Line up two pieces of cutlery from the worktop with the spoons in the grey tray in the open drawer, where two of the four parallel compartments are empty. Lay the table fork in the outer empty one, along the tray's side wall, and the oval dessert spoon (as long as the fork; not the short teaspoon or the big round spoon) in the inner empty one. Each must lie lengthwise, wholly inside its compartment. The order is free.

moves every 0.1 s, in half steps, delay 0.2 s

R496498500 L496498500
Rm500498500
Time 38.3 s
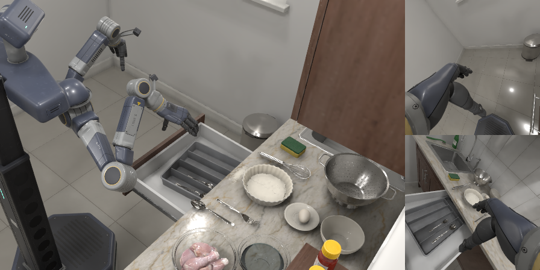C541 R493750546511599510599490490096t515488623i521606624m504606625r487607622l472604602e446749483 L430740640510599496509496400096t515512623i521394624m504394625r487393622l472396602e385732566

Ri498500500m500481499r500489501l500498501
Ri496500500m500456485r500458494l502476507
Ri495500500m502446462r502437467l506446496
Rm502460457r503451448l507440468
Ri498500500m502484470l505463455
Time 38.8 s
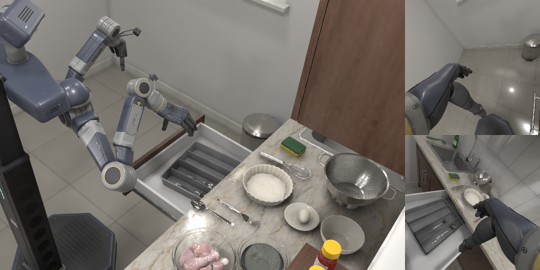C541 R493750546511599510599490490076t515488623i517605624m505552598r489549601l476561605e447749483 L430740640510599496509496400096t515512623i521394624m504394625r487393622l472396602e385732566

Rl501490466
Rm500499494l500500486
Rt500501500i500499500m500500496r500501495l500501494
R500500496500504498500t500509501i500491501m500500497 L496500502
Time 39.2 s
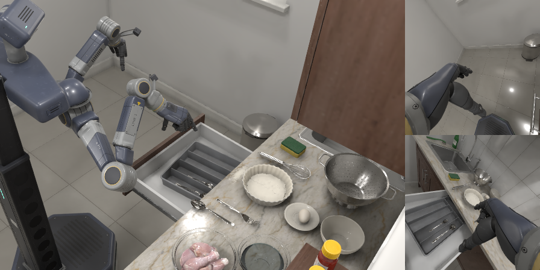C541 R493750546511599510599490490072t515488623i515605624m506543576r490540570l478538562e447749483 L430740640510599496509495400096t515512623i521394624m504394625r487393622l472396602e385732566

R504504492502508498500t500514501i500488501 L494500506500498500500
R512510486504518496500t500515501i500485501r500500499 L488500514500496500500
R521518477504530494500t500513500i500486500 L485500523500494500500
R529524469506540494500t500513500i500487500 L481500531500490498500
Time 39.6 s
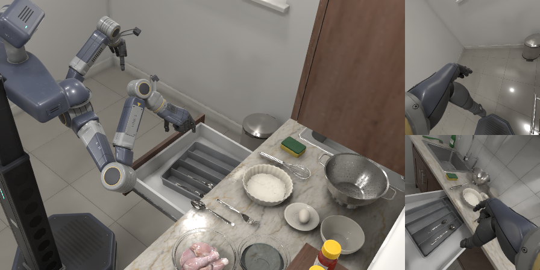C541 R496752544515598510597487479048t515503624i515589625m506544575r490540566l479539560e446750482 L429740642510599497511495401096t515512623i521394624m504394625r487393622l472396602e385732567

R535528465506548492500t500513500i500488500e498512504 L477500537500488498500
R539532463506552492500t500512500i500488500e502512506 L475498539500490500500
R539532461508552492500t500510500i500488500e506514512 L475498539500490500500
R539532461508552492500t500509500i500490500e508516514 L475498539500488500500
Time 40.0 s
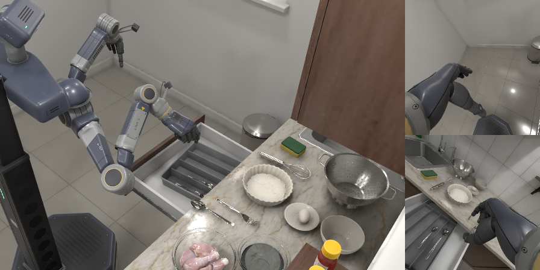C541 R505759536524597508582484445025t515519624i516573625m506544574r490540566l479539560e446753484 L425740651511599497518495402096t515512623i521394624m504394625r487393622l472396602e388732571

R539530461506554490500t500508500i500496500e515514520 L477498539500488500500
R539530463506552490500t500503500i500497500e517516523 L477500539500488500500
R539532463506552492500i499500500e517516523 L475500539500488500500
R539530461508552492500t500505499i500493499m500500499r500500499l500500499e521510527 L475498539502490500500
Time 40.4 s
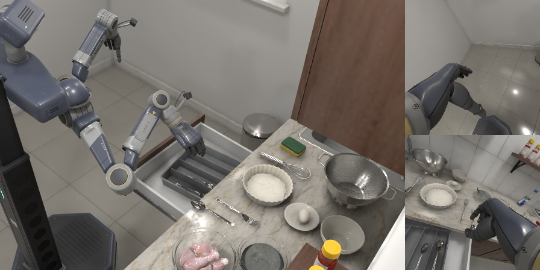C541 R515766527532595502553484417014t515526625i516567625m506544574r490540566l479539560e448757488 L420740659511599498527495404096t515512623i521394624m504394625r487393622l472396602e390731577

R539530461508552490500t500501500i500499500m501500500r500499500l501500500e521506525 L477498539502490500500
R539532463506552490500t500507498i501493498m500500499r500500499l500500499e527490521 L475500539500488500500
R539530463506552492500t500499500i500502500m500500501r500500501l500500501e531476517 L475500539500488500500
R541528463508552490500e531476521 L479500537500490500500
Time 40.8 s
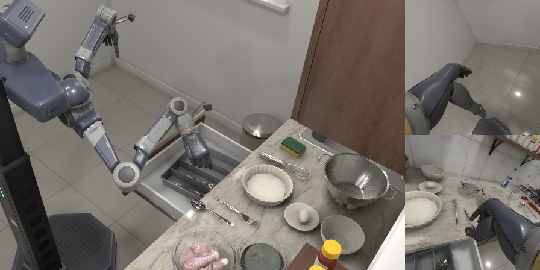C541 R524774518537592492515486402007t515531623i516561624m506544574r490540566l479539559e453758493 L415740668511599499536495407096t515512623i521394624m504394625r487393622l472396602e393731583

R541530463508552490500t500497501i499504501e531488531 L481498533500490500500
R541530463508552492500e531498541 L483498525500492500500
R541530463508552492500l500500499e534498549 L488500514
R541532463508550490500r500500499e534494551 L492498506
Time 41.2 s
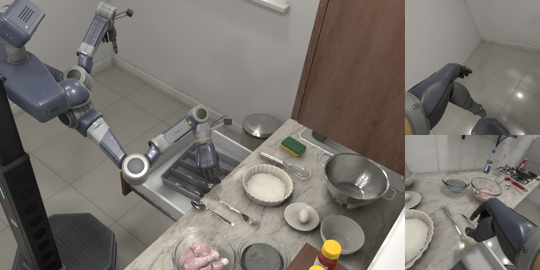C541 R534780509538591482475492404012t515528624i515565625m506544575r490540567l478539560e460755499 L412740675511599500542495409096t515512623i521394624m504394625r487393622l472396602e394730588

R541534461506550490500
R539542463506542492500
R537552467504532494500
R531556471502520496500 L496500500500498500500
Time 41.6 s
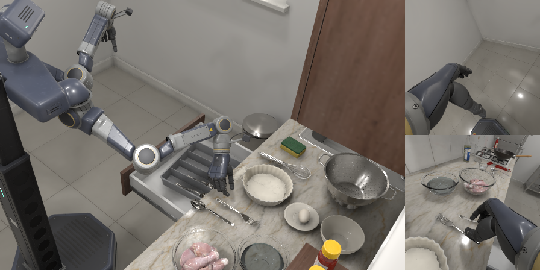C541 R544790501536589474443499418012t515528624i515565625m506544575r490540566l478539559e467753511 L412740675511599500541495409096t515512623i521394624m504394625r487393622l472396602e394730589

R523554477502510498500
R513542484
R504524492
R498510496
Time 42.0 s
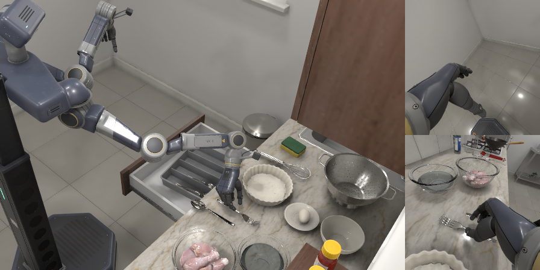C541 R549800497535589472437500422012t515528624i515565625m506544575r490540566l478539559e471751521 L412740675511599500542495410096t515512623i521394624m504394625r487393622l472396602e394730589

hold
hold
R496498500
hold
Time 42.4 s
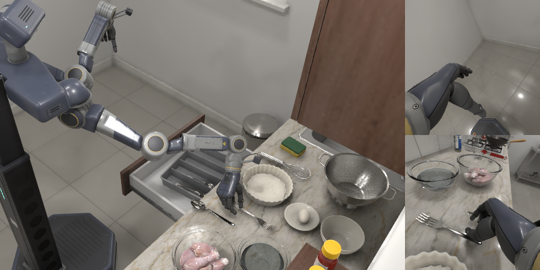C541 R549801496536589472437500422012t515528624i515565625m506544575r490540566l478539559e471751522 L412740675511599500542495409096t515512623i521394624m504394625r487393622l472396602e394730589

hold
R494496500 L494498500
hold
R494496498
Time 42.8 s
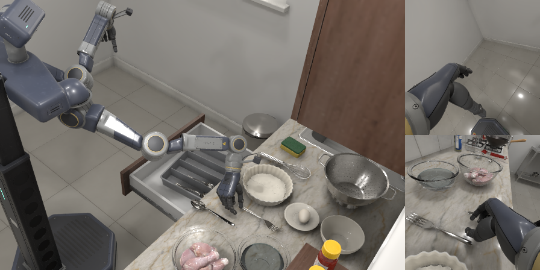C541 R549801496535589472437500422012t515528624i515565625m506544575r490540566l478539559e471751522 L412740675511599500542495409096t515512623i521394624m504394625r487393622l472396602e394730589

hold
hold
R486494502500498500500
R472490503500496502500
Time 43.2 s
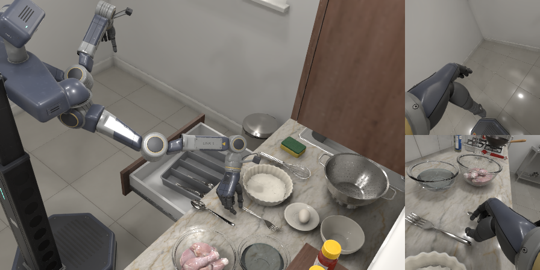C541 R549801496536589472438500422012t515528624i515565625m506544575r490540566l478539559e471751521 L412740675511599500542495410096t515512623i521394624m504394625r487393622l472396602e394730589

R450486502502494504500
R432484502504492506500e458532431
R418486503504490506500e450536432
R414492505506488508500e446538442
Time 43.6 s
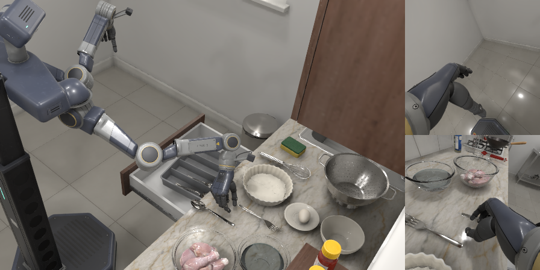C541 R540799497534590475441500419012t515528624i515565625m506544575r490540566l478539559e464758509 L412740675511599500542495410096t515512623i521394624m504394625r487393622l472396602e394730589

R424500507504490508500e454524454
R440506506504492506500e468494453
R458506503502494504500e481478459
R472504501502496504500e491480474
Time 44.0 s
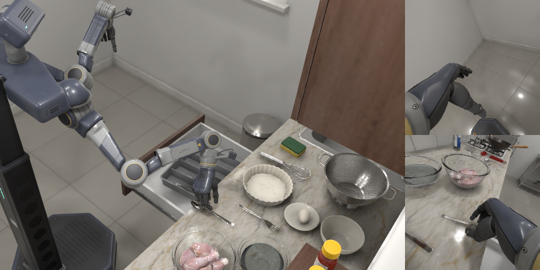C541 R524799499532593481448500415012t515528624i515565625m506544575r490540566l478539559e454762497 L412740675511599500542495410096t515512623i521394624m504394625r487393622l472396602e394730589

R486502500
hold
hold
hold
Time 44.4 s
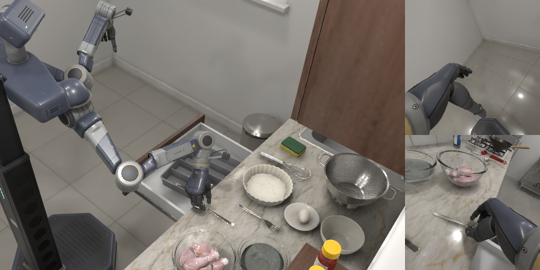C541 R520800499531593482449500414012t515528624i515565625m506544575r490540566l478539559e452760493 L412740675511599500542495409096t515512623i521394624m504394625r487393622l472396602e394730589

hold
hold
L496498498
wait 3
R498502502
R500506504
R500508504
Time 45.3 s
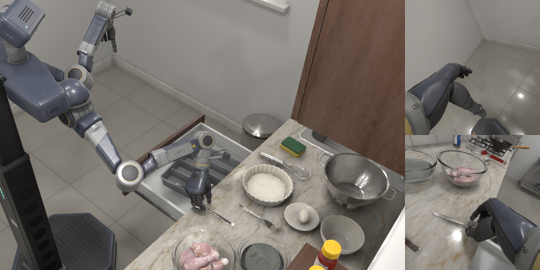C541 R520800499531593482449500414012t515528624i515565625m506544575r490540566l478539559e452760494 L412740675511599500542495409096t515512623i521394624m504394625r487393622l472396602e394730589

R498508502
R496510500
R496510498
R496510498
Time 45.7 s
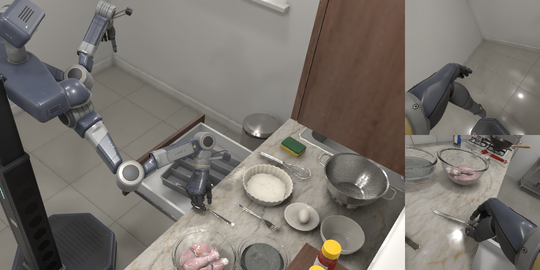C541 R521803500531593482449500414012t515528624i515565625m506544575r490540566l478539559e452761495 L412740675511599500542495409096t515512623i521394624m504394625r487393622l472396602e394730589

R496508500
R498508500
R498510500
R496510500
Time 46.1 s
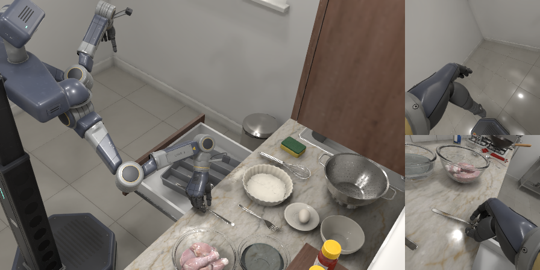C541 R521805499531593482449500414012t515528624i515565625m506544575r490540566l478539559e452762495 L412740675511599500542495409096t515512623i521394624m504394625r487393622l472396602e394730589

R496508500
R496508498
R498512500
R498516500
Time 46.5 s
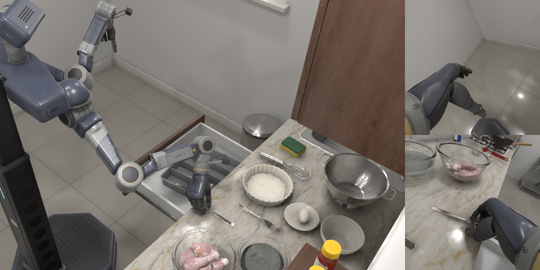C541 R521807500531593482449500414012t515528624i515565625m506544575r490540566l478539559e452763495 L411740675511599500542495409096t515512623i521394624m504394625r487393622l472396602e394730589

R498500498t499501500
hold
hold
hold
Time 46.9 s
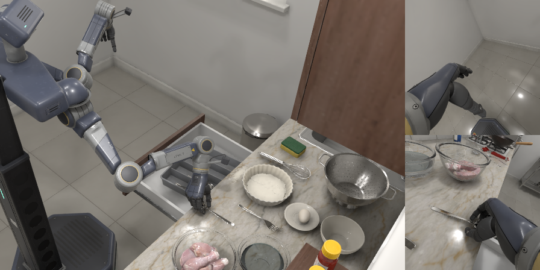C541 R521807499531593482449500414011t515528624i515565625m506544575r490540566l478539559e452763495 L411740675511599500542495409096t515512623i521394624m504394625r487393622l472396602e394730589

R496500500
hold
R498498500
R498492500
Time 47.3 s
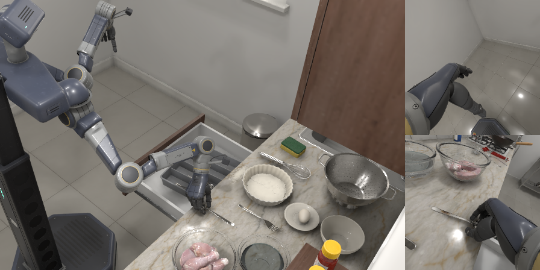C541 R521807500531593482449500414011t515529624i515565625m506544575r490540566l478539559e452763495 L412740675511599500542495409096t515512623i521394624m504394625r487393622l472396602e394730589

R496488500t500504500i500496500
R496490500
Rt500504500i500495500
Rt500504500i501495500
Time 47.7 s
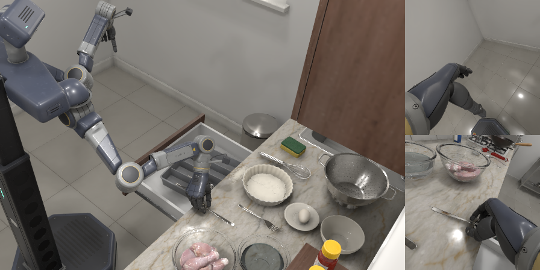C541 R521805500531593482449500414007t515532624i515562625m506544575r490540566l478539559e452763495 L412740675511599500542495409096t515512623i521394624m504394625r487393622l472396602e394730589

Rt500504500i501495500
Rt500504500i501495500
Rt500504500i500495500
Rt500504500i500495500
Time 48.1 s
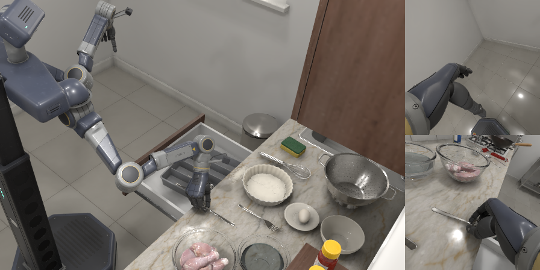C541 R521805500531593482449500414000t515536624i516557626m506544575r490540566l478539559e452763495 L412740675511599500542495410096t515512623i521394624m504394625r487393622l472396602e394730589

Rt500502499i500497499m500500499
Rt500506498i501493497m500500497r500500498l501501499
Rt500507497r500500497l501501497
Rt501508498i501493498m500500497r500500497
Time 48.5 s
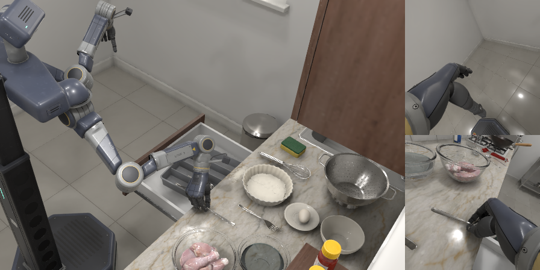C541 R521805500531593482449500414000t515537624i516554626m506544574r490540565l479539559e452763495 L412740675511599500542495410096t515512623i521394624m504394625r487393622l472396602e394730589

Rt501506498i501496499m500500497r500500497l500500498
Rt500501500i500499500m500500497r500500497l500500498
Rm500500497r500501498
Rt501500500i500501500m500499500r500500501l500500501
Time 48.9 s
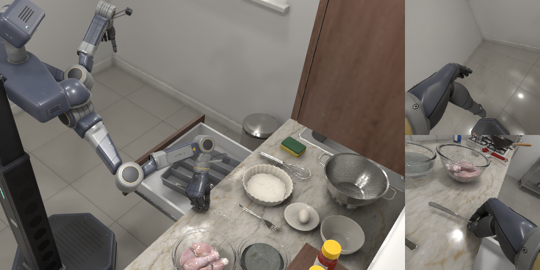C541 R521805500531593482449500414000t515540624i517552625m506544569r490540561l479540555e452763495 L412740675511599500542495409096t515512623i521394624m504394625r487393622l472396602e394730589

Rt501499500i500502500m500500504r500500503
Rt500494500i499506500m500500505r500501503l500500503
Rt500495500i499506500r500500502
Rr500500502
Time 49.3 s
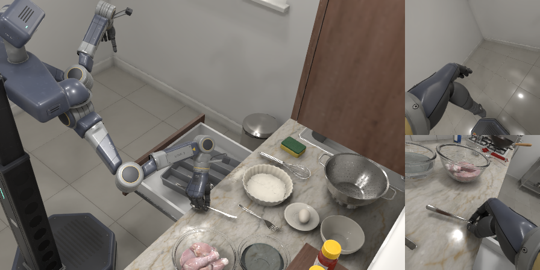C541 R521805500531593482449500414000t515538624i516555625m506543572r490540563l479540557e452763495 L412740675511599500542495409096t515512623i521394624m504394625r487393622l472396602e394730589

Rl500500501
R498496500t500498501i500503501m500500501
Rr500500501
R496496500i500502500l501499501
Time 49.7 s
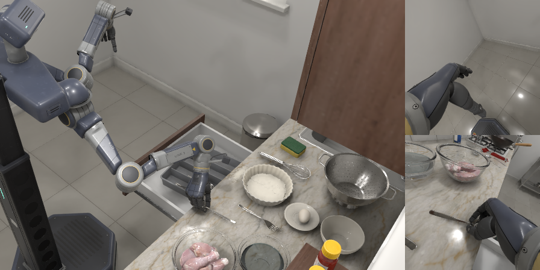C541 R521805500531593482449500414004t515533624i516560626m506544574r491540565l478540559e452763495 L412740675511599500542495409096t515512623i521394624m504394625r487393622l472396602e394730589

hold
hold
R498498498
hold
R498498500t500506500i500496500
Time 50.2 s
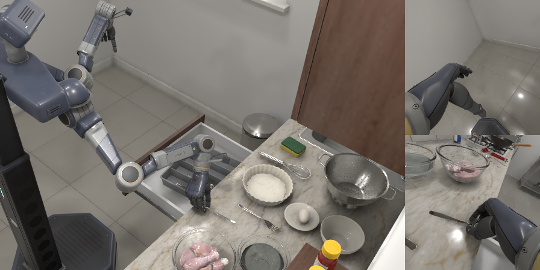C541 R521805500531593482449500414005t515532625i516561625m506544574r491540566l479539560e452763495 L412740675511599500542495409096t515512623i521394624m504394625r487393622l472396602e394730589

hold
Rt500506500i500495500
Rt500506500i500495500
Rt500503500i500498500
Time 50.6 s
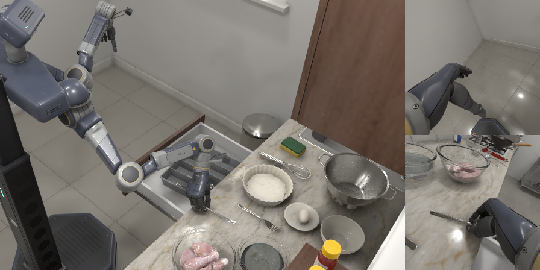C541 R521805500531593482449500414000t515538625i516558626m506544574r491540566l479539560e452763495 L412740675511599500542495409096t515512623i521394624m504394625r487393622l472396602e394730589

Rt501505498i501495498m500500499r499500499l500500499
Rt501508497i501492497m500500497r499500497l500500497
Rt501507497i501493497r500500497
Rt501509497i502491497m500500497r500500497l501500497
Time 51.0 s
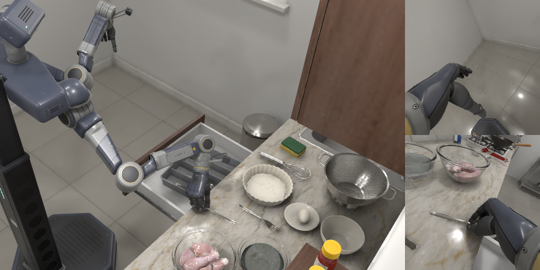C541 R521805500531593482449500414000t515539625i516557626m507544572r490540564l479539558e452763495 L412740675511599500542495409096t515512623i521394624m504394625r487393622l472396602e394730589

Rm500500497r500500497l501501497
Ri501492498m500500497
Rm500500497r500500497l500501498
hold
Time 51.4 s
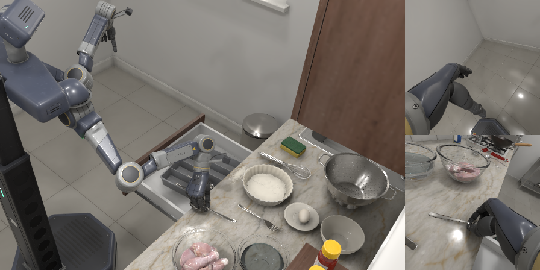C541 R521805500531593482449500414000t515539624i517556626m507544569r490540561l479540555e452763495 L412740675511599500542495409096t515512623i521394624m504394625r487393622l472396602e394730589

Rm500500497r500501498l500501498
hold
R498496500
R498492500m500501498r500501499
R496484500
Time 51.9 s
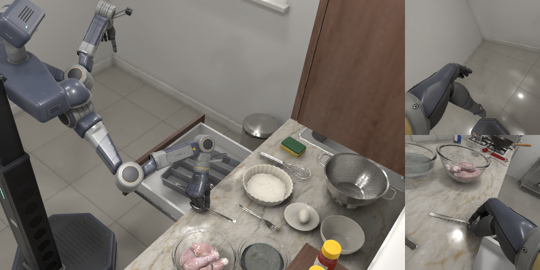C541 R521805500531593482449500414000t515540624i516556626m507544565r490541558l479541552e452763495 L412740675511599500542495409096t515512623i521394624m504394625r487393622l472396602e394730589

R496470502500498498500
R496456504500492498500e508468486
R496440510500482500500e507444472
R495430516500472500500e503440468
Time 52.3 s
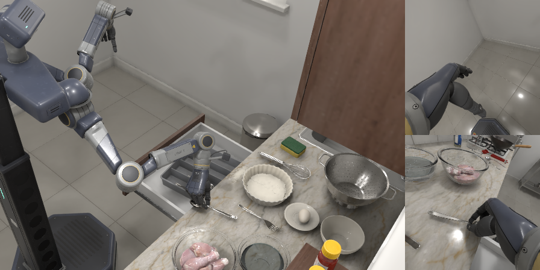C541 R521797500532593483453500412000t515540624i516556626m507545564r490542558l479541552e452759493 L412740675511599500542495410096t515512623i521394624m504394625r487393622l472396602e394730589

R493432522500462500500e495452470
R495440530500456500500
R497456538498452500500
R499474542500452500500
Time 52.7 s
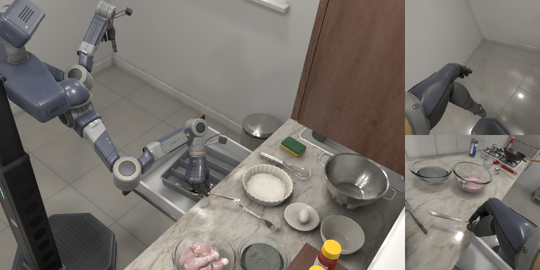C541 R520784507535593493481500402000t515540624i516556626m507545564r490542558l479541552e451749487 L412740675511599500542495409096t515512623i521394624m504394625r487393622l472396602e394730589

R501486544500452500500e487488484
R502492546500452498500e485486482
R502494546500452498500
R502494546500452500500
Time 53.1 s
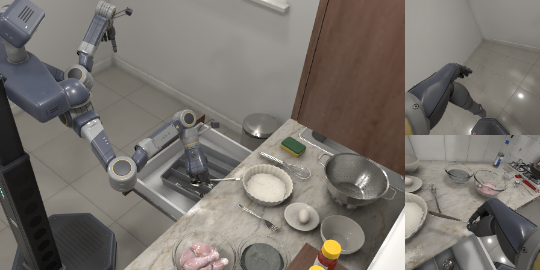C541 R521782516536593505514500401000t515540624i516556626m507545564r490542558l479541552e448746483 L412740675511599500542495410096t515512623i521394624m504394625r487393622l472396602e394730589

R502494546500450500500
R502496546500450500500
R502498548500452500500e488494488
R504498546502452500500e488494490
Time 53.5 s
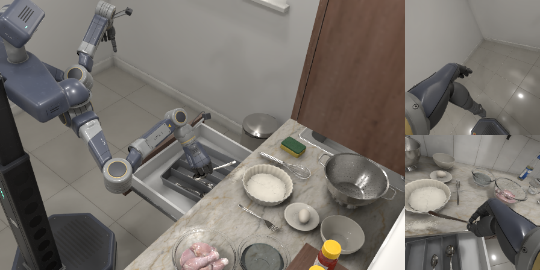C541 R522781528530594518553499415000t515540624i516556626m507545564r490542558l479541552e445746480 L412740675511599500542495409096t515512623i521394624m504394625r487393622l472396602e394730589

R504498546502452498500e488500492
R502500548500452498500e490500492
R502502548500452500500e494498494
R504502548500452500500
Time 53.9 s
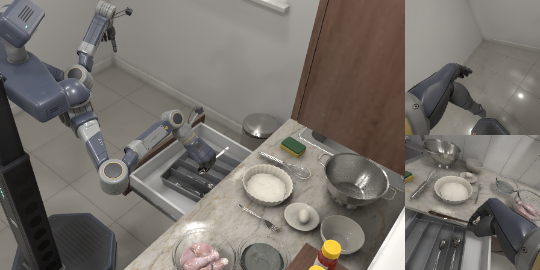C541 R523781539522593528580499441000t515540624i516556626m507545564r490542558l479541552e443745478 L412740675511599500542495409096t515512623i521394624m504394625r487393622l472396602e394730589

R504506546500452500500
R502508546502450500500
R500510546502450498500e502500502
R498510546500452498500
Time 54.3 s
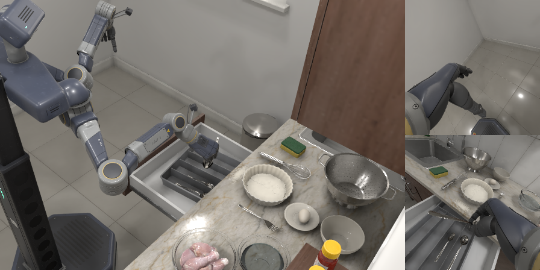C541 R524784550509593535597500474000t515540624i516556626m507545564r490542558l479541552e442746478 L412740675511599500542495409096t515512623i521394624m504394625r487393622l472396602e394730589

R498512548500452500500
R500516548500452500500
R500520548500452498500
R500524548500450498500
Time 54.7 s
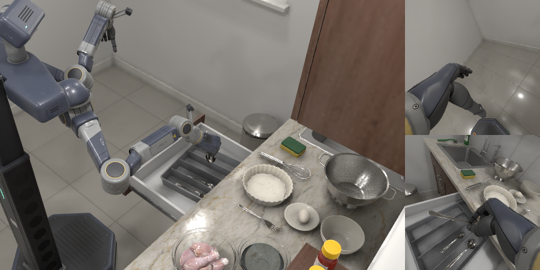C541 R524787559498593536600500506000t515540624i516556626m507545564r490542558l479541552e445746481 L412740675511599500542495409096t515512623i521394624m504394625r487393622l472396602e394730589

R500528548500450500500e531514531
R498530548500452500500e533514535
R498534548500452498500t501508498i501491497
R499540544500452498500
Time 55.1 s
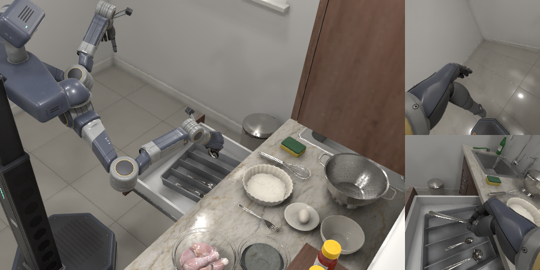C541 R524794571483593532588500547000t515540624i516556626m507545564r490542558l479541552e452749487 L412740675511599500542495409096t515512623i521394624m504394625r487393622l472396602e394730589

R503550534500456498500
R505562522500460498500
R508578510500466500500
R510584500500474500500e518530551
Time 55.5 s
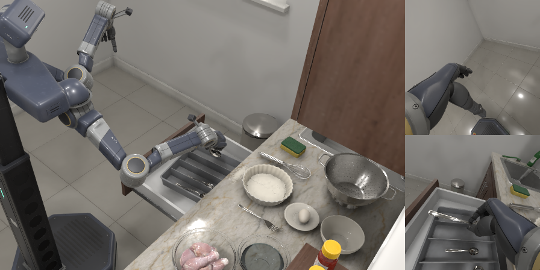C541 R525807578474593525569500572000t515539625i516556626m507545564r490542558l479541552e458757498 L412740675511599500542495409096t515512623i521394624m504394625r487393622l472396602e394730589

R508576496500482498500
R506560494498488498500
R500538496498494498500
R498518498500498498500
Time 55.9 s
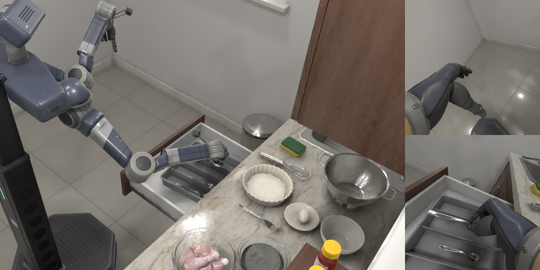C541 R527822577471593521560500580000t515539625i516556626m507545564r490542558l479541552e461763508 L412740675511599500542495409096t515512623i521394624m504394625r487393622l472396602e394730589

R498504500
hold
hold
R498504500500502500500
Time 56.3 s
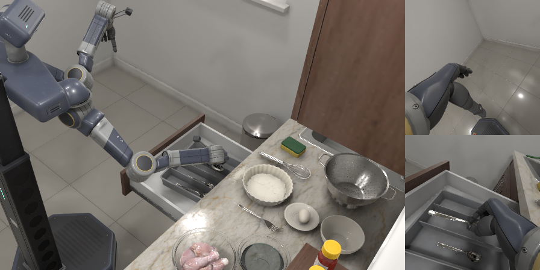C541 R527824577471593521559500581000t515539625i516556626m507545564r490542558l479541552e460764509 L412740675511599500542495409096t515512623i521394624m504394625r487393622l472396602e394730589

R500512500500504500500
R502524500500506500500
R502532500500506500500
R502538500
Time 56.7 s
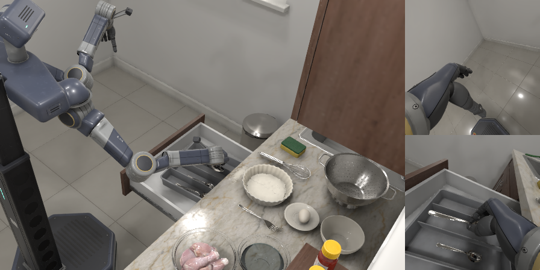C541 R528829577472593522562500579000t515539625i516556626m507545564r490542558l479541552e460765510 L412740675511599500542495409096t515512623i521394624m504394625r487393622l472396602e394730589

R500538500500502498500
R498532500
R496522500
R496514500
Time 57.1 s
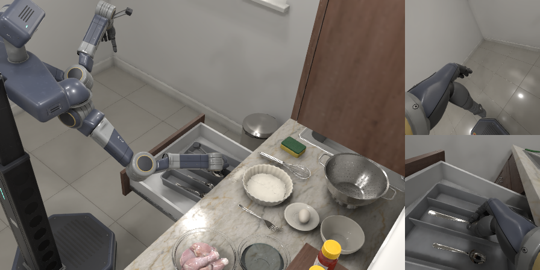C541 R528837577472593522563500578000t515539625i516556626m507545564r490542558l479541552e460769514 L412740675511599500542495409096t515512623i521394624m504394625r487393622l472396602e394730589

R498506498t501506498i501493498
R498500500500498500500t500502499i500498499
R496496500t500499500i500501500
Rt500498500i500502500
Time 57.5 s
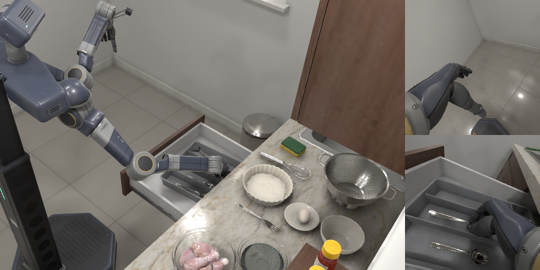C541 R528839577472593522562500578000t515539625i516556626m507545564r490542558l479541552e460770515 L412740675511599500542495409096t515512623i521394624m504394625r487393622l472396602e394730589

Rt500497500i499503500
Rt500496500i499504500
Rt500495500m500500502r500500503l500499503
Rm500497505r500500504l500499504
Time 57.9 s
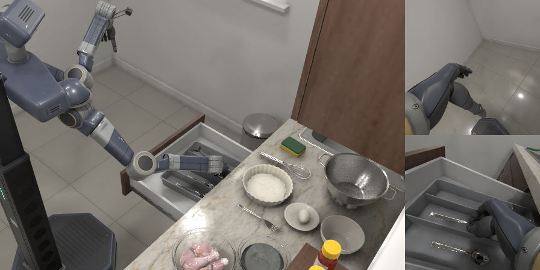C541 R528838577472593522562500579002t515536625i515560626m507545564r490542558l479541552e460769515 L412740675511599500542495410096t515512623i521394624m504394625r487393622l472396602e394730589

Rt500496500m500499504r500499503l500499503
Ri500499500r500500502l500500502
Rm500500502r500500502l500500502
R498496498t501497500m500500502r499500503e506492498
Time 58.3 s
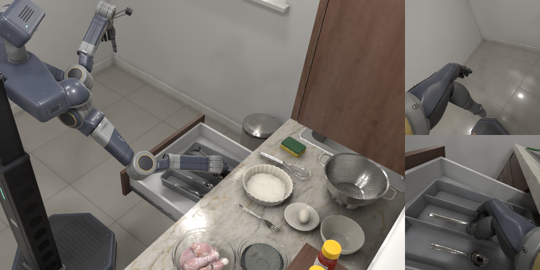C541 R528838577472593522562500579005t515533624i515561626m507544568r490541562l478540556e460769515 L412740675511599500542495410096t515512623i521394624m504394625r487393622l472396602e394730589

R498494500l500500502e506492498
Rm499500502r500500502e502498502
Rt500499500m499500502
Rm500500502r500499501l501500501
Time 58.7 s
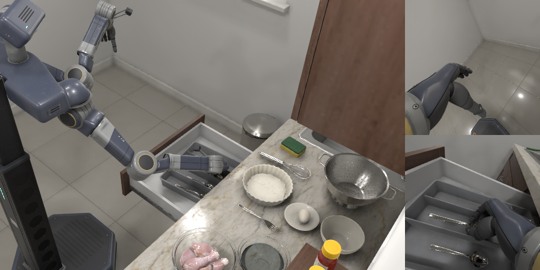C541 R528838577472593522562500578006t516531624i515561626m507543570r490541565l478540558e460769515 L412740675511599500542495409096t515512623i521394624m504394625r487393622l472396602e394730589

Rm500500502r500499501
R496496498t499501500m500500502l501499501
R496492498
R496482500t500499500i500503500
R496462500
R496440500498500498500t500497500i500504499
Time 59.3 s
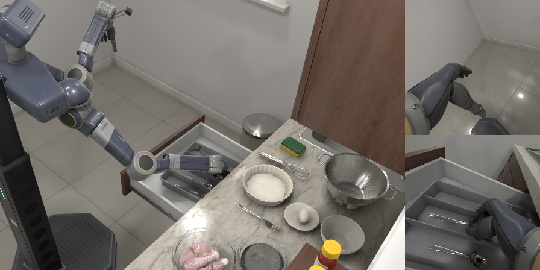C541 R528837577472593522562500579005t515532624i515561626m506543574r490540566l479539560e460768514 L412740675511599500542495410096t515512623i521394624m504394625r487393622l472396602e394730589

R496418502496502494500
R494400502494502492500e503456458
R490392504492500488500e505444456
R488390506489500484500e505440460
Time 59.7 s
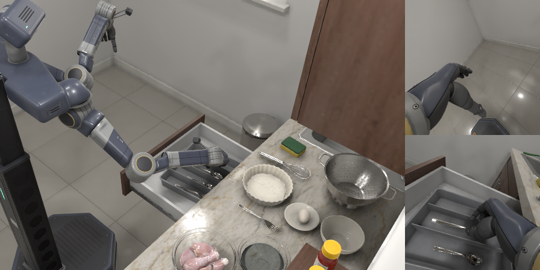C541 R528823577475595520563500578010t515529624i516564625m506543574r490540566l479539560e460762505 L412740675511599500542495409096t515512623i521394624m504394625r487393622l472396602e394730589

R488392504489502482500e505438466
R490396498487502482500e505438472
R499414482487502482500e503446478
R511434464487502482500e495456476
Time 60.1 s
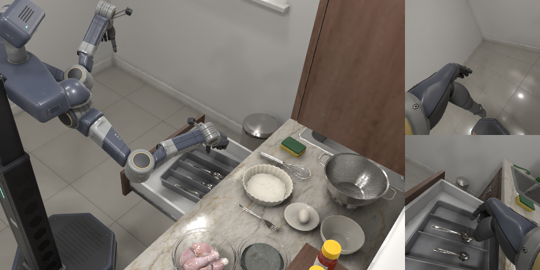C541 R527799578487598513563498577010t515529624i516565625m506543574r490540566l479539560e461748497 L412740675511599500542495409096t515512623i521394624m504394625r487393622l472396602e394730589

R524460439487502482500e489472476
R535480421487502482500e483490477
R541490411489502482500e479494475
R541494407487502482500
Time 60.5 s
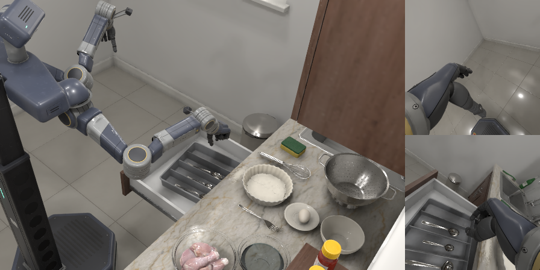C541 R533787565503600501564497576010t515529624i516565625m506543574r490540566l479539560e458741491 L412740675511599500542495409096t515512623i521394624m504394625r487393622l472396602e394730589

R541496405487502480500
R543496404487502480500
R543498404487502480500e488500486
R543498406487502482500e488498488
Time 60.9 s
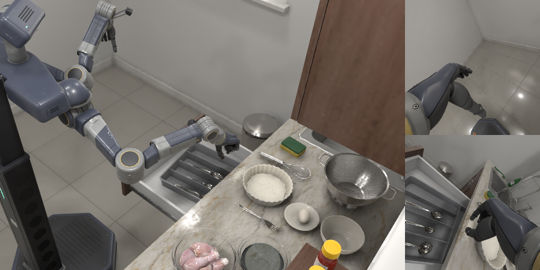C541 R543786543517598492565495576010t515529624i516565625m506543574r490540566l479539560e453742486 L412740675511599500542495409096t515512623i521394624m504394625r487393622l472396602e394730589

R541496405487502482500e490506492
R541496405485502480500e492508494
R543496404485502480500e496506498
R543496406487502480500e498510502
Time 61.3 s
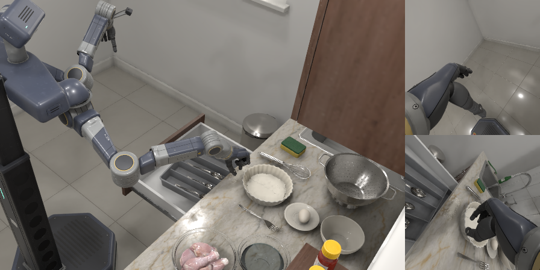C541 R552786525528595484565494576010t515529624i516565625m506543574r490540566l479539560e450742484 L412740675511599500542495409096t515512623i521394624m504394625r487393622l472396602e394730589

R541500409487502480500e502514506
R541506411487502482500e508518514
R539520423490502486500e519520523
R536538437494502488500e527524531
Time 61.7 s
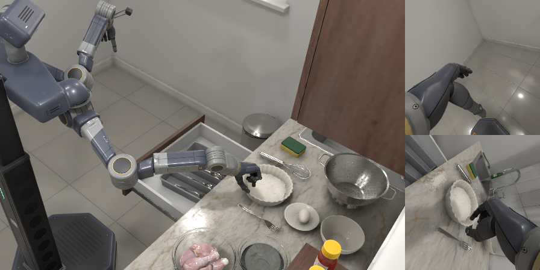C541 R563786503540588474565492575010t515529624i516565625m506543574r490540566l479539560e451745485 L412740675511599500542495409096t515512623i521394624m504394625r487393622l472396602e394730589

R528552455496500492500e527524537
R521558471
R512546486498500498500
R504528494
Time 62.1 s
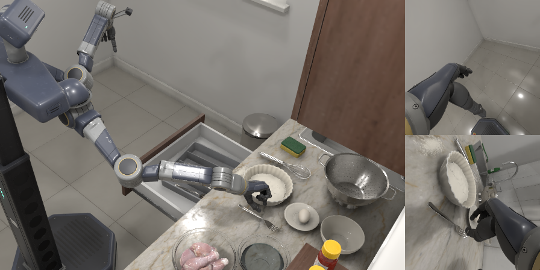C541 R571795491546584471565491575010t515529624i516565625m506543574r490540566l479539560e456750492 L412740675511599500542495409096t515512623i521394624m504394625r487393622l472396602e394730589

R498512498
hold
R496496500
hold
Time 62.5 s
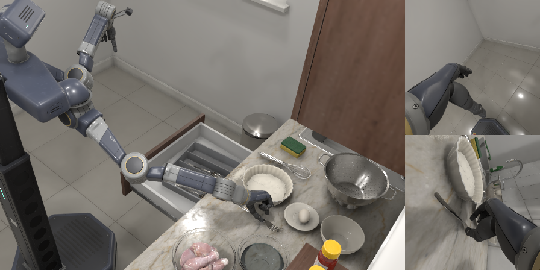C541 R573801489546583470565491575010t515529624i516565625m506543574r490540566l479539560e458751495 L412740675511599500542495409096t515512623i521394624m504394625r487393622l472396602e394730589

Rt500501500i499502500
R496504502t500505499i500497499m500500499r500500499l500500499
R494514500500498500500t500502500i500498500m500500501r500501500l500501500
R494516500t500502500i500499500m500501500r500500499
R496514500t501505499i501496499m500500497r500500498l500500498
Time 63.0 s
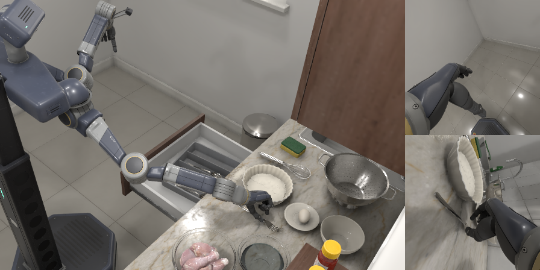C541 R573803489546583470565491576007t515532624i516563624m506543574r490540566l479539559e458752496 L412740675511599500542495409096t515512623i521394624m504394625r487393622l472396602e394730589

R496510500t500499500i500500501m500500501r500500501l500499500
R496504502t500501500i500499500m500500501r500500501
Rt500496501i499502501m500500502l500500501
R494498500
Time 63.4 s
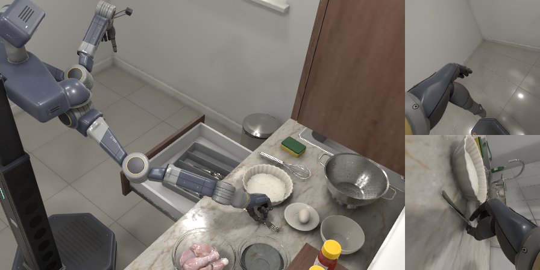C541 R573806489546583470564491576005t515533624i516562625m506543573r490540565l479539559e459753497 L412740675511599500542495409096t515512623i521394624m504394625r487393622l472396602e394730589

Rt500499500
Ri500499500
Rt500504500i501496500
Rt500504500i501495500
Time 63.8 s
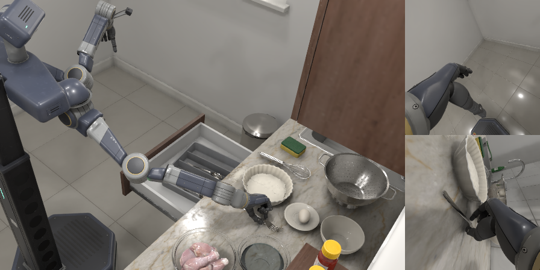C541 R572806489546583470565491576007t515531624i515563626m506543574r490540566l478539559e459753497 L412740675511599500542495409096t515512623i521394624m504394625r487393622l472396602e394730589

Rt500504500i501495500
Rt500504500i500495500
Rt500504500i500495500
Ri500494500
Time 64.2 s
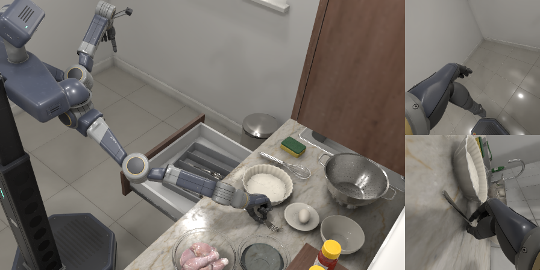C541 R572806489546583470565491576000t515536624i516557626m506543574r490540566l478539559e459753497 L412740675511599500542495409096t515512623i521394624m504394625r487393622l472396602e394730589

Rt500501499i500497499
Rt500505498i501493497m500500498r500500498l501500498
Rt500506498i501494497m500500497r500500497
R496498500t501509498m500500497r500500497l501500497
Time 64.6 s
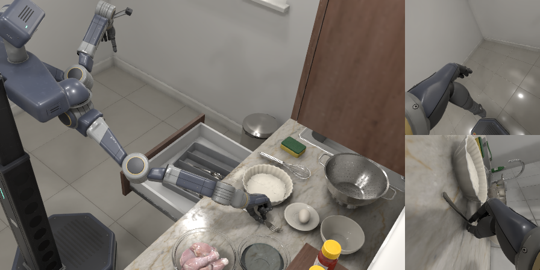C541 R572806489547583470564491576000t515536624i516553626m506543574r490540565l479539559e459753497 L412740675511599500542495410096t515512623i521394624m504394625r487393622l472396602e394730589

Rt501508499m500500497r500500497
Rm500500497l500501498
Rr500501498
hold
Rm500500499l500500499
Rt501510497i501496498m500500498r500501499
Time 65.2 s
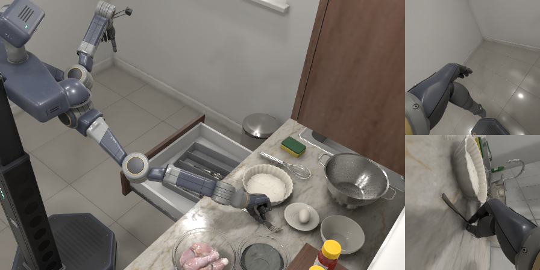C541 R572806489547583470565491576000t515536625i516552626m506544568r490541561l479540555e459753497 L412740675511599500542495409096t515512623i521394624m504394625r487393622l472396602e394730589

R496496500m500501498r499501498l500501498
R496490500t501511497i501495498m500501498
R494482500t501509497i500496498r500501498
R490474500t501507498i501497499r500500499
R488466502t500506499i500499500m500499502r500499502l501499502
R486464502t500508499i500498500m500499503r500499503
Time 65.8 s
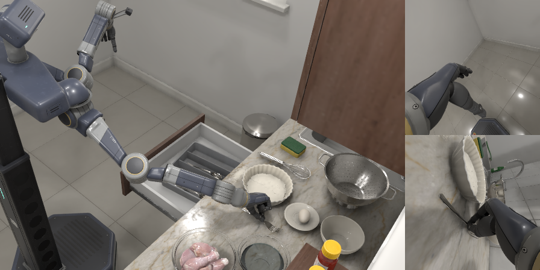C541 R572803489546583470565491576000t515539624i517548625m506545566r490542558l478541553e457753495 L412740675511599500542495409096t515512623i521394624m504394625r487393622l472396602e394730589

R488472502t501507499i500499500m500499503r500499503l500499503
R492480500t502510497i501492497r500500501l500500501
Ri502492497m500501499r500500499l500500499
R496496500m500501498r500501498l500501498
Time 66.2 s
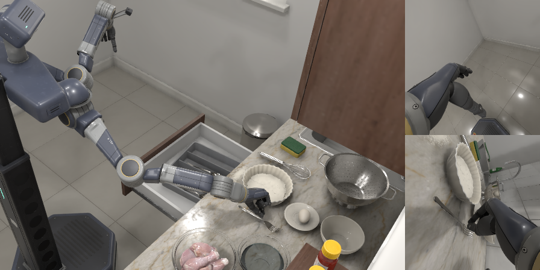C541 R570797490546583470565491576000t514541625i517552626m506543569r490541562l478540556e455751491 L411740675511599500542495410096t515512623i521394624m504394625r487393622l472396602e394730589

Rt502506498i501495498
Rt501505498l501500500
R496496500t501504498
Rm500500501r500500501
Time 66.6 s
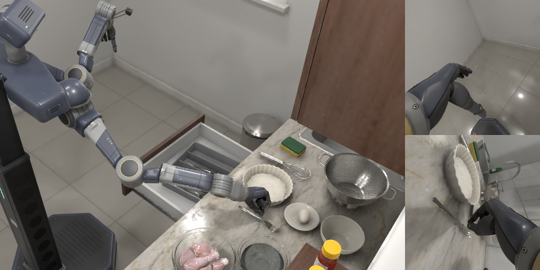C541 R570797490546583470565491576000t514541624i517552626m506544567r490542560l479540554e455751491 L412740675511599500542495409096t515512623i521394624m504394625r487393622l472396602e394730589

Ri501495499
R496496500
hold
hold
R500504500t501504499i500496499
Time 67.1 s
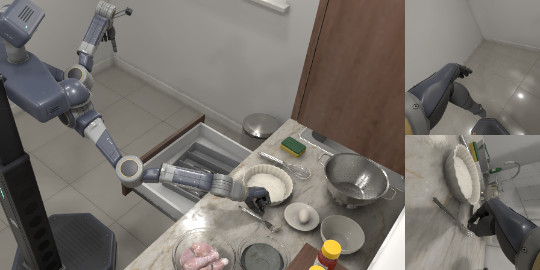C541 R570797490546583470565491576000t514541624i517551626m506544568r490542561l479540555e455751491 L412740675511599500542495409096t515512623i521394624m504394625r487393622l472396602e394730589

R504514498t501500499i500501500m500499501r500499501l500500501
R506520498t501493500i499509501m500499504r500500502l500500502
R504520496t501489500i498515502m500500505r500500502
R500520498t500490500i498514500m500500505r500500502l500500502
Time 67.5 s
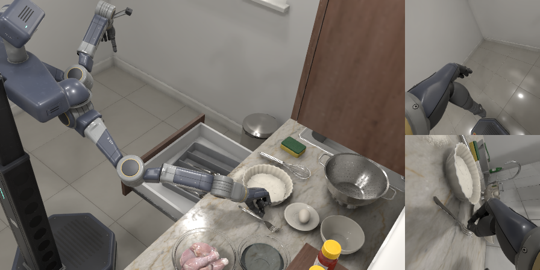C541 R571800489546583470565491576000t514538624i517551626m506543570r490541562l479540556e457752494 L412740675511599500542495409096t515512623i521394624m504394625r487393622l472396602e394730589

R496520498t500499500i499507500r500500502
R496516498t500499500i499506499m500500501r500500502l500500502
R496512500i499502499r500500502
R496508502
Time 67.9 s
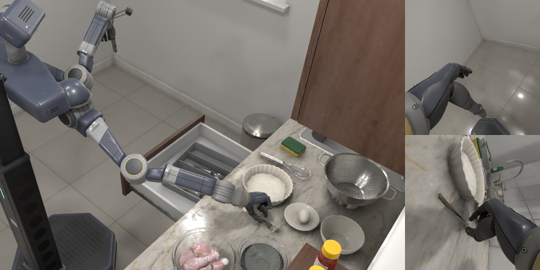C541 R572804488546583470565491576007t515531624i516563627m506543575r490541564l478540558e458753496 L412740675511599500542495409096t515512623i521394624m504394625r487393622l472396602e394730589

R496504502r500499501l500499501
hold
Rl501499501
Ri500499500
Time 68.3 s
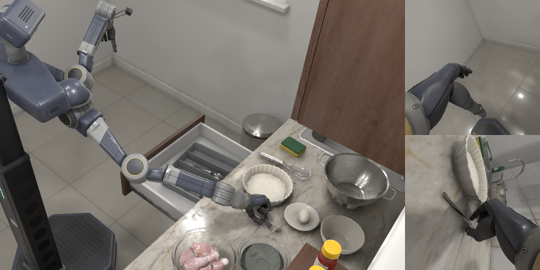C541 R572806489546583470565491576009t515530624i515564626m506544574r490540566l479539560e458754497 L412740675511599500542495409096t515512623i521394624m504394625r487393622l472396602e394730589

Rt501504499i501495499m500500499r500500499l501500499
Rt500503500i500497500m499500500r500500501l500501500
Rt500503500i500496500
Rt500502501r500500501
Rt500503500i501496500
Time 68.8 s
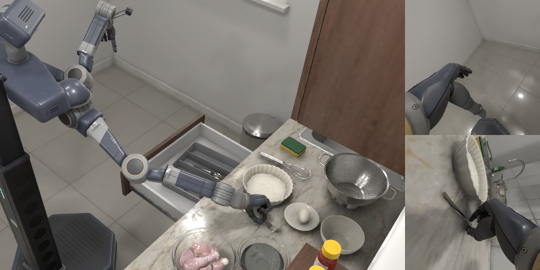C541 R572806489546583470565491576004t515533624i516559626m506543574r490540567l479540560e458754497 L412740675511599500542495409096t515512623i521394624m504394625r487393622l472396602e394730589

Rt500504500i501496500m501500500l500499500
Rt500505500
Ri500496500
Rt500501500i500499500
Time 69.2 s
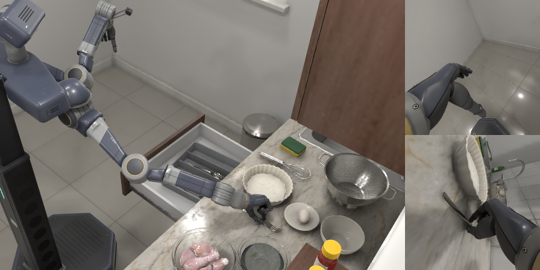C541 R572806489546583470565491576000t515536624i516556626m506544574r490540567l479539560e458754497 L412740675511599500542495409096t515512623i521394624m504394625r487393622l472396602e394730589

Rt500504498i500494498m500500499r500500498l500500499
Rt500506498i501493497m500500497r500500497l501500497
Rt501508497i502492497r500500497
Rt501508498m500500497r500500497l501501497
Ri501493498m500500497r500500497l501500497
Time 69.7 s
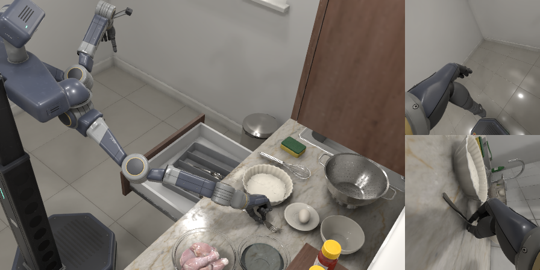C541 R572806489546583470565491576000t515537624i516554625m507544572r490540564l479539558e458754497 L412740675511599500542495409096t515512623i521394624m504394625r487393622l472396602e394730589

Rm500500497r500500497l500500498
Rm500500497r500500497l500500498
hold
Rm500500497r499501498l500501498
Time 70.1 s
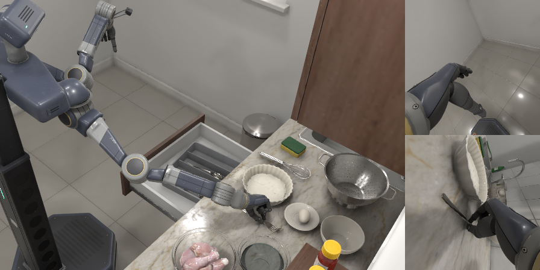C541 R572806489546583470565491576000t515538624i516554626m507544568r491540560l479539554e458754497 L412740675511599500542495409096t515512623i521394624m504394625r487393622l472396602e394730589

hold
R496494500
R494488500m500501499r500501499l500501499
R492478500e496488486
R490468502t501505498i501495498l500501500
R484454511t501504499m500500501r500500501l501500501
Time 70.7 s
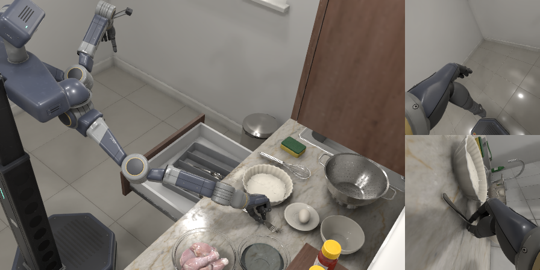C541 R572804489546583470565491576000t515538624i516554626m507545565r490541558l478541552e457753495 L412740675511599500542495409096t515512623i521394624m504394625r487393622l472396602e394730589

R477442517498498500500m500499502r500500502l501499502
R469436525496498502500i500496499m500499502
R463438533
R465446533498500502500
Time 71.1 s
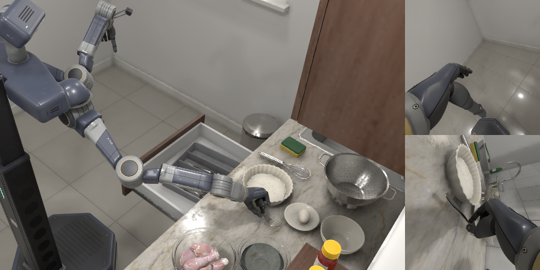C541 R569795491546583470564492576000t515537625i517554625m507544566r490541559l479540554e452749487 L412740675511599500542495409096t515512623i521394624m504394625r487393622l472396602e394730589

R469454529498500504500e485466476
R477468521t499503499i500497499m500500501r500500501l500500501e491472484
R484480513e498490494
R492490504500500500500t500504499i501496499r499500500
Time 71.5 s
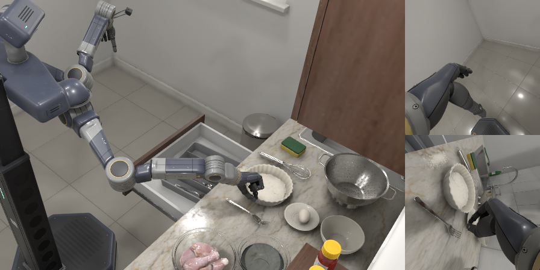C541 R561783498544584468564495576000t516540624i517552625m507544567r490541560l479540554e447743481 L412740675511599500542495409096t515512623i521394624m504394625r487393622l472396602e394730589

Ri501495498m500500499r500500499l500500499
Rt500505498i501494498m500500498r500501498
R496496500
R496496500504506498500t500502499i500499499m500500502r500500501l501500501
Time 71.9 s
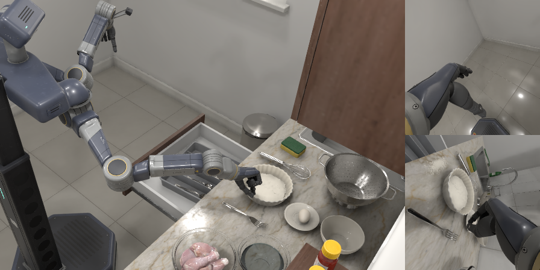C541 R561782499544584468564495576000t515540624i517551625m507544566r490542559l478540554e447743481 L412740675511599500542495409096t515512623i521394624m504394625r487393622l472396602e394730589

R494494500506512496500t500496500i499506500m500500506r500500503l501499504
R492490500512522492500t500491501i499511501m500500507r500498506l500499504
R492486500516532487500t500493501i499508501l500500503
R492486500520540487500t500492501i499509501r500499503l500500502
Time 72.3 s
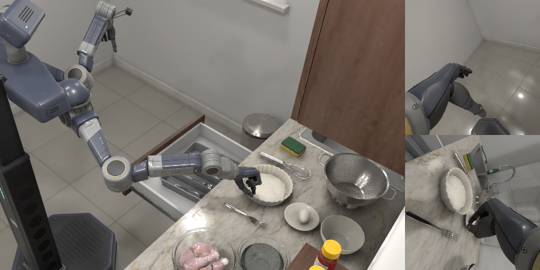C541 R560781499544584468571489570000t515536624i516557625m507544572r490541563l479539557e445743479 L412740675511599500542495409096t515512623i521394624m504394625r487393622l472396602e394730589

R490484502522544485500t500495500i499505500m499500501r500500502
R490484502523544483500r500500501
R492484502523544483500
R492482500523546483500
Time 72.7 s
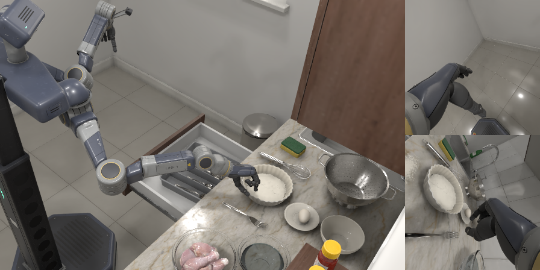C541 R559779499543584467587472541011t515529624i515564625m506544574r490540566l478539559e441746478 L412740675511599500542495410096t515512623i521394624m504394625r487393622l472396602e394730589

R492482500523546483500e505548522
R492482498521546483500e511542526
R490482498521546483500e517538531
R490482500523546483500e521534533
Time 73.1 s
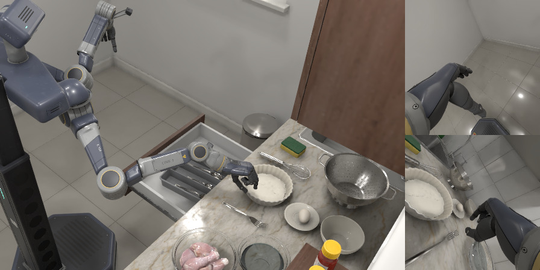C541 R557775499542585467589455499011t515528624i515564625m506544574r490540566l478539559e441756482 L412740675511599500542495409096t515512623i521394624m504394625r487393622l472396602e394730589

R492482500523546483500e525526535
R492484500522546485500e529518535
R490484500522546485500e531510535
R492484498522546485500e533506537
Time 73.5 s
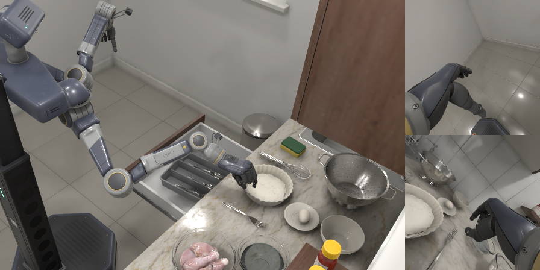C541 R556772499541585468579449466011t515528624i515564625m506544574r490540566l478539559e446762489 L412740675511599500542495409096t515512623i521394624m504394625r487393622l472396602e394730589

R494482498521546483500e537500539
R494484498523546483500e537494537
R496482496523544483500
R500482492522544485500
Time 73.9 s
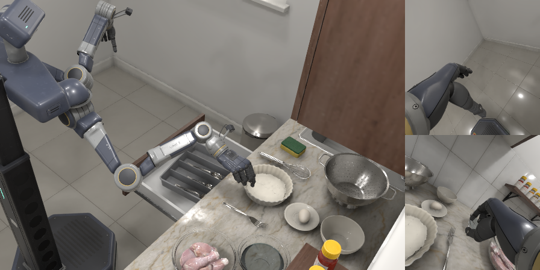C541 R555768499541586469550450429011t515528624i515564625m506544574r490540566l478539559e453763497 L412740675511599500542495409096t515512623i521394624m504394625r487393622l472396602e394730589

R500484492522546485500
R500484494522546485500
R500484492522544485500
R500484492523544483500
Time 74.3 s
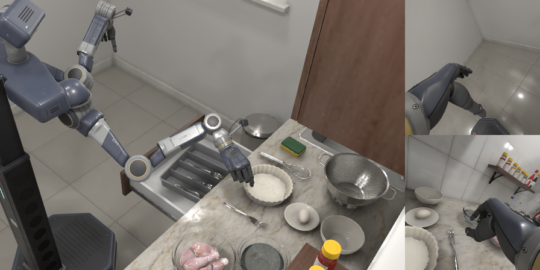C541 R556765498540586469521458412011t515528624i515564625m506544574r490540566l478539559e462759506 L412740675511599500542495409096t515512623i521394624m504394625r487393622l472396602e394730589

R500484492523546483500
R500482492522546485500
R500482492522544485500e531448539
R498484492521544483500
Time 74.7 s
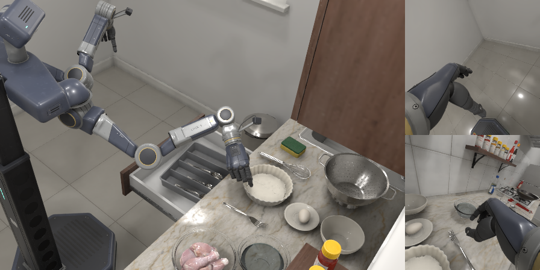C541 R556762496540587470484474405011t515528624i515564625m506544574r490540566l478539559e469752515 L412740675511599500542495409096t515512623i521394624m504394625r487393622l472396602e394730589

R498484492521544483500
R498486494520538487500
R498486494516530489500
R496490496510522492500
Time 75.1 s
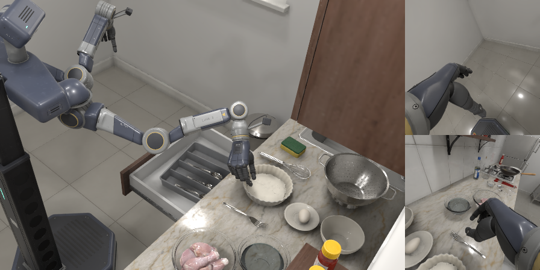C541 R557759494541587471450495413011t515528624i515564625m506544574r490540566l478539559e475740523 L412740675511599500542495409096t515512623i521394624m504394625r487393622l472396602e394730589

R496494498506512496500
R496496498504504498500
hold
hold
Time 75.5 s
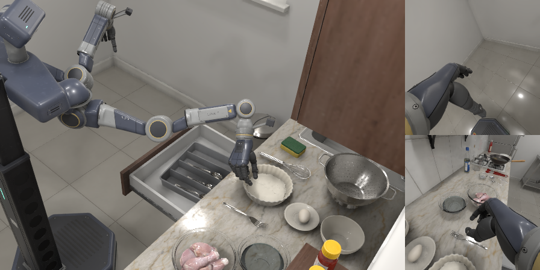C541 R557758494541587472443500418011t515528624i515564625m506544574r490540566l478539559e476734527 L412740675511599500542495410096t515512623i521394624m504394625r487393622l472396602e394730589

hold
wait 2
R494500500
hold
hold
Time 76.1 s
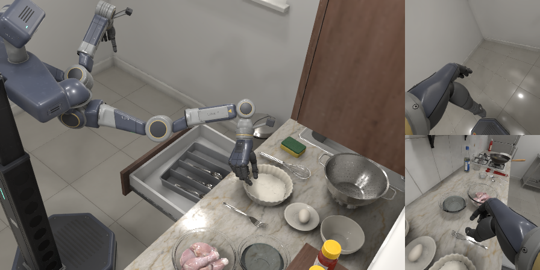C541 R557759494541587472443500418011t515528624i515564625m506544574r490540566l478539559e476734527 L412740675511599500542495409096t515512623i521394624m504394625r487393622l472396602e394730589

hold
R494502500 L496502500
R494512500e502510504 L496512500e502514500
R494524498e502522504 L496526500e502528500
R496534500e500530504 L498536500e502538500
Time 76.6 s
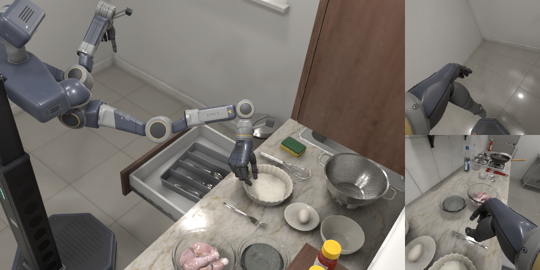C541 R557761494541587472443500418011t515528624i515564625m506544574r490540566l478539559e476736527 L411742675511599500542495409096t515512623i521394624m504394625r487393622l472396602e394731589

R496540500e502534502 L498542500e500542498
R496540500e500538504 L496542498e500542500
R494538498e502540504 L496540498e502542500
R494540500e500540504 L496542500e502544500
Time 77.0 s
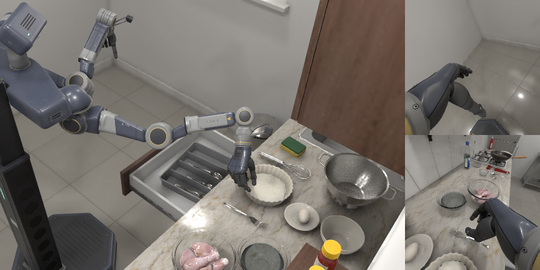C541 R557770494541587472443500418011t515528624i515564625m506544574r490540566l478539559e476744526 L412752675511599500542495410096t515512623i521394624m504394625r487393622l472396602e394740589

R494534500e502532504 L496536500e502538502
R496530500e502528506 L496532500e500532502
R496528500e502526506 L498528500e500528502
R496526500e502526504 L498528500e500528502
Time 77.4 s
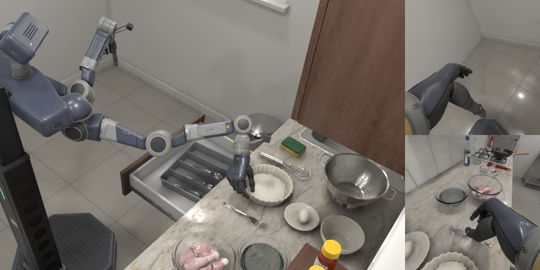C541 R557778494541587472443500418011t515528624i515564625m506544574r490540566l478539559e476753526 L411760675511599500542495410096t515512623i521394624m504394625r487393622l472396602e394748589

R494532500e502534502 L496536498e502538500
R494540498e502538502 L496540498e502544500
R496540498e502536506 L498538500e502542500
R496532500e502532506 L498534500e500534502
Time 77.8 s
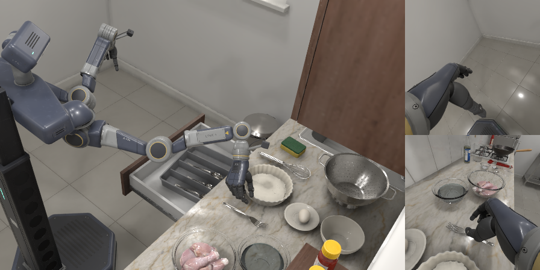C541 R557787494541587472443500418011t515528624i515564625m506544574r490540566l478539559e476761526 L412768675511599500542495409096t515512623i521394624m504394625r487393622l472396602e394756588

R494532500e502532504 L496534500e502534500
R494528500e502528504 L496530500e502532500
R496528500e502526504 L496528500e500530502
R496530500e502528504 L496530500e502534500
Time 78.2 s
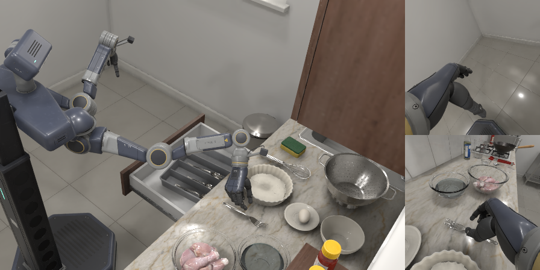C541 R557793494541587472443500418011t515528624i515564625m506544574r490540566l478539559e476768526 L412775675511599500542495409096t515512623i521394624m504394625r487393622l472396602e394764588

R496530500e502530504 L496532500e500534502
R496526500e502528506 L498528500e500532502
R496518500e502522506 L498520498e502524504
hold
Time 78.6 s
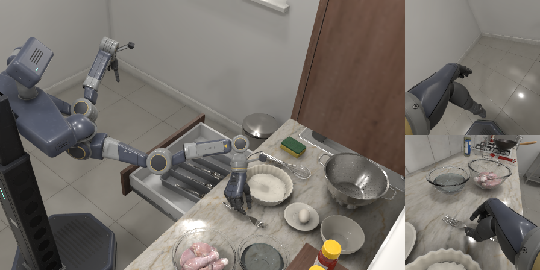C541 R557800494541587472443500418011t515528624i515564625m506544574r490540566l478539559e476775527 L412781675511599500542495409096t515512623i521394624m504394625r487393622l472396602e394771589

L496500500
hold
hold
hold
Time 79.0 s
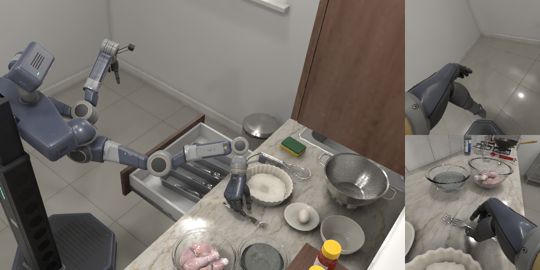C541 R557801494541587472443500418011t515528624i515564625m506544574r490540566l478539559e476777527 L412782675511599500542495410096t515512623i521394624m504394625r487393622l472396602e394772589

hold
R496504500
R496508502
R496510502500502500500
R496510502
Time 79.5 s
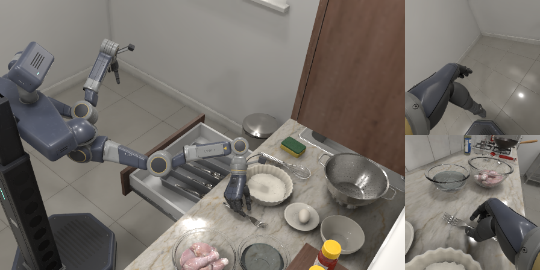C541 R557802494541587472443500418011t515528624i515564625m506544574r490540566l478539559e476777527 L412782675511599500542495409096t515512623i521394624m504394625r487393622l472396602e394772589

R496508500
R494510498
R494510498
R496508500
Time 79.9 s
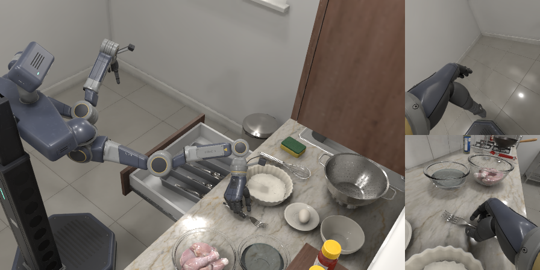C541 R557805494541587471443500418011t515528624i515564625m506544574r490540566l478539559e476778527 L412782675511599500542495409096t515512623i521394624m504394625r487393622l472396602e394772589

R496508500
R496510500
R496510500
R496514500
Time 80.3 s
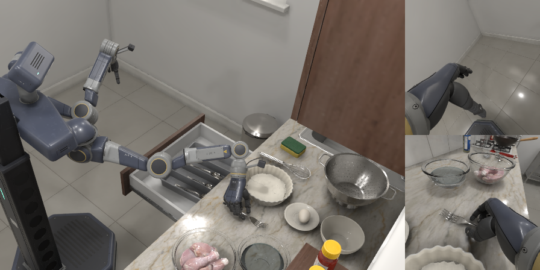C541 R557806494541587471443500418011t515528624i515564625m506544574r490540566l478539559e476779527 L412782675511599500542495409096t515512623i521394624m504394625r487393622l472396602e394772589

R496518498500500500500
R498500498t499500500
Ri499502500
hold
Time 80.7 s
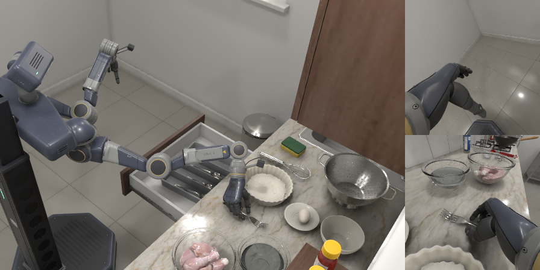C541 R557807494542586471443500418011t516528624i515564625m506544574r490540566l478539559e476780527 L411782675511599500542495410096t515512623i521394624m504394625r487393622l472396602e394772589

Ri500501500
R494500500
hold
hold
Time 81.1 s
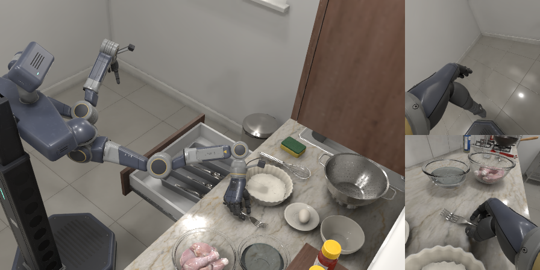C541 R557807494541586471443500418011t516529624i515565625m506544574r490540566l478539559e476780527 L412782675511599500542495409096t515512623i521394624m504394625r487393622l472396602e394772589

R496498500t498499500i499501500
Rt499504500i500496500
hold
Ri500496500
Rt499504500i500495500
Rt499504500
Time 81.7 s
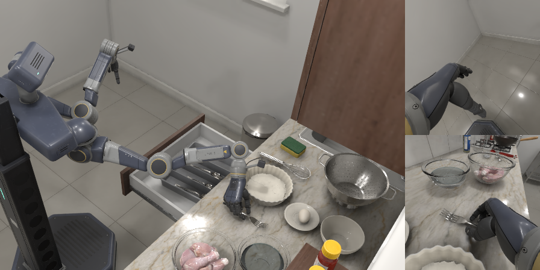C541 R557806494541586471443500418006t516532624i516561625m506544574r490540566l478539559e476780527 L412782675511599500542495410096t515512623i521394624m504394625r487393622l472396602e394772589

Rt499504500i500495500
Rt500505500i501495500
Rt500505500i501495500
Rt499505500i500496500
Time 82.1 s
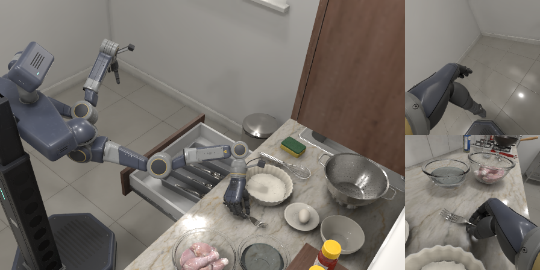C541 R557806494541586471443500418000t516535625i516557626m506544574r490540566l478539559e476780527 L412782675511599500542495410096t515512623i521394624m504394625r487393622l472396602e394772589

Rt500504498i501496498
R496500498t500508497i501492497m501500497r500500497l501500498
Rt500506497i501494497
Rt499504499i500496499m500500497r500500497l501500497
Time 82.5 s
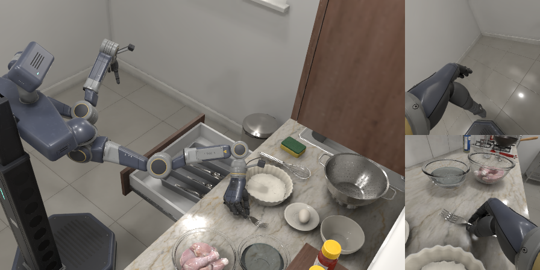C541 R557806494541586471443500418000t516537625i516554626m506544573r490540565l479539559e476780527 L412782675511599500542495409096t515512623i521394624m504394625r487393622l472396602e394772589

Rm500500497r500500497
Rt500504499m500500497r500501498l500501498
Ri501496498
hold
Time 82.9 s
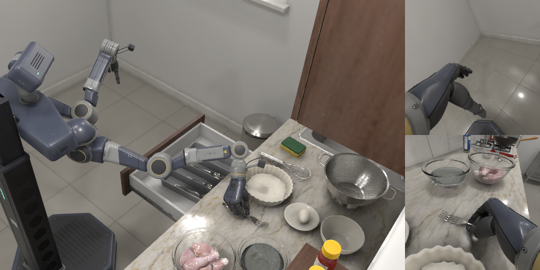C541 R557806494541586471442500418000t516536625i516555626m506544570r490540562l479539556e476780527 L412782675511599500542495409096t515512623i521394624m504394625r487393622l472396602e394772589

R496496500
R496492500
R492482502498500498500
R488468506496500496500
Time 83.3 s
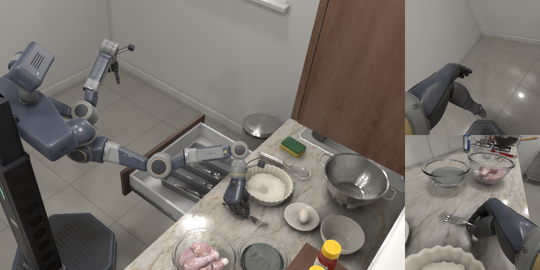C541 R557806494541587471442500418000t516537624i517555625m506544568r490541561l479540555e476779527 L412782675511599500542495409096t515512623i521394624m504394625r487393622l472396602e394772589

R480454511496500494500
R473436519496500494500
R469428525496500494500
R467430529496500494500
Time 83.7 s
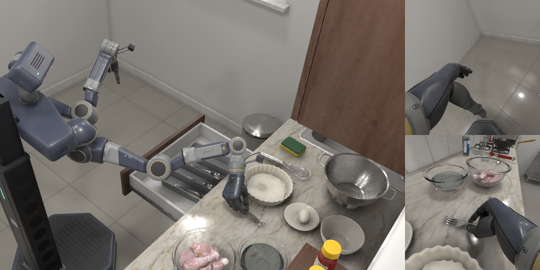C541 R555799496544585469443500418000t515537624i517555625m506544568r490541561l479540555e475781524 L412782675511599500542495409096t515512623i521394624m504394625r487393622l472396602e394772589

R471440527498500496500e502498512
R479456519t501506498i501495498m500500499r500501499e505512544
R486474510i501494498r500501498l500500499e506514548
R492492504498500500500t501507498m500500498e503508522
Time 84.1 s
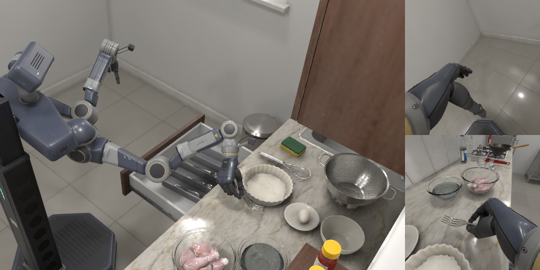C541 R549784502547582468443500418000t515537624i517555625m506544568r490541561l479540555e475782527 L412782675511599500542495410096t515512623i521394624m504394625r487393622l472396602e394772589

Ri501493498r499501498l500501498e502502508
Rm500501498
Rr500500498
R496498506r500500499
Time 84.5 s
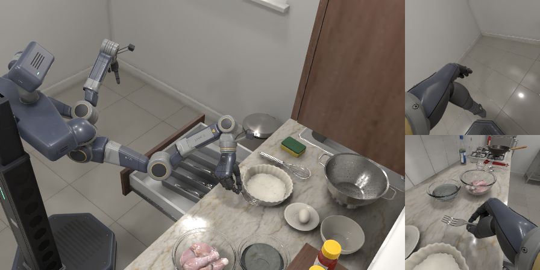C541 R548783503547582467443500418000t516537624i517555625m507544566r490542559l478541553e476784530 L412782675511599500542495409096t515512623i521394624m504394625r487393622l472396602e394772589

R495498516e501508528
R489496532502500498500e502516558
R482498557504500500500e497520588
R477500577e492516608
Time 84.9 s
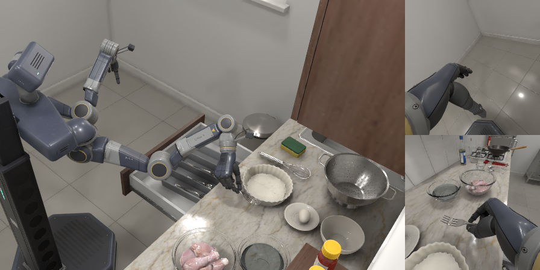C541 R548783505547582467443500418000t516537624i517554625m506545565r490542558l478541553e476786536 L412782675511599500542495409096t515512623i521394624m504394625r487393622l472396602e394772589

R473500591502500500500e482510617
R469500599504500500500e474500615
R469500601504500500500e470488609
R469498599504500500500t501506498i500495498m500500499e465480599
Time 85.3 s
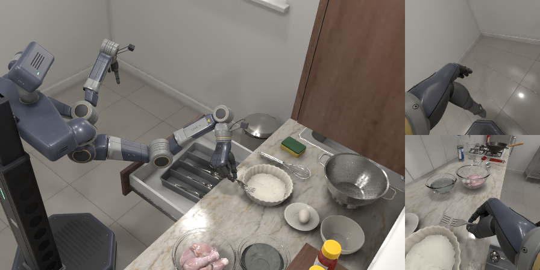C541 R543783523547583470444503417000t516537624i517554625m506545565r490542558l478541553e472788561 L412782675511599500542495410096t515512623i521394624m504394625r487393622l472396602e394772589

R469498601504500500500t501504499i500497499m500499500e461474591
R471502601504500500500m500499501r500500501l500499501e459468583
R473506601506500502500m500499502r500499502e456464572
R475512599506500502500m500500502l501499502e460466557
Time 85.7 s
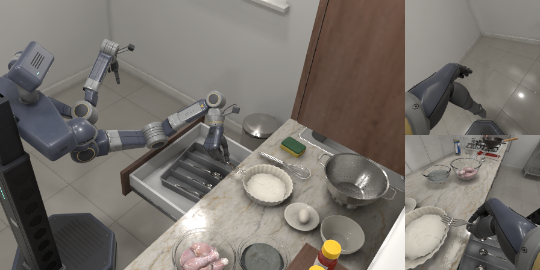C541 R537784546548584474444506417000t516537624i516555625m507544565r490542558l478541553e463783582 L412783675511599500542495409096t515512623i521394624m504394625r487393622l472396602e394772589

R477520597506500500500e464468549
R479526597506498500500e465472541
R481530597506498500500e471472531
R481532595508500500500e477468523
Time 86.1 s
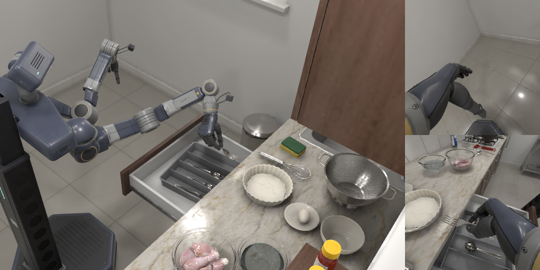C541 R532789571547585478445509417000t516537624i516555626m507544567r490541560l479540554e454777593 L412782675511599500542495410096t515512623i521394624m504394625r487393622l472396602e394772589

R483536593508500500500e484470513
R487544578506498500500e496484504
R494556556504498500500e502500496
R501572534e512514490
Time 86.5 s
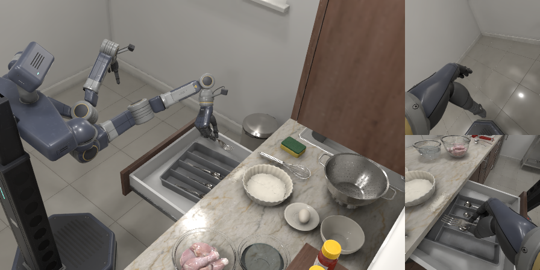C541 R529797591547586482445513417000t516537624i516555626m507544567r490541560l479540554e450772597 L412782675511599500542495410096t515512623i521394624m504394625r487393622l472396602e394772589

R506584512e512532486
R508586496502500500500e508536490
R506574492
R502554494
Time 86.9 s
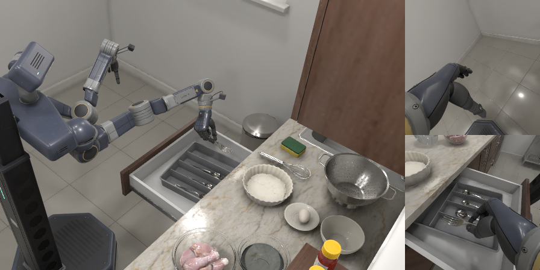C541 R531813596547586483445514417000t516537624i516555626m507544567r490541560l479540554e452777595 L412782675511599500542495409096t515512623i521394624m504394625r487393622l472396602e394772589

R498532496
R498514498
R496504498
R496498498
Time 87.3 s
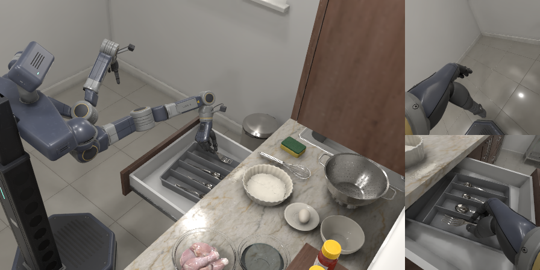C541 R532824595547586483445514418000t516537624i516555626m507544567r490541560l479540555e453781594 L412782675511599500542495409096t515512623i521394624m504394625r487393622l472396602e394772589

hold
hold
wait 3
R498496496
hold
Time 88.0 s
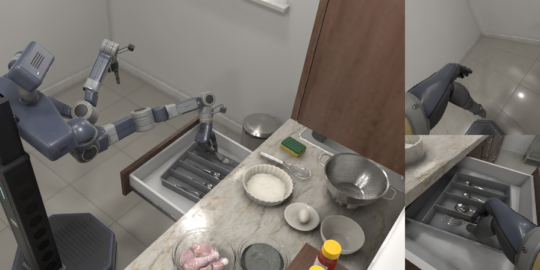C541 R532824595547586484445514418000t516537624i516555626m507544567r490541560l479540555e453781594 L412782675511599500542495409096t515512623i521394624m504394625r487393622l472396602e394772589

R496498498
hold
hold
R498504498502500502500
R500510496504498504500
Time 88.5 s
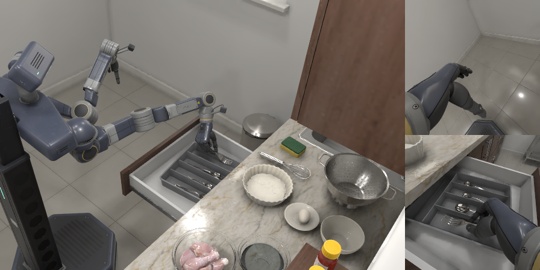C541 R532824595547586484445514418000t516537624i516555626m507544567r490541560l479540555e453781594 L412782675511599500542495409096t515512623i521394624m504394625r487393622l472396602e394772589

R502520496504498506500
R504532498504498506500
R504538496504500504500
R498540496504500504500
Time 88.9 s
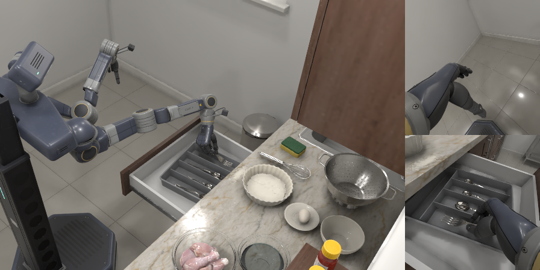C541 R533829594544589487446514417000t516537624i516555626m507544567r490541560l479540555e457781590 L412782675511599500542495409096t515512623i521394624m504394625r487393622l472396602e394772589

R494532496
R494524496
R494516496
R494512496t501503499m500500501
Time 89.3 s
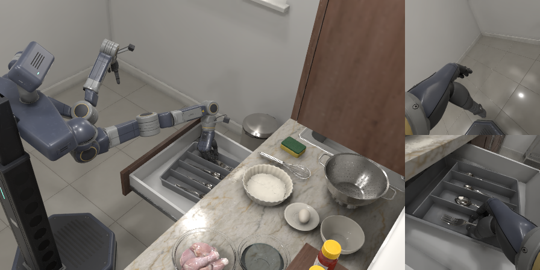C541 R533837594543590488445515417000t516537624i516555626m507544567r490541560l479540555e459782587 L411782675511599500542495410096t515512623i521394624m504394625r487393622l472396602e394772589

Rt500501500i500499500
Rt500499500i500501500m500500499
R494494498t500498500i500502500m500500499
Rt500497500i500503500
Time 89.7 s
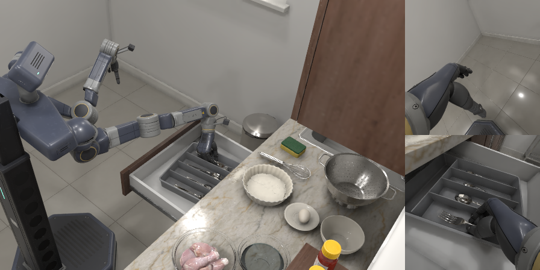C541 R534839594542590488445515418000t516536625i516556626m507544567r490541560l479540555e459783586 L412782675511599500542495409096t515512623i521394624m504394625r487393622l472396602e394772589

R496494498t500497500i499505500m500500501r500500501
Rm500500502r500500502l500500502
Rr500499503
Ri500501500m500500502r500500502
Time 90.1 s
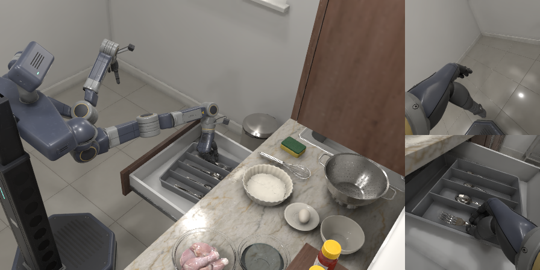C541 R534838594542590488445515418003t516534624i515560626m507544568r490541561l479540556e459783587 L412782675511599500542495409096t515512623i521394624m504394625r487393622l472396602e394772589

Rt499498500m500500502r500500502l500500501
Rm500500503r500500501
R494496498m499500503
R494492498m499500504l501499501
R494478498t499494501i499502500m499501504r500500501
R496460498t499493501m500501504r500500502l500500501
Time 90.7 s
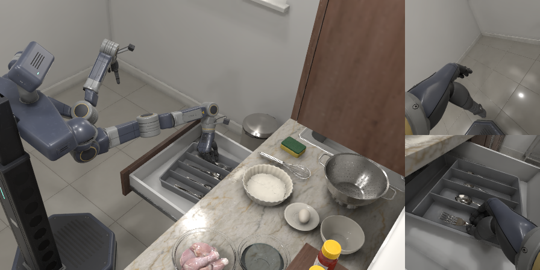C541 R534837594542590488445515418002t515534624i516561626m506542572r490541564l479539558e459782587 L412782675511599500542495410096t515512623i521394624m504394625r487393622l472396602e394772589

R494442498498498500500t500491501i500506500m500501502l500500501
R490424492498494500500t501495500i500505500l500500501
R484412487500490500500t501496500i500506500e458490547
R477406483500488500500t500496500i499506500e453488544
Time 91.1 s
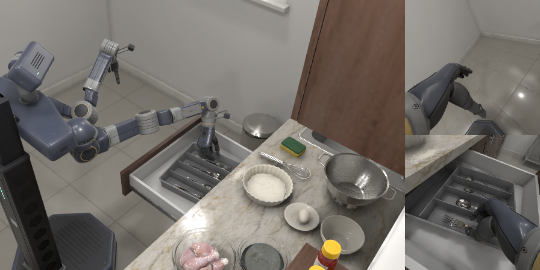C541 R533823593543590489448514416015t515525625i515566626m506544575r490541565l478539559e455780591 L412782675511599500542495409096t515512623i521394624m504394625r487393622l472396602e394772589

R475404479500484498500t500496500i500506500
R475402477500482498500t500493500i500507500l500500501
R473402475498482500500t500495500
R473404475498482500500t500492500i500507500
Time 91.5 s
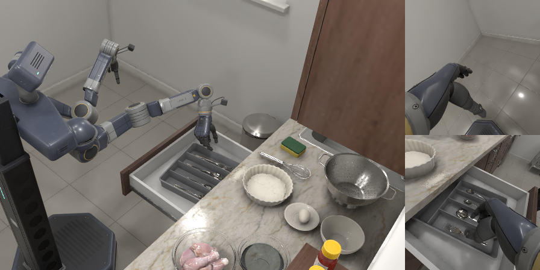C541 R529805590544590495458515411023t515521625i515573626m506544575r490541566l478539559e445779601 L412782675511599500542495410096t515512623i521394624m504394625r487393622l472396602e394772589

R475412479500482500500
R477422483500484500500e482460515
R481440485498488500500e480460515
R486460490498492500500e488476506
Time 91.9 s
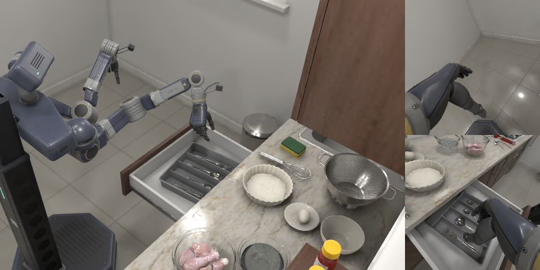C541 R523784585544590501471515406034t515513625i515580626m506544575r490541566l478539560e440773604 L412782675511599500542495409096t515512623i521394624m504394625r487393622l472396602e394772589

R492478494e496486502
Re500492500
R498496500
hold
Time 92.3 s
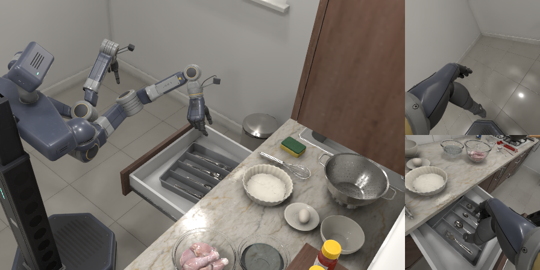C541 R522780584544590501473514405034t515513625i515580626m506544575r490541566l478539560e438769605 L412782675511599500542495409096t515512623i521394624m504394625r487393622l472396602e394772589

hold
hold
hold
hold
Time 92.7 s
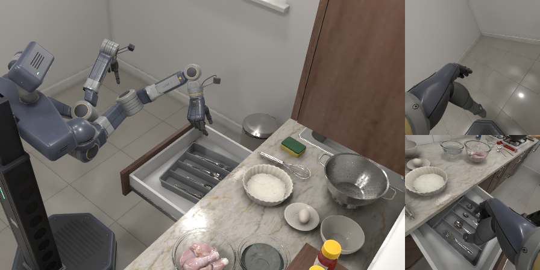C541 R522780584544590501473514405034t515513625i515580626m506544575r490541566l478539560e439769605 L412782675511599500542495409096t515512623i521394624m504394625r487393622l472396602e394772589

hold
hold
hold
hold
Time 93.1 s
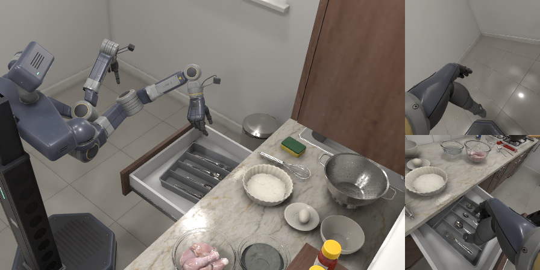C541 R522780584544590501473514405034t515513625i515580626m506544575r490541566l478539560e439769605 L412782675511599500542495409096t515512623i521394624m504394625r487393622l472396602e394772589

done
